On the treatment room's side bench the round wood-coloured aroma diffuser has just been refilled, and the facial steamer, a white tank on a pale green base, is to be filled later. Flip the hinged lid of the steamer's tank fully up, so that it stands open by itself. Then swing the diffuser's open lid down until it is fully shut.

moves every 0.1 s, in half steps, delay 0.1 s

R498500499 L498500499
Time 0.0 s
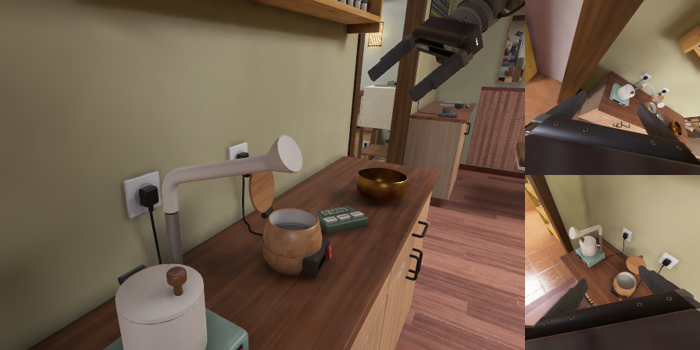C519 R559512410424564487465476591110e603425374 L490488227455566560546459579110e556411228

R486496493506496499500
R464490482515488496500
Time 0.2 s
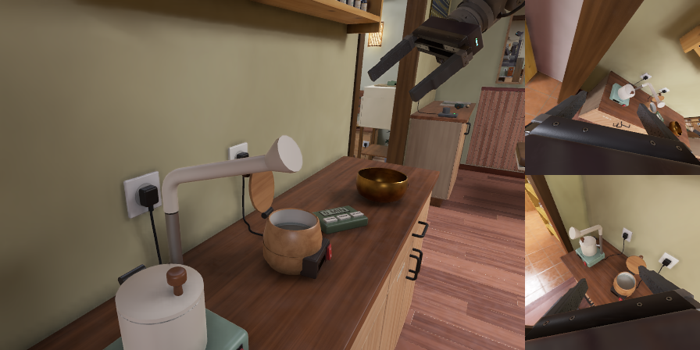C519 R558512410424564487464475590110e602425373 L490488227455566560546459579110e556412228

R443486471522482493500
R428482460526478491500
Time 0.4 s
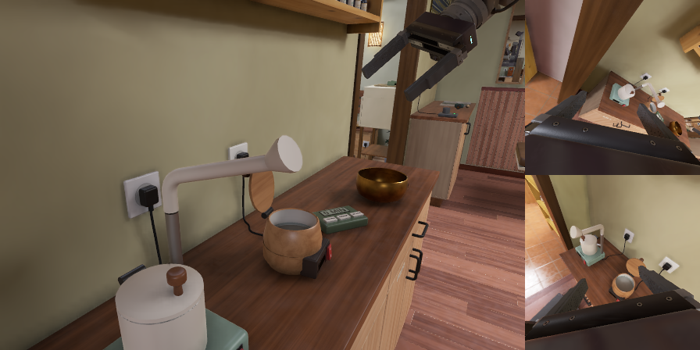C519 R552511407427567487457469585110e598422369 L490488227455566560546459579110e556411228

R425482454527476492500
R425480451529474493500
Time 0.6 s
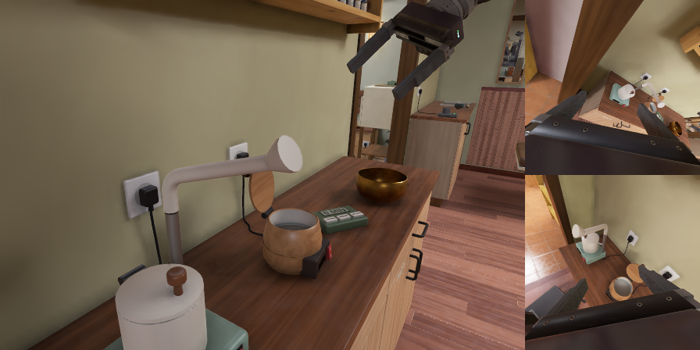C519 R544509402430571488449463578110e593418364 L490488227455566560546459579110e556411228

R429482452530474491500
R431482448528476490500
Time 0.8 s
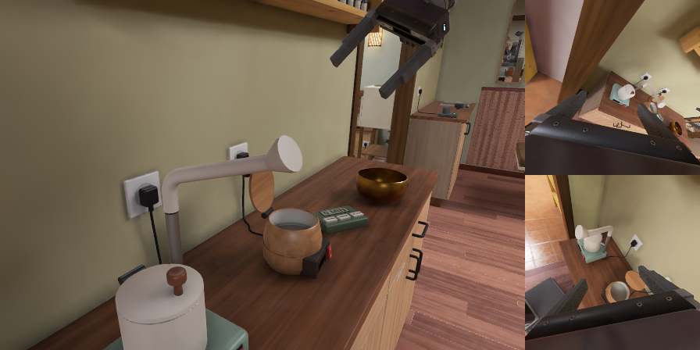C519 R536507397434574489440457568110e590415357 L490488227455566560546459579110e556411228

R432484447527476492500
R433486445527474492500
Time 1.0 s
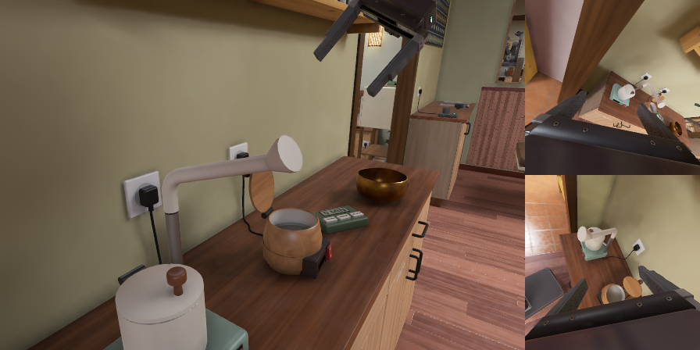C519 R529506392438578492433453557110e587413351 L490488227455566560546459579110e556411228

R436488442528474490500
R437488440528474490500
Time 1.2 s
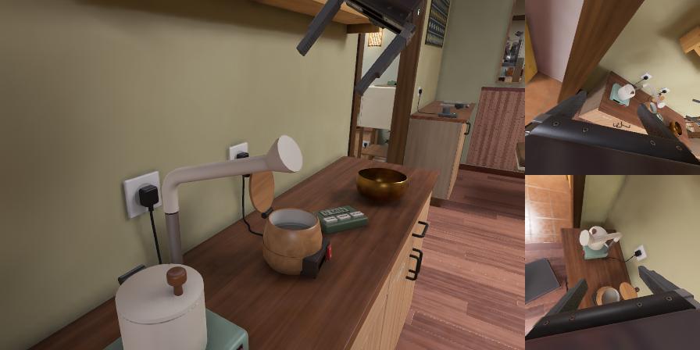C519 R522505386442581494426450545110e586412345 L490488227455566560546459579110e556411228

R438490438527474492500
R438492438529474493500
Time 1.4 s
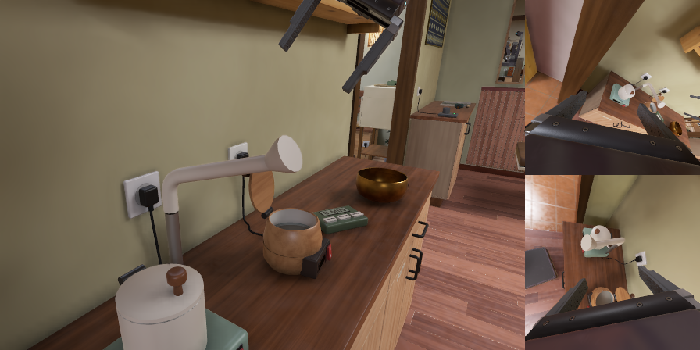C519 R515504379445584497421449533110e586411340 L490488226455566560546459579110e556411228

R439494437529474493500
R442496436527474492500
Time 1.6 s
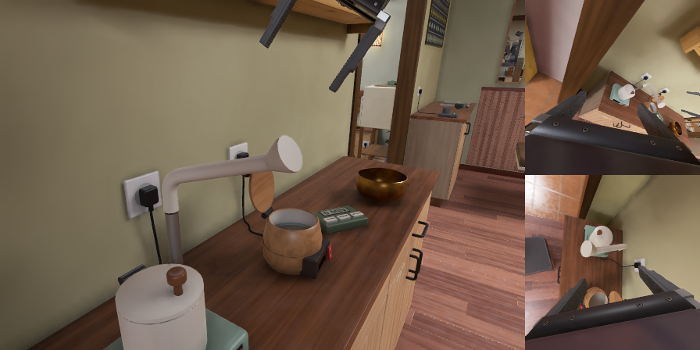C519 R509503373448585502416449519110e585411337 L490488226455566560546459579110e556411228

R443500435526474494500
R444506433526474494500
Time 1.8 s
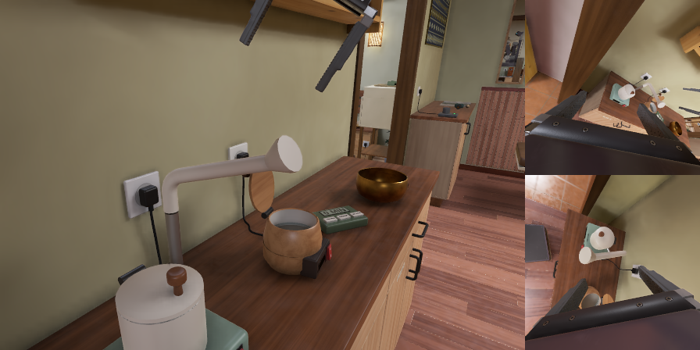C519 R503503366451587505413450506110e583411336 L490488226455566560546459579110e556411228

R448510431529474493500
R448514431529474493500
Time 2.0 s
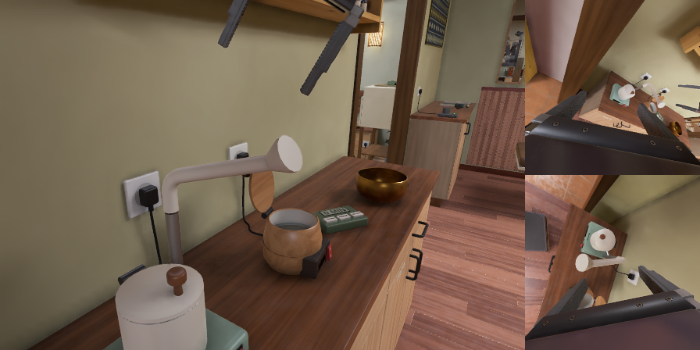C519 R497505358453588510412453493110e580411334 L490488226455566560546459579110e556411228

R449522429528474495500
R452530431528474495500
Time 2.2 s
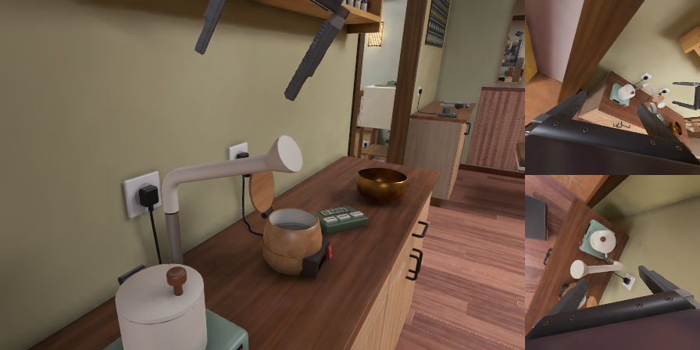C519 R491507351454587515412457479110e575412333 L490488226455566560546459579110e556411228

R457540435528474495500
R464548439528474495500
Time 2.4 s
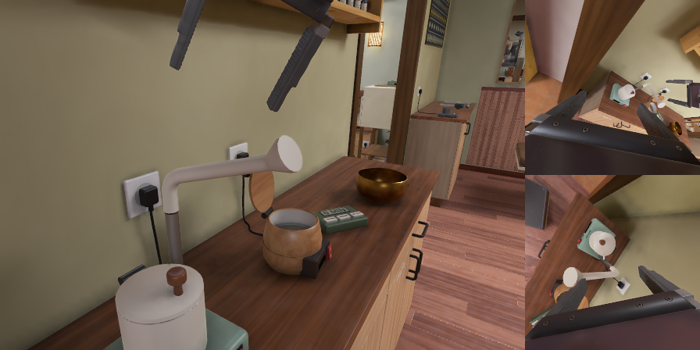C519 R486511344454587520414462467110e569414330 L490488226455566560546459579110e556411228

R468558447528474495500
R474568456528474495500
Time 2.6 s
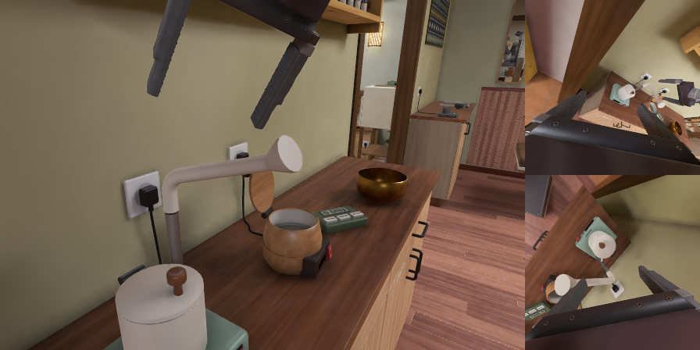C519 R483517338454585525416469455110e562417326 L490488226455566560546459579110e556411228

R480576465528474495500
R487582477528474495500
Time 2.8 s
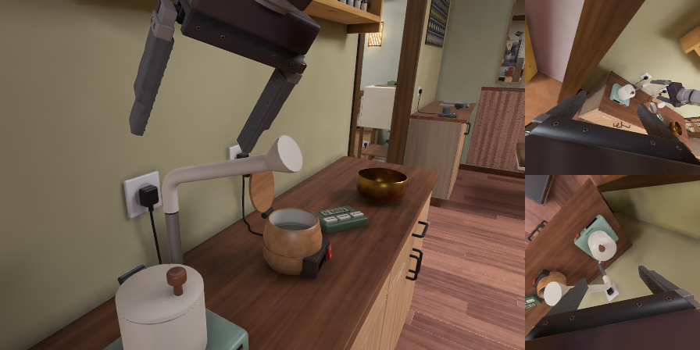C519 R480525333454584530421476444110e555422322 L490488226455566560546459579110e556411228

R491584489529474496500
R494586498531474494500
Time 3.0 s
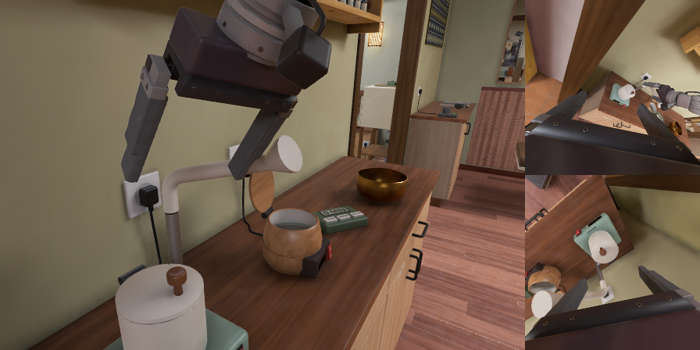C519 R479534332453581534426484435110e548428318 L490488226455566560546459579110e556411228

R494586505529476493500
R495586514529476493500
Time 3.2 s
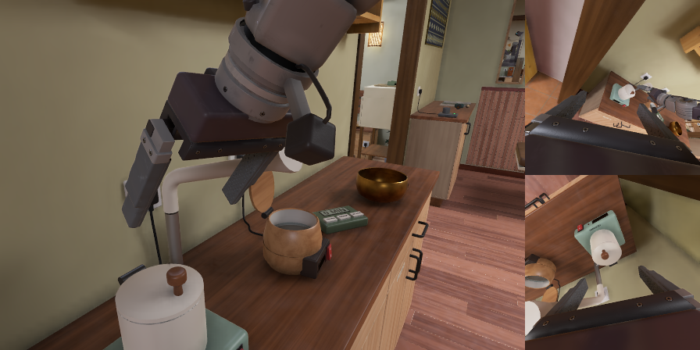C519 R478543331452579538432494427110e542435314 L490488226455566560546459579110e556411228

R495576518525478495500
R494562520521482495500
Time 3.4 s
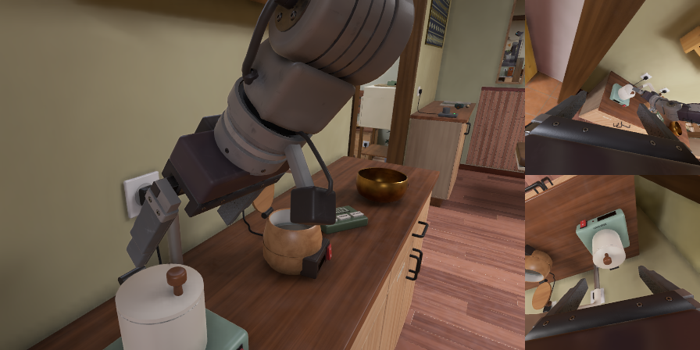C519 R477552333450576542438503421110e537442312 L490488226455566560546459579110e556411228

R496538517514488497500
R500516510
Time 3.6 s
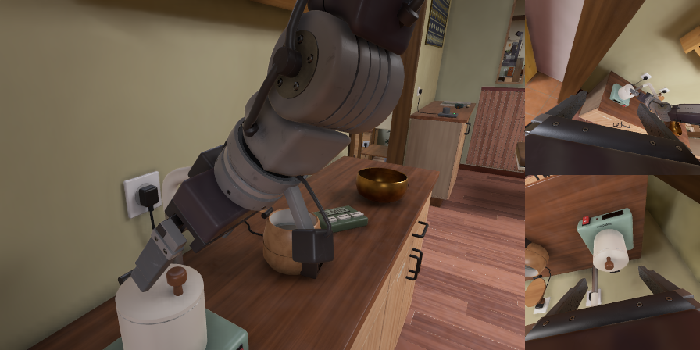C519 R476557334449574543442508419110e534447312 L489488226455566560546459579110e556411228

hold
hold
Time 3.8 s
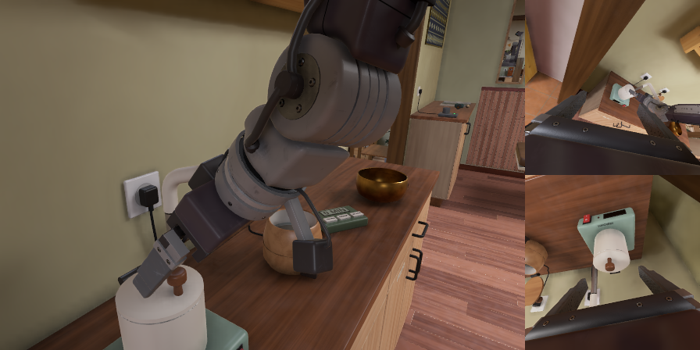C519 R476557335449574544443508418110e534447312 L490488226455566560546459579110e556411228

hold
hold
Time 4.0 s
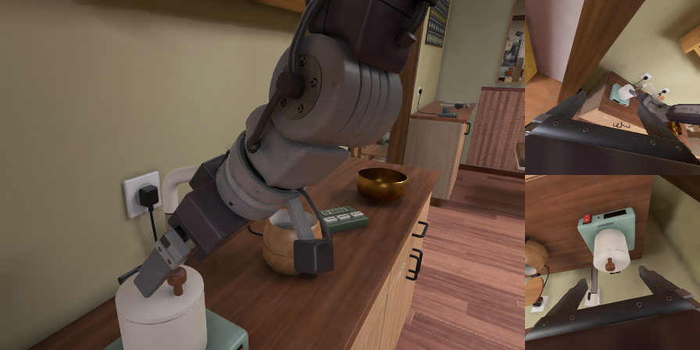C519 R476557335449574544443508418110e534447312 L490488226455566561546459579110e556412228

hold
R504498505
hold
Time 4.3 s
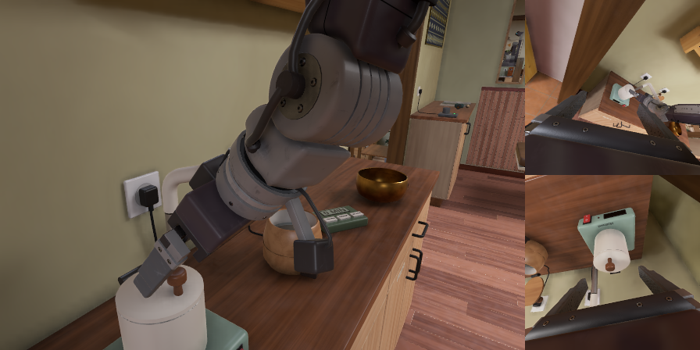C519 R476557335449574544443508418110e534447312 L490488226455566561546459579110e556411228

hold
hold
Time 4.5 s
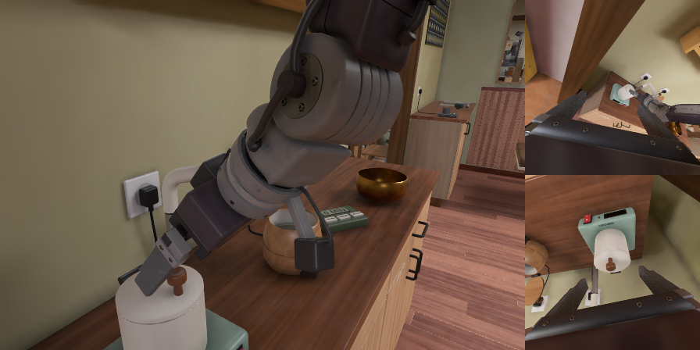C519 R477557335449574544443508418110e534447312 L490488226455566560546459579110e556411228

R492520512500500500466
R481542524500500500460
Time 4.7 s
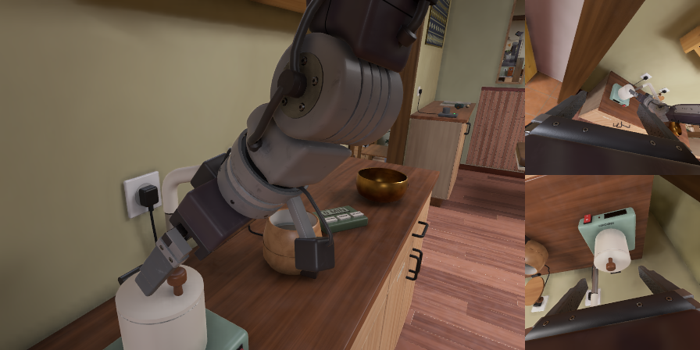C519 R476559336449574544443509418110e533449312 L490488226455566561546459579110e556411228

R474550531500500500460
R474548531500500500460
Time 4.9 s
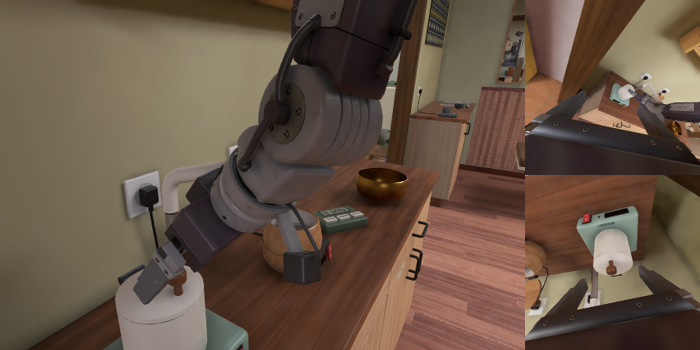C519 R473564339449574544443509419110e530454314 L490488226455566560546459579110e556411228

R478540526
R483528518500498500460
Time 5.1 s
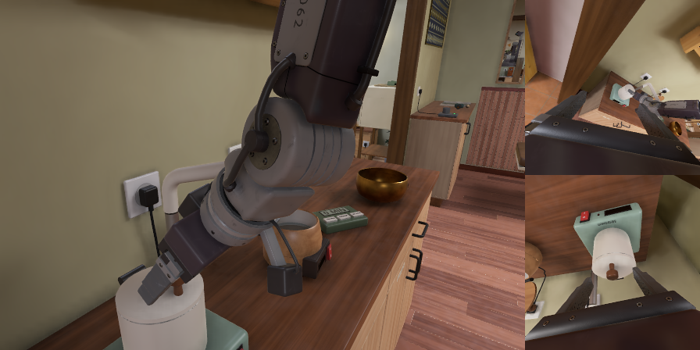C519 R470569342449574544443509419070e527459316 L489488226455566560546459579110e556411228

R492512509499498502474
R499502504
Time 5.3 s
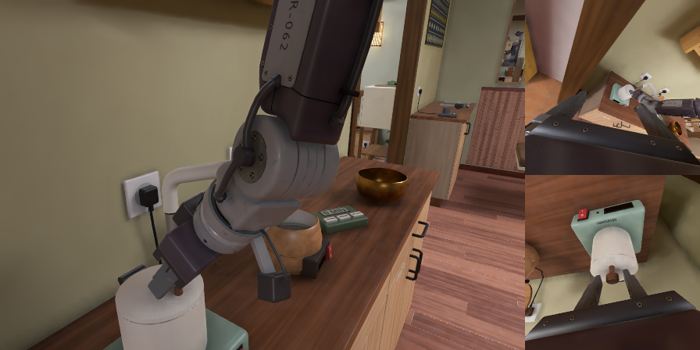C519 R469571343449574544443509418044e527461317 L489488226455566560546459579110e556411228

hold
R503498502500500500477
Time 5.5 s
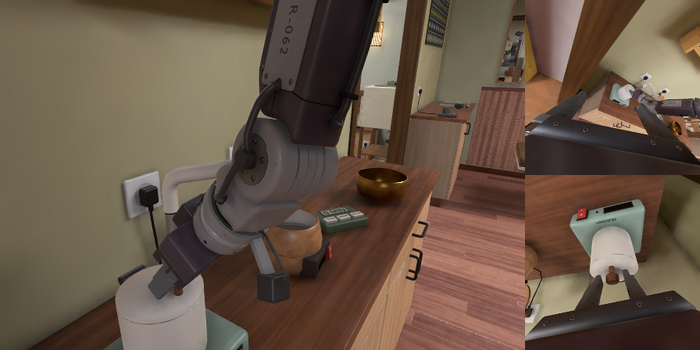C519 R469571343449574543443509418044e527461317 L490488226455566561546459579110e556411228

hold
hold
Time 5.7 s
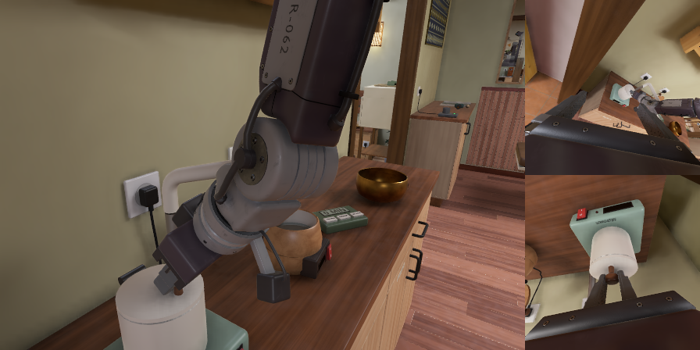C519 R469571342449574543443509418025e527461317 L489488226455566561546459579110e556411228

hold
R503498502500500500495
hold
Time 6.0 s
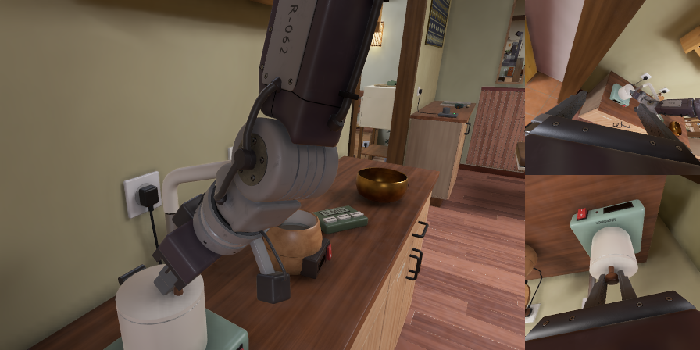C519 R469571342449574543443509418025e527461317 L489488226455566561546459579110e556411228

hold
hold
R499488504498500499500
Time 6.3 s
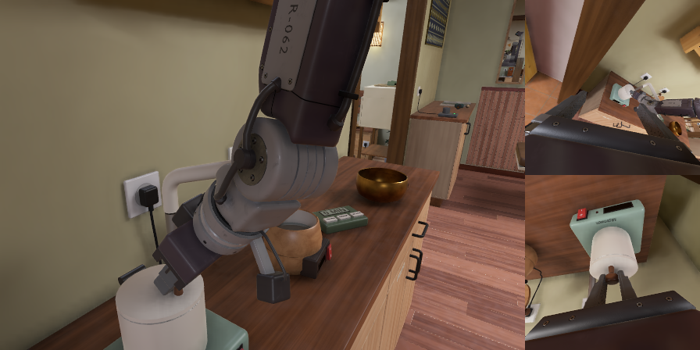C519 R469571342449574543443509418025e527461317 L489488226455566561546459579110e556411228

R494476508498498496500
R487462513498496496500
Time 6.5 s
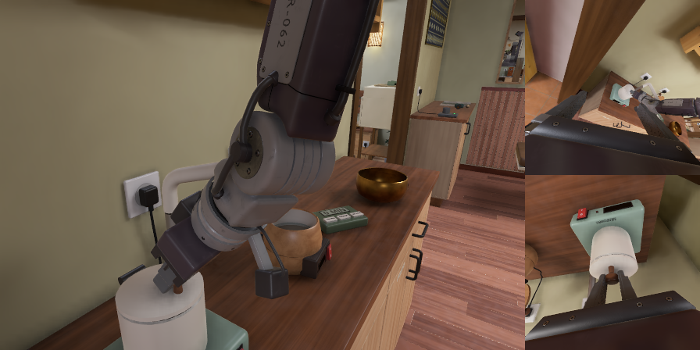C519 R468569343450576542444509418025e527458318 L489488226455566561546459579110e556411228

R479456517496496495500
R471454524496496495500
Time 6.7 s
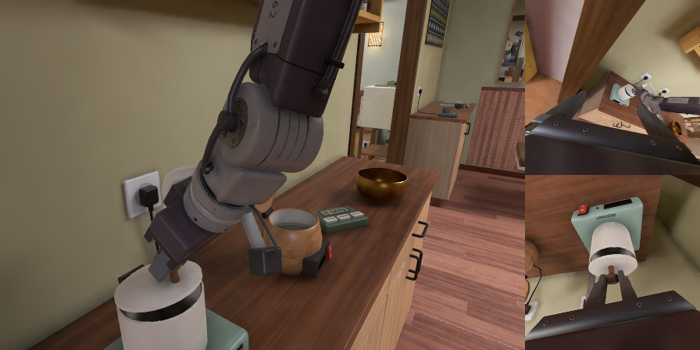C519 R466564344452578541445509417025e528455321 L489488226455566561546459579110e556411228

R465456527493496495500
R460462531493496495500
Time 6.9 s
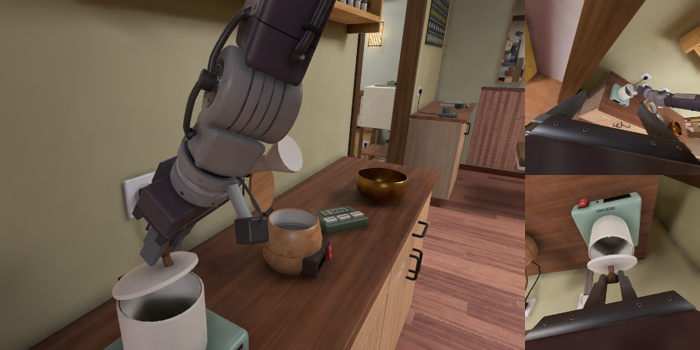C519 R463560347453579538447509416026e529452324 L490488226455566561546459579110e556411228

R455466534493496495500
R451474537493494495500
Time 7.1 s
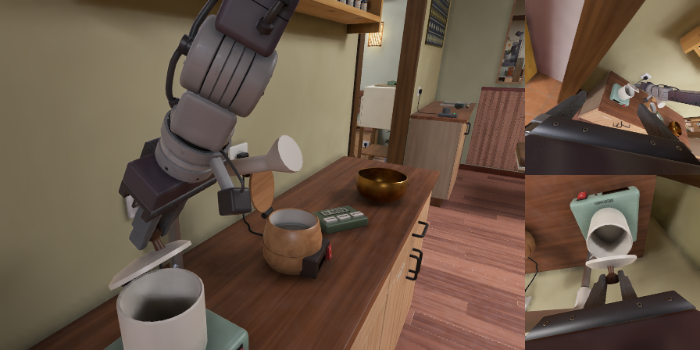C519 R458556349454581536448508415026e529451327 L490488226455566561546459579110e556411228

R450480538492496494500
R449490540492496494500
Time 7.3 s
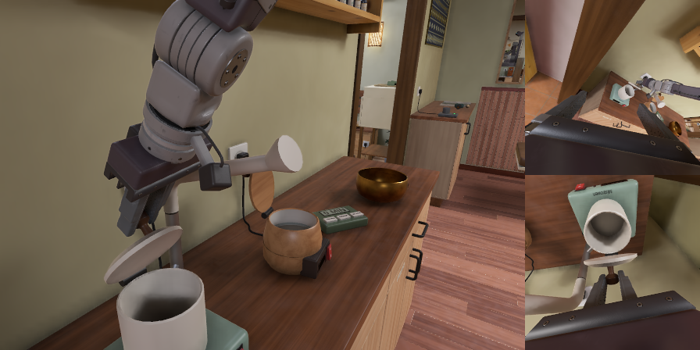C519 R453554353456584532449506414026e529452331 L490488226455566561546459579110e556411228

R446496540492496494500
R447506542492498497500
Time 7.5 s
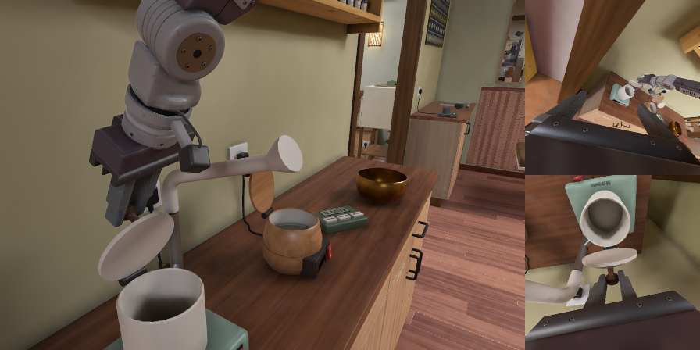C519 R447553357457586529451505413026e527456334 L490488226455566561546459579110e556411228

R449512540492498497500 L502498504
R457516534492498497500
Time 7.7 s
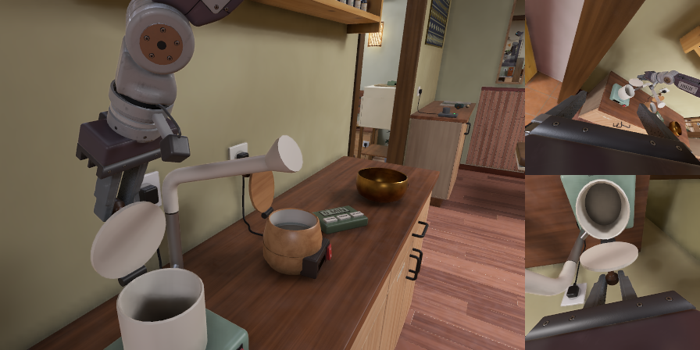C519 R442554360459587526451503413026e525463337 L490488226455566560546459579110e556411228

R468516526494500498500
R479514520495500497500
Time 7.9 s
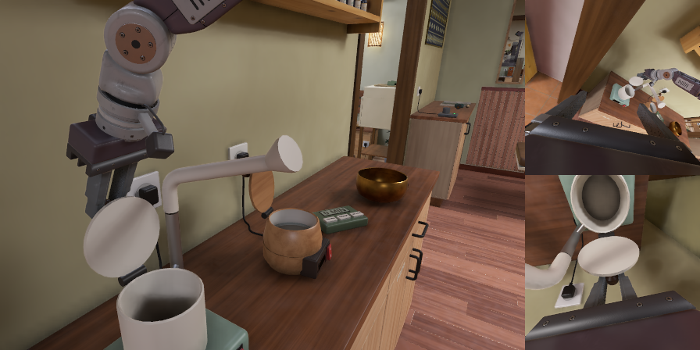C519 R438556363460589523452501412025e524471339 L489488226455566560546459579110e556411228

R489510512
R497504508498500499500
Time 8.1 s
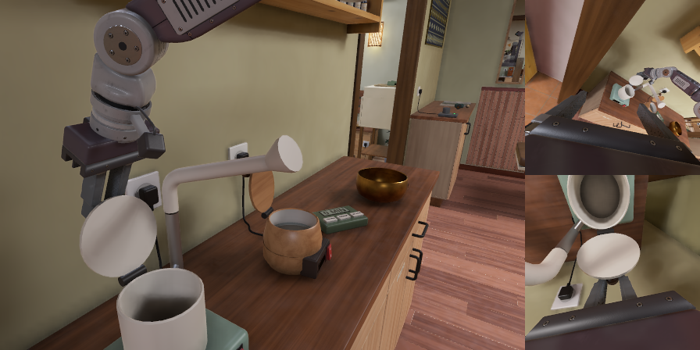C519 R436557364461590522452501412025e523477340 L490488226455566560546459579110e556411228

hold
R498504506499500502500
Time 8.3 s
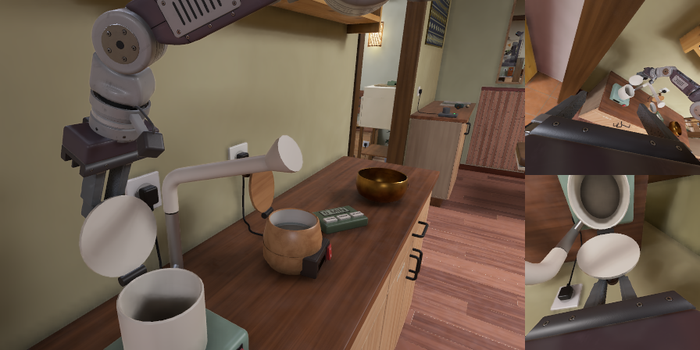C519 R437557364462590522452501412025e523479340 L490488226455566561546459579110e556411228

hold
hold
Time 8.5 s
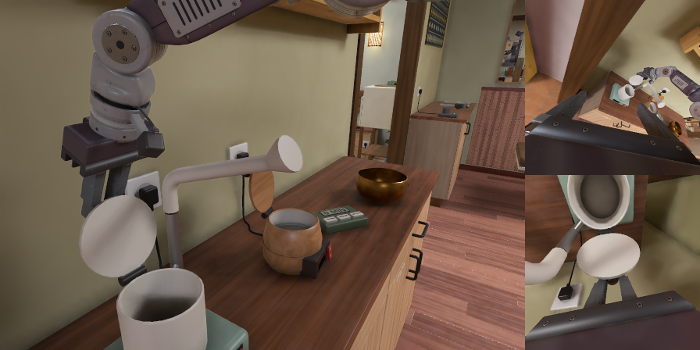C519 R437557364461590522452501412025e523478340 L490488226455566561546459579110e556411228

R500504507499500502525
hold
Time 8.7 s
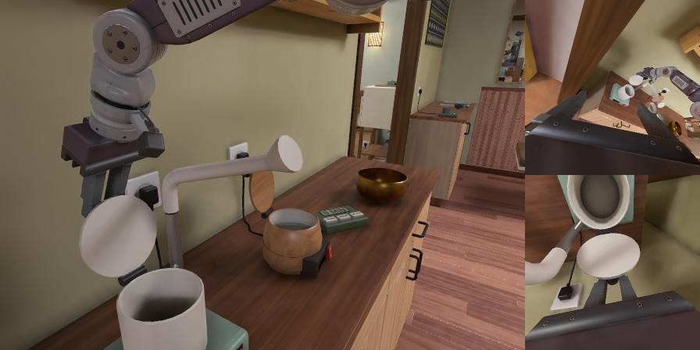C519 R437557364461590522452500412027e523478340 L490488226455566561546459579110e556411228

hold
R499500502500500500500
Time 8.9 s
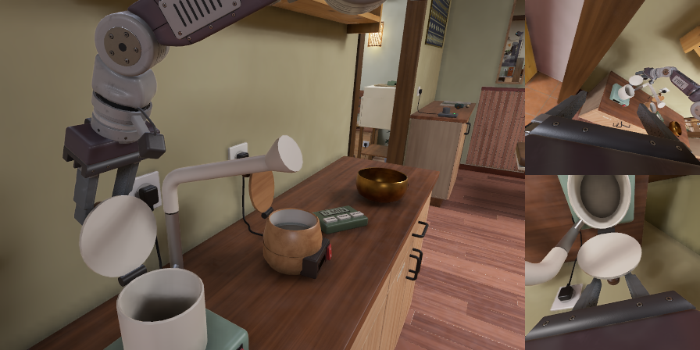C519 R436558365461590521452500412050e523478341 L489488227455566560546459579110e556411228

R504494498
R512474493
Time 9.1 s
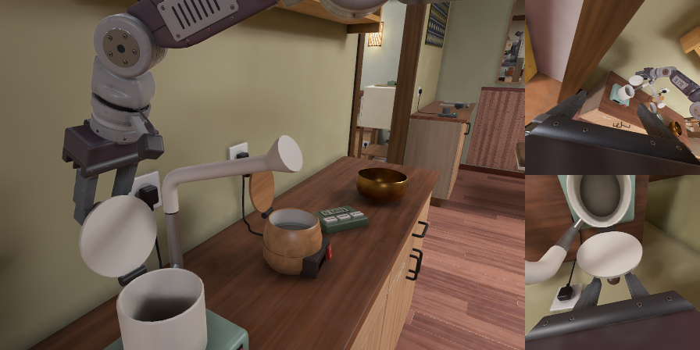C519 R436557365461590522452500412050e523478341 L489488227455566560546459579110e556411228

R520452492
R528432490
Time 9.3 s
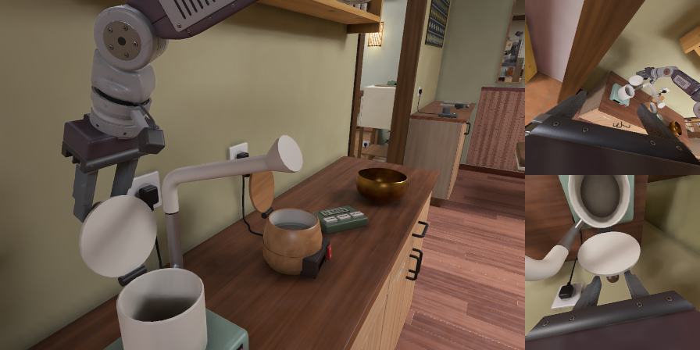C519 R437553364461589522452500412050e524471340 L490488226455566560546459579110e556411228

R534420489
R537416492
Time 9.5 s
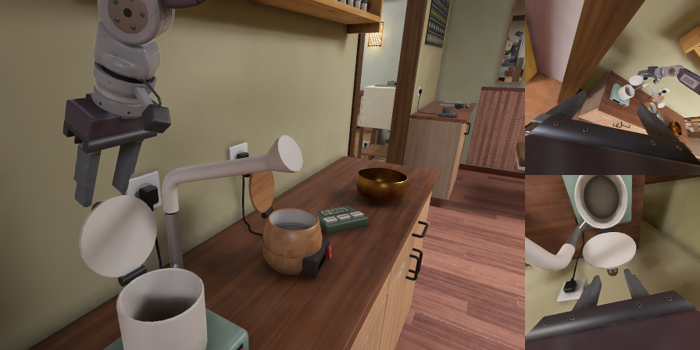C519 R441544362461589522452500412050e526460339 L490488226455566561546459579110e556411228

R537418496
R534430499
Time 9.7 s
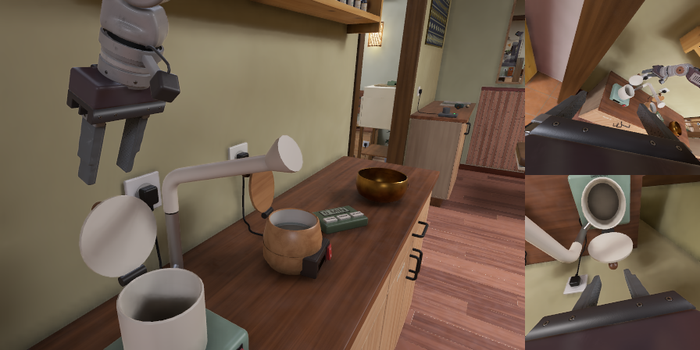C519 R444536362460589522452500412050e530451339 L490488226455566561546459579110e556411228

R529444500
R516468501
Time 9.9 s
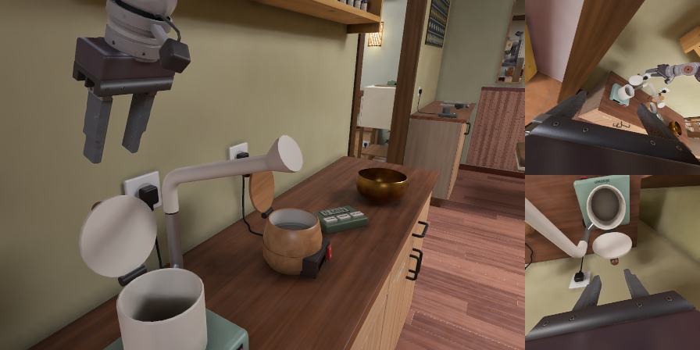C519 R447530361461589522452500412050e533445338 L490488226455566561546459579110e556411228

hold
hold
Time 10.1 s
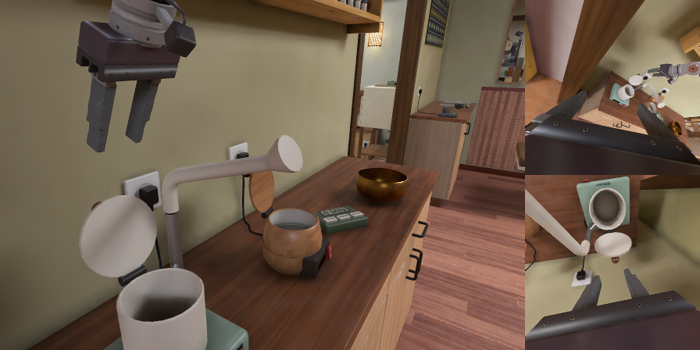C519 R448528361461589522452500412050e533445338 L490488226455566561546459579110e556411228

hold
R524494526
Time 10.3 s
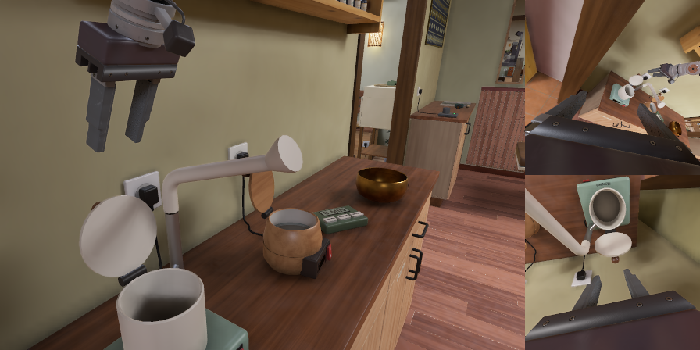C519 R447529361461590522452500412050e533445338 L490488226455566560546459579110e556411228

R546488550499500502500
R561486571497498505500
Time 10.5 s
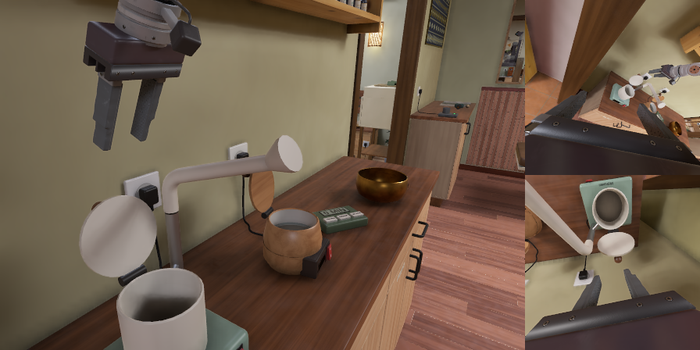C519 R451528366461589521452500412050e536441341 L489488226455566561546459579110e556411228

R570490582497498505500
R571496587498498506500
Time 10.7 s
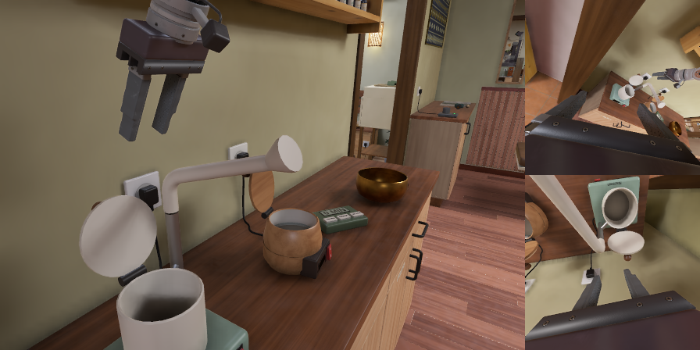C519 R459527375458589520453498412050e541436345 L490488226455566561546459579110e556411228

R567502589497498508511
R565508590498500506500
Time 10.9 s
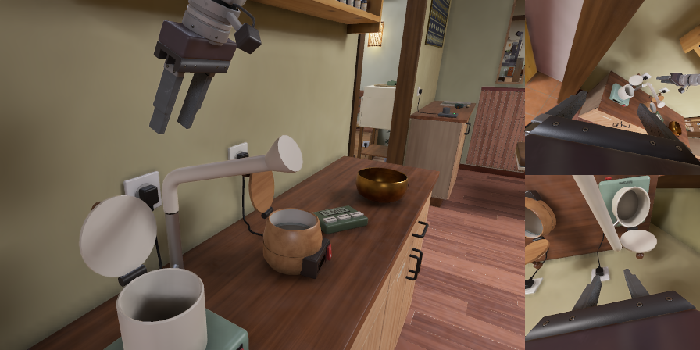C519 R466527384456588519454495412050e546433350 L490488227455566561546459579110e556411228

R563510589499500504524
R561516588499498502500
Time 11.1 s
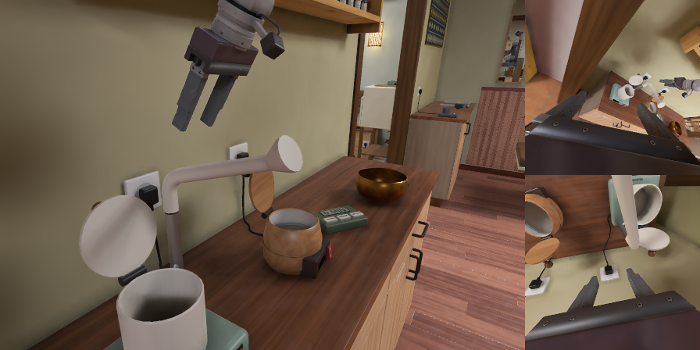C519 R473528393454587518454494412074e549432355 L490488227455566561546459579110e556411228

R560520589497498501513
R559526591495498497500
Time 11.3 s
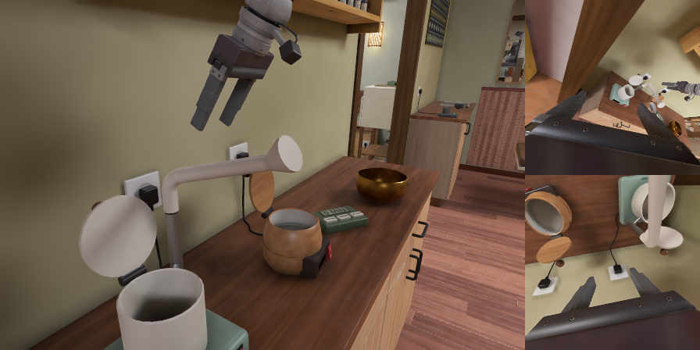C519 R479530403453587517454492411087e552433361 L490488226455566561546459579110e556412228

R555528593496498495513
R551534593496498492500
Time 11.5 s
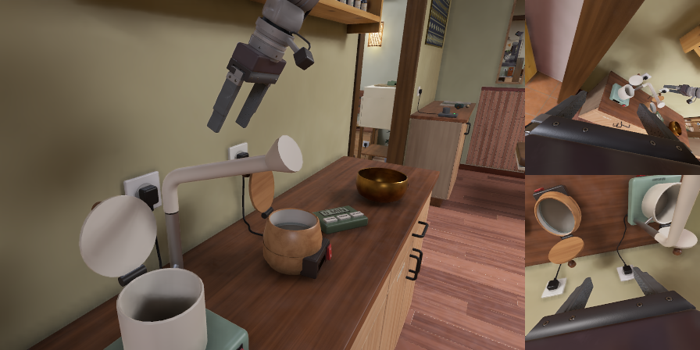C519 R485533413455588514455491411100e554436368 L490488227455566561546459579110e556411228

R547538590496498492510
R540542590496498492500
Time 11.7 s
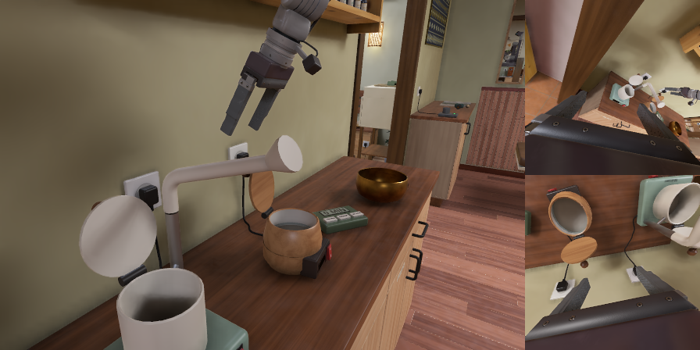C519 R490537422457590512456491411110e555442374 L490488227455566561546459579110e556411228

R534542586496498492500
R523540573
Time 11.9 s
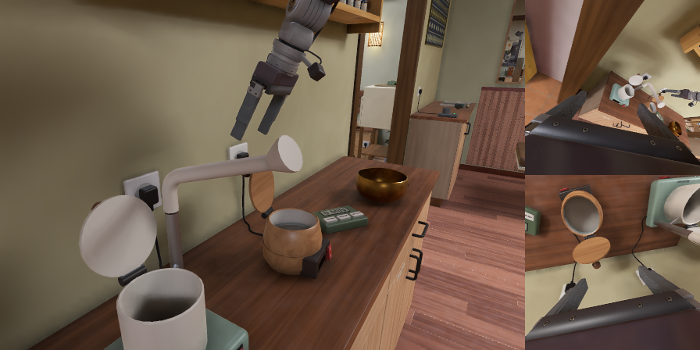C519 R493542432460591509456490411110e555450381 L490488227455566560546459579110e556411228

R514534558498500499500
R507518532
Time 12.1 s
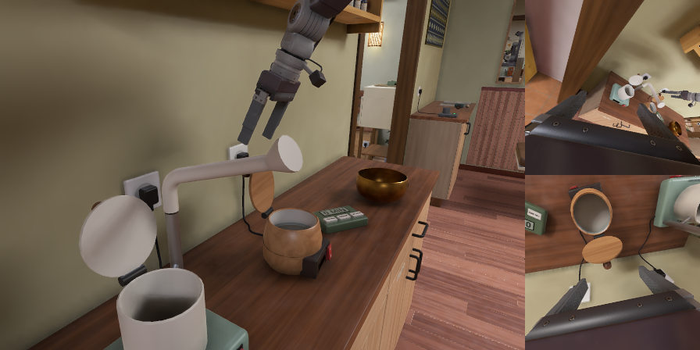C519 R495546438460591508457489411110e555457385 L490488227455566560546459579110e556411228

hold
hold
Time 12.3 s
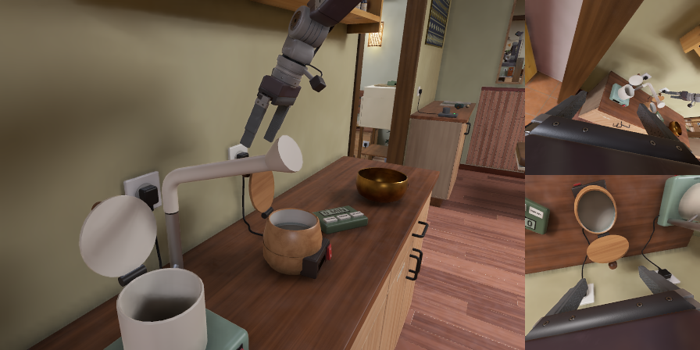C519 R496547440460591508457489411110e556459386 L490488227455566560546459579110e556411228

hold
hold
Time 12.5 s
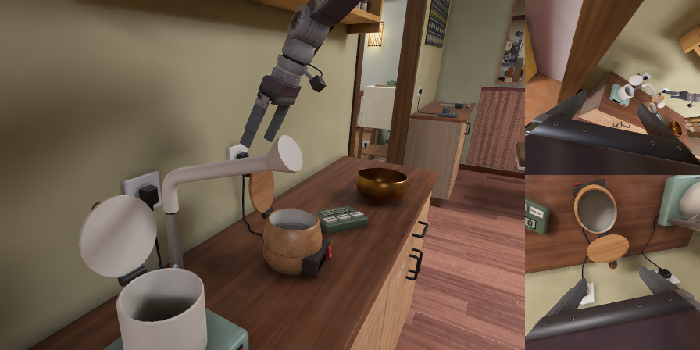C519 R495547440460591508456489411110e556459386 L490488227455566560546459579110e556411228

hold
R499498497
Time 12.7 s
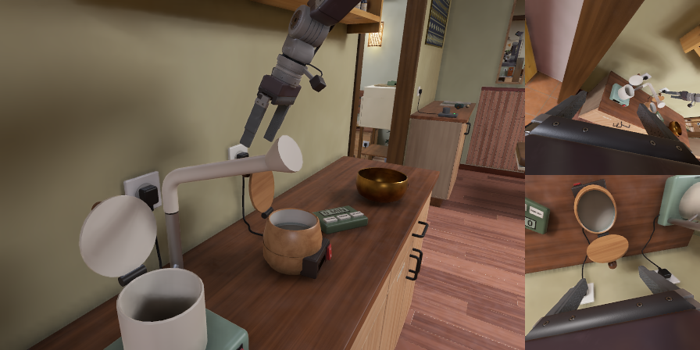C519 R495547440460591509456489411110e556459386 L490488227455566560546459579110e556411228

R499498494
hold
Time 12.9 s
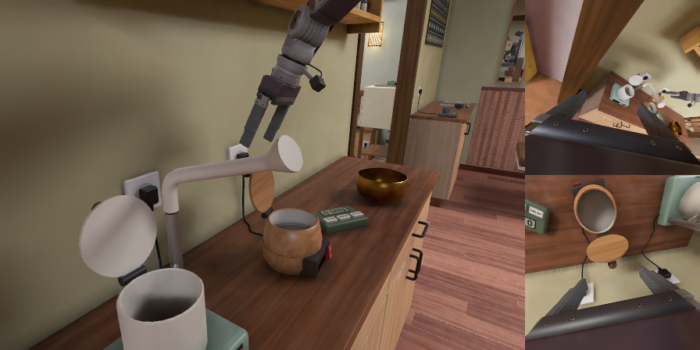C519 R495547439460591509456489411110e555458386 L490488227455566560546459579110e556411228

hold
hold
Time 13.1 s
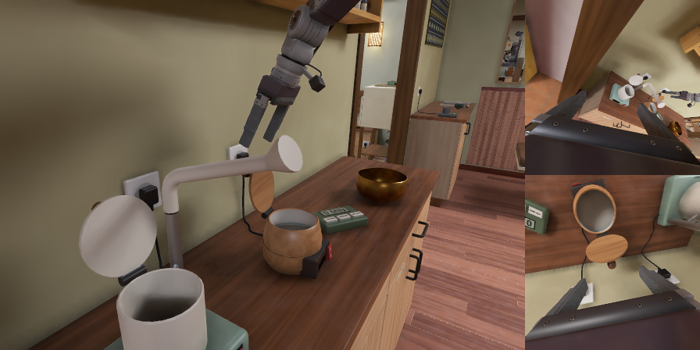C519 R495547439460591509456489411110e555458386 L490488227455566560546459579110e556411228

R494518501500500500481
R486542503500500500460
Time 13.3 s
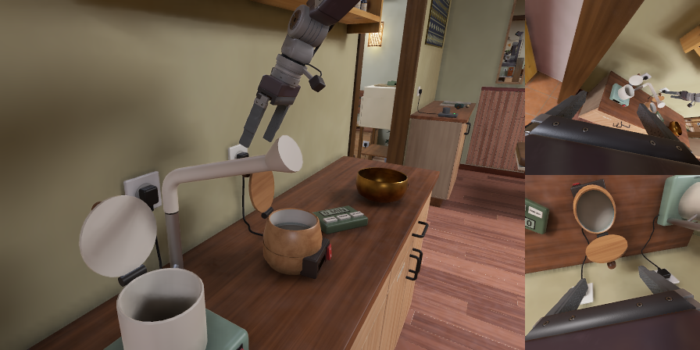C519 R494548439460591509456489411110e555460386 L490488227455566560546459579110e556411228

R481558504500502500460
R478560504502502501460
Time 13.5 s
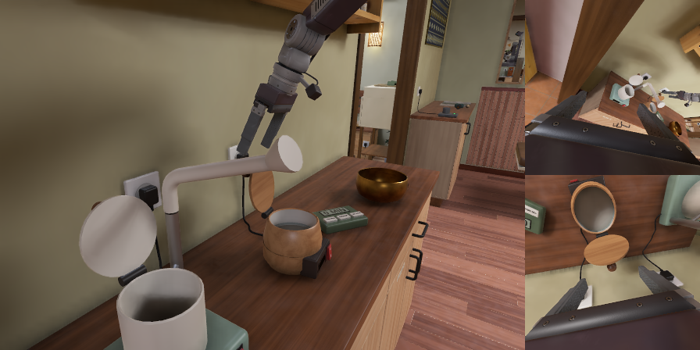C519 R492554440461591509456489411080e553466387 L490488227455566560546459579110e556411228

R481558504502500501467
R484550502502500501474
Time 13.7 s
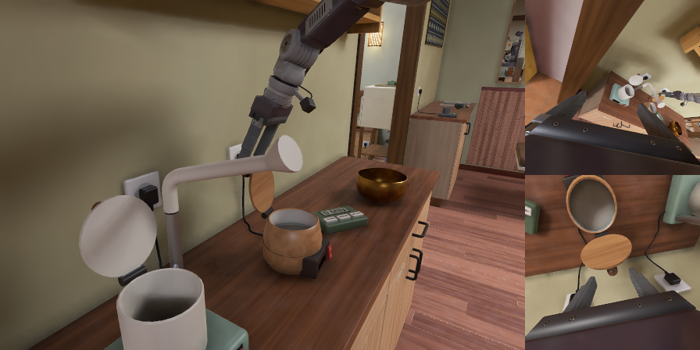C519 R490561440460591509456490411070e552473387 L490488227455566560546459579110e556411228

R488540499
R491530499
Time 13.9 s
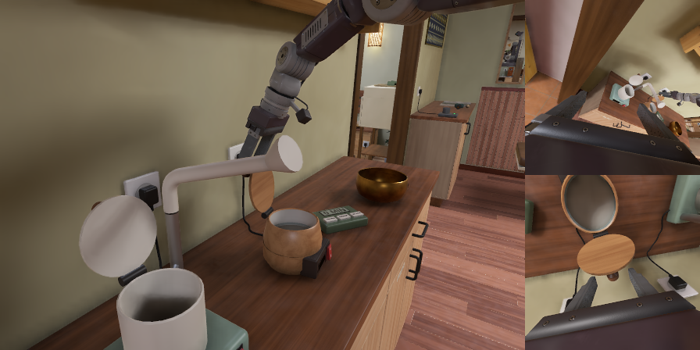C519 R488566440460591509456490411044e551479387 L490488227455566560546459579110e556411228

R496516499
hold
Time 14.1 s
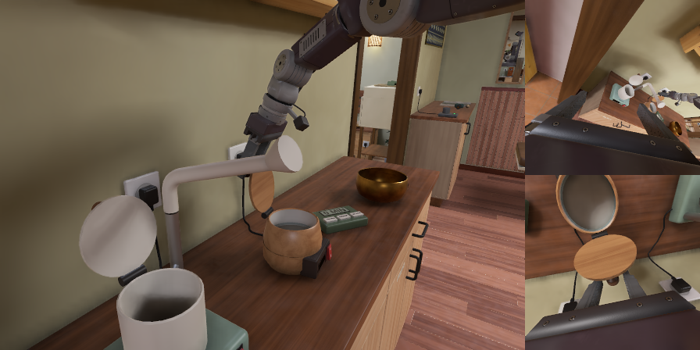C519 R488568440460591509456490411044e551482387 L490488227455566560546459579110e556411228

hold
R503496499500500500477
hold
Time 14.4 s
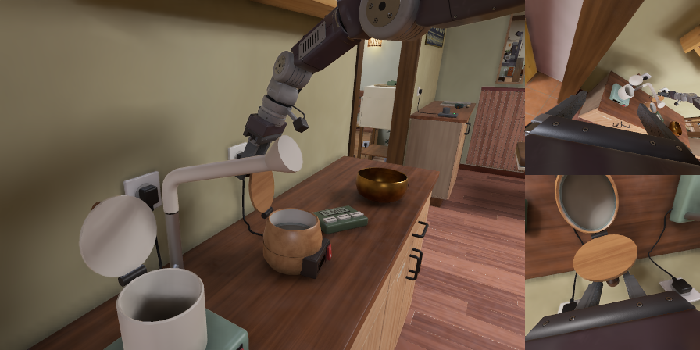C519 R488568440460591509456490411044e551482387 L490488227455566560546459579110e556411228

hold
hold
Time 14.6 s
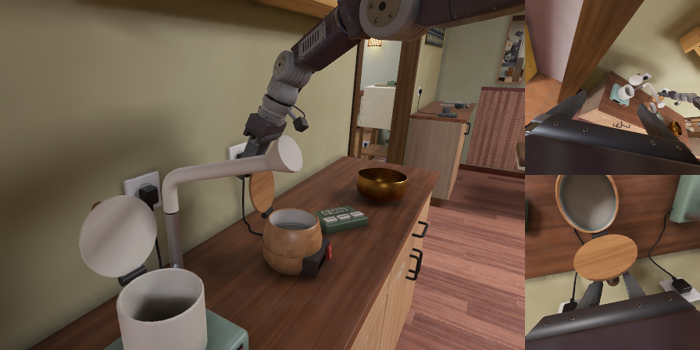C519 R488568440460591509456490411025e551482387 L490488227455566560546459579110e556411228

hold
hold
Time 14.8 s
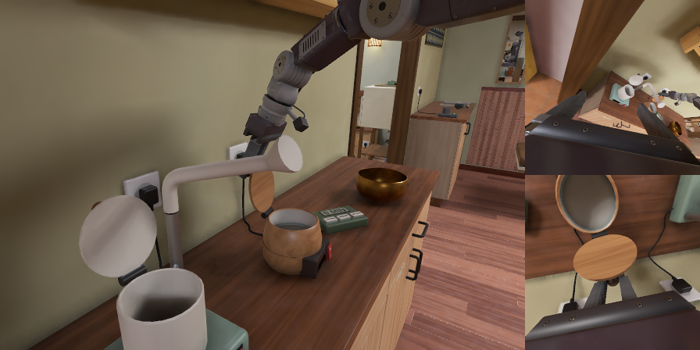C519 R488568440460591509456490411025e551482387 L490488227455566560546459579110e556411228

R501498498500500500495
R504498498
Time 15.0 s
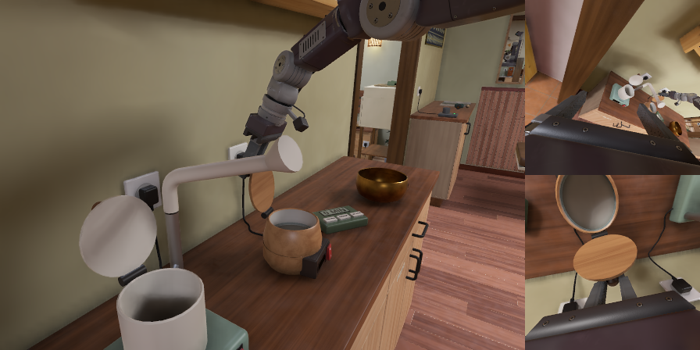C519 R488568440460591509456490411025e551482387 L490488227455566560546459579110e556411228

R511494495501498503500
R521488490
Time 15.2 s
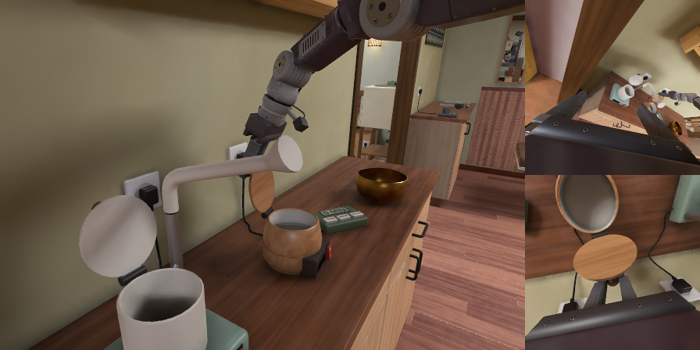C519 R488568440460591509456490411025e551480387 L490488227455566560546459579110e556411228

R537484482501496503500
R547482477502494504500
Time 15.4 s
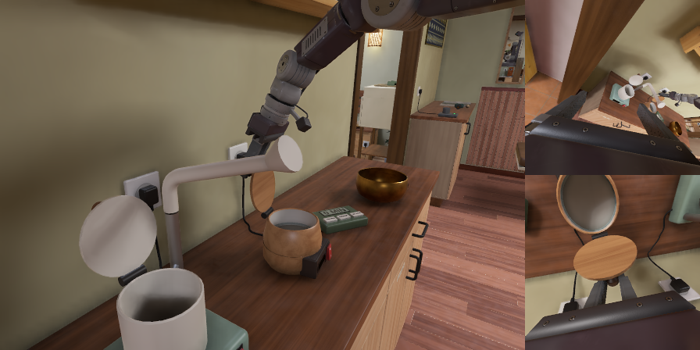C519 R490567439458590509457490410025e553473388 L490488227455566560546459579110e556411228

R557488473502494504500
R561494471503494502500
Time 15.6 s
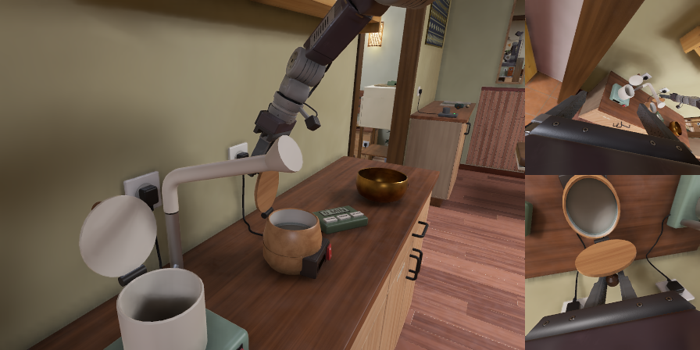C519 R495565437456589510459490409025e555465388 L490488227455566560546459579110e556411228

R561502471503494502500
R560510473503494502500
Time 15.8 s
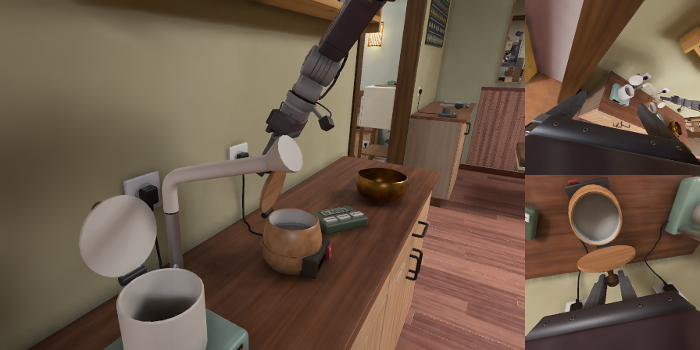C519 R501564434455588511461491408025e558460388 L490488227455566560546459579110e556411228

R557518473504494501500
R554524474504496501500
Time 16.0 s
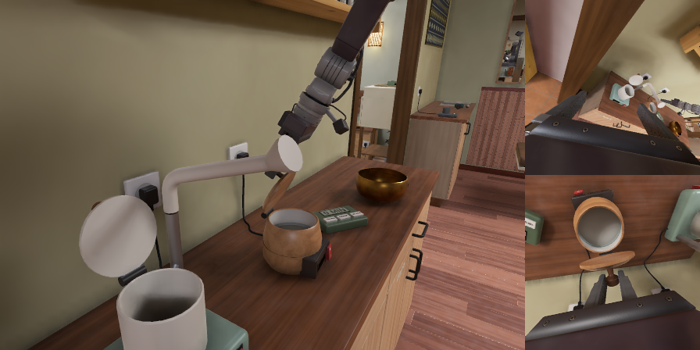C519 R507566431453588511463492407025e561457388 L490488227455566560546459579110e556411228

R553532476504496501500
R549538478506496502500
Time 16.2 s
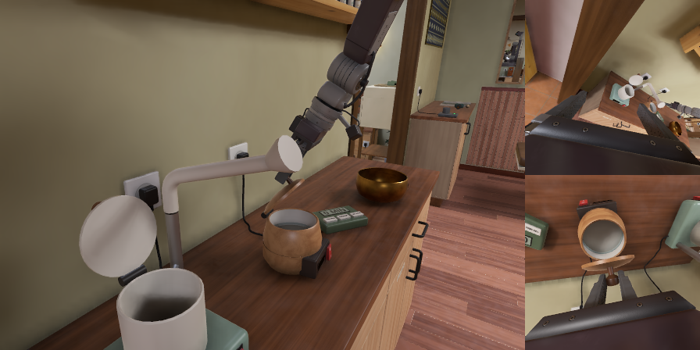C519 R513568429453587512464494407025e563456389 L490488227455566560546459579110e556411228

R542542480508496503500
R536546483506496502500
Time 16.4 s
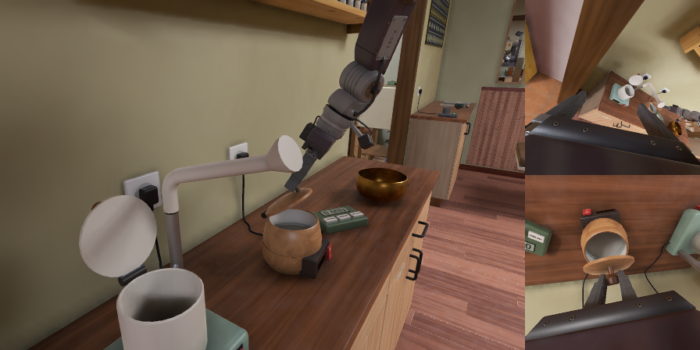C519 R518572426452586514465496406025e564458391 L490488226455566560546459579110e556411228

R530544489506498502500
R520536492
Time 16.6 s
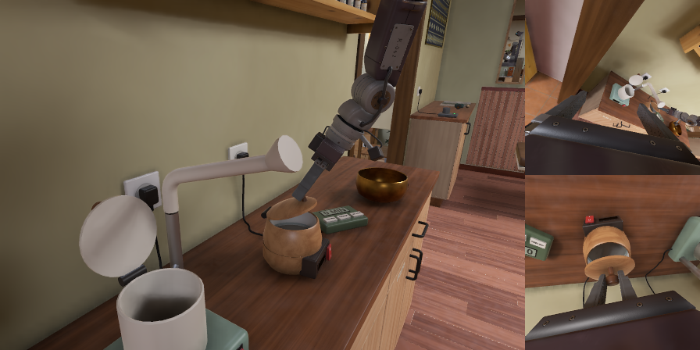C519 R521577424451586515467498406025e565461392 L490488226455566560546459579110e556411228

R513528495504500501500
R509520497
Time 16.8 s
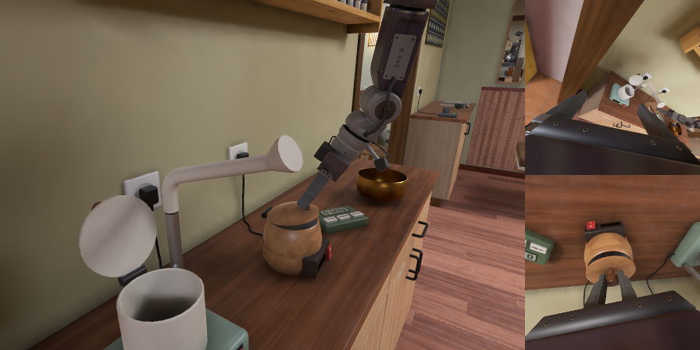C519 R523581424450585517467499406025e566464393 L490488226455566560546459579110e556411228

R504512498
R501508498
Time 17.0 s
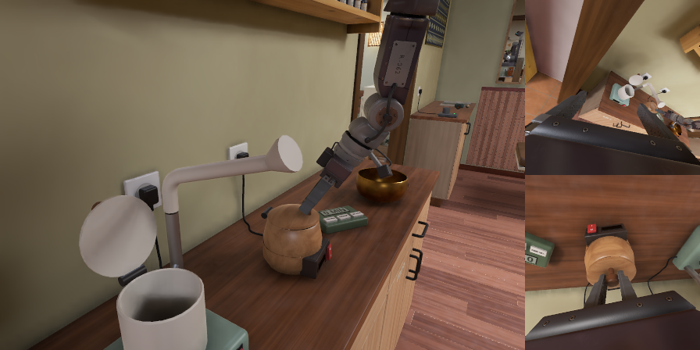C519 R524583423450585518467500406025e566465394 L490488227455566560546459579110e556411228

hold
hold
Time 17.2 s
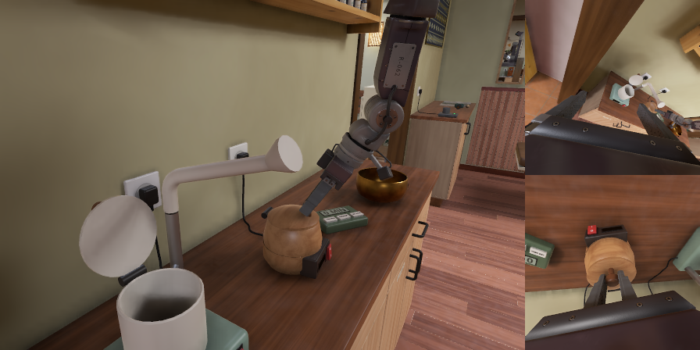C519 R524583423450585518467500406025e566465394 L490488226455566560546459579110e556411228

hold
R500504500500500500526
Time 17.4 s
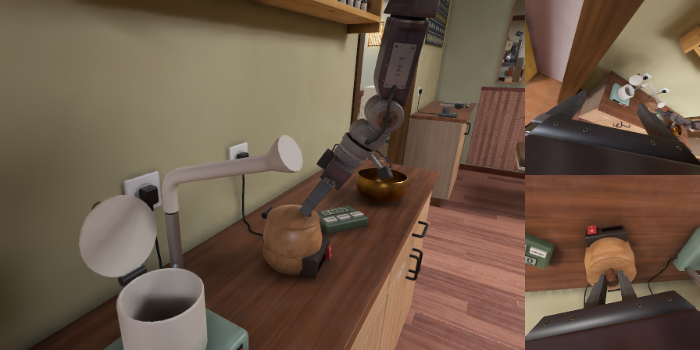C519 R524583423450585518467500406025e566465394 L490488226455566560546459579110e556411228

hold
hold
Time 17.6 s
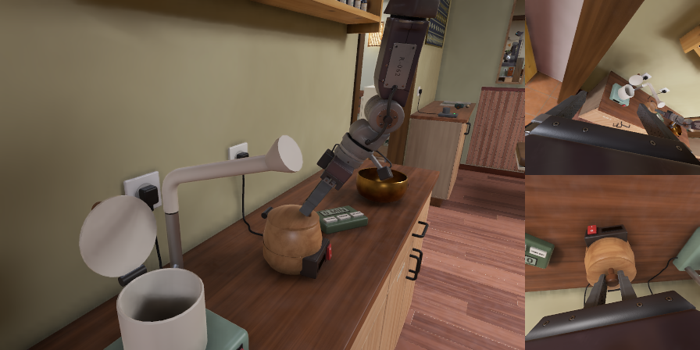C519 R524584423450585518467500406049e566465394 L490488226455566560546459579110e556412228

hold
R501494498
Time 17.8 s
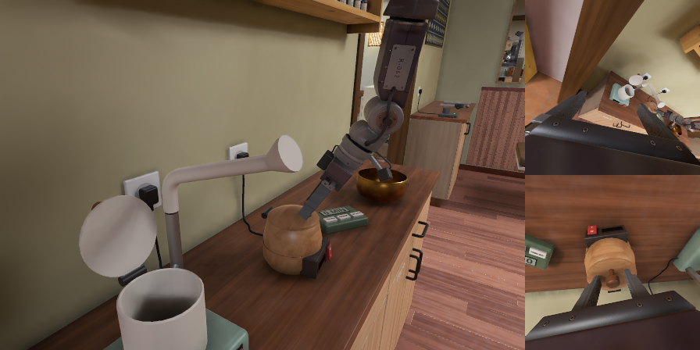C519 R524584424450585518467500406051e566466394 L490488227455566560546459579110e556412228

R511478495
R523460491
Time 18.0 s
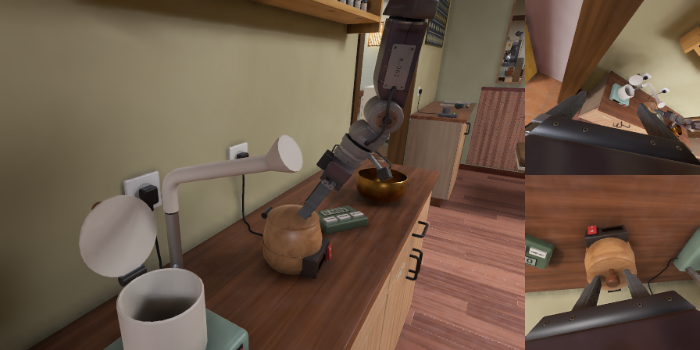C519 R525582423450585518467500406051e566464393 L490488227455566560546459579110e556411228

R533444486
R540434484
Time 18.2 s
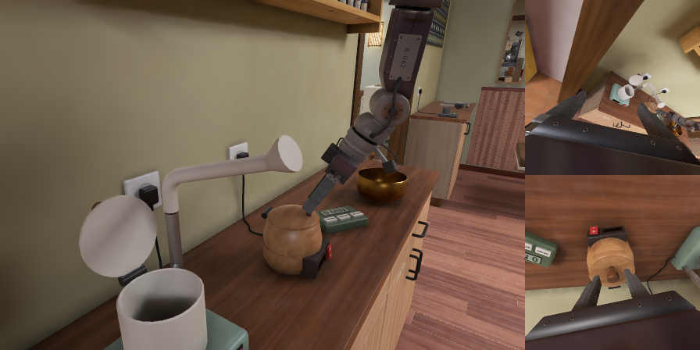C519 R528577422450585518466500406051e569458393 L490488227455566560546459579110e556411228

R542430485
R542432485
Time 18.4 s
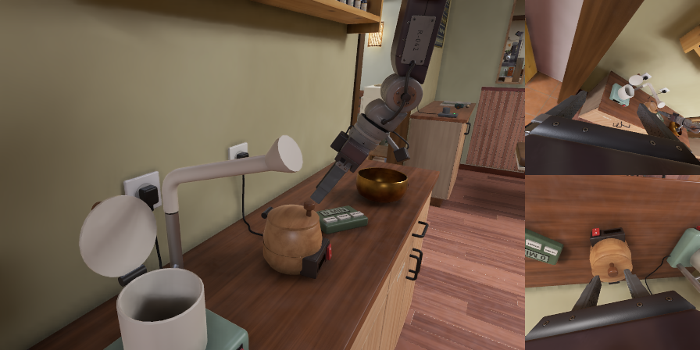C519 R532569421450585518466500406051e573451391 L490488227455566560546459579110e556411228

R535440485
R527452489
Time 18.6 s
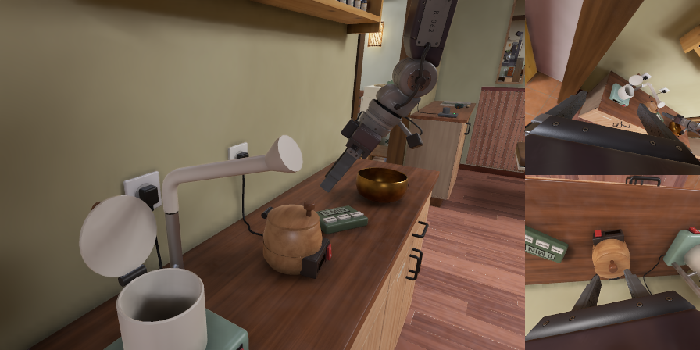C519 R536563419450585518466500406051e576444388 L490488227455566560546459579110e556411228

R514474493
R505492496
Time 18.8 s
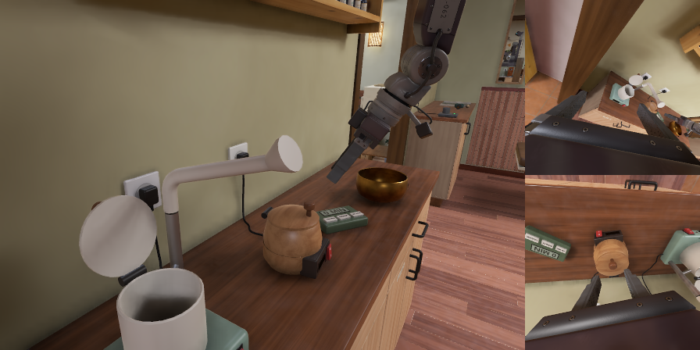C519 R538559418450585518466500406051e578441387 L490488227455566560546459579110e556411228

hold
hold
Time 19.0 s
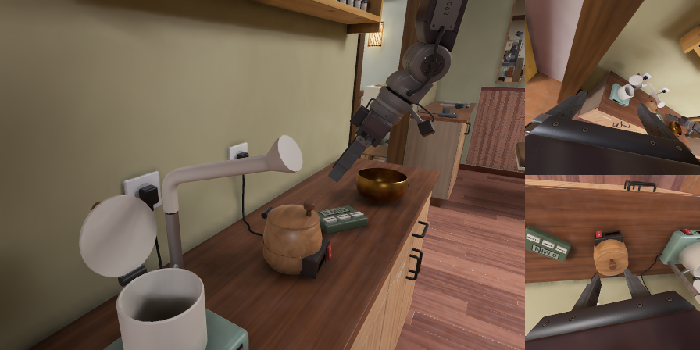C519 R538559418450585518467500406051e578441387 L490488227455566560546459579110e556411228

hold
hold
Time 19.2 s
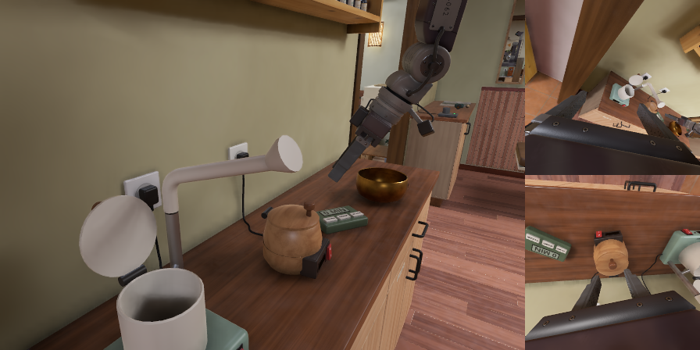C519 R538559418450585518467500406051e578441387 L490488227455566560546459579110e556411228

R500500500
hold
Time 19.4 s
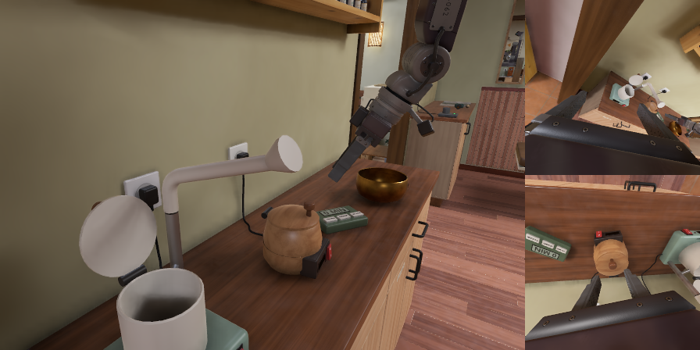C519 R538560418450585518467500406051e578441387 L490488227455566560546459579110e556411228

hold
hold
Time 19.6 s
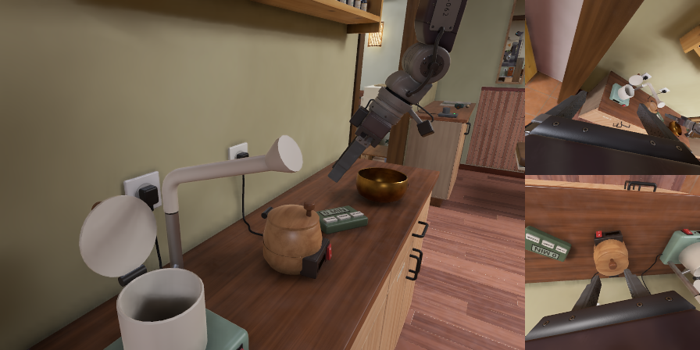C519 R538560418450585518467500406051e578441387 L490488227455566560546459579110e556411228

hold
hold
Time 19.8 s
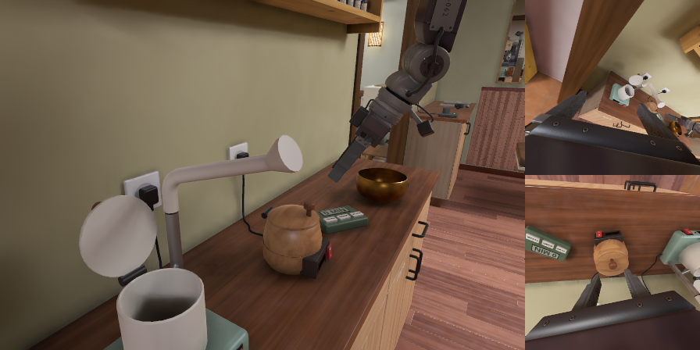C519 R538560419450585518467500406051e578441387 L490488227455566560546459579110e556411228

done
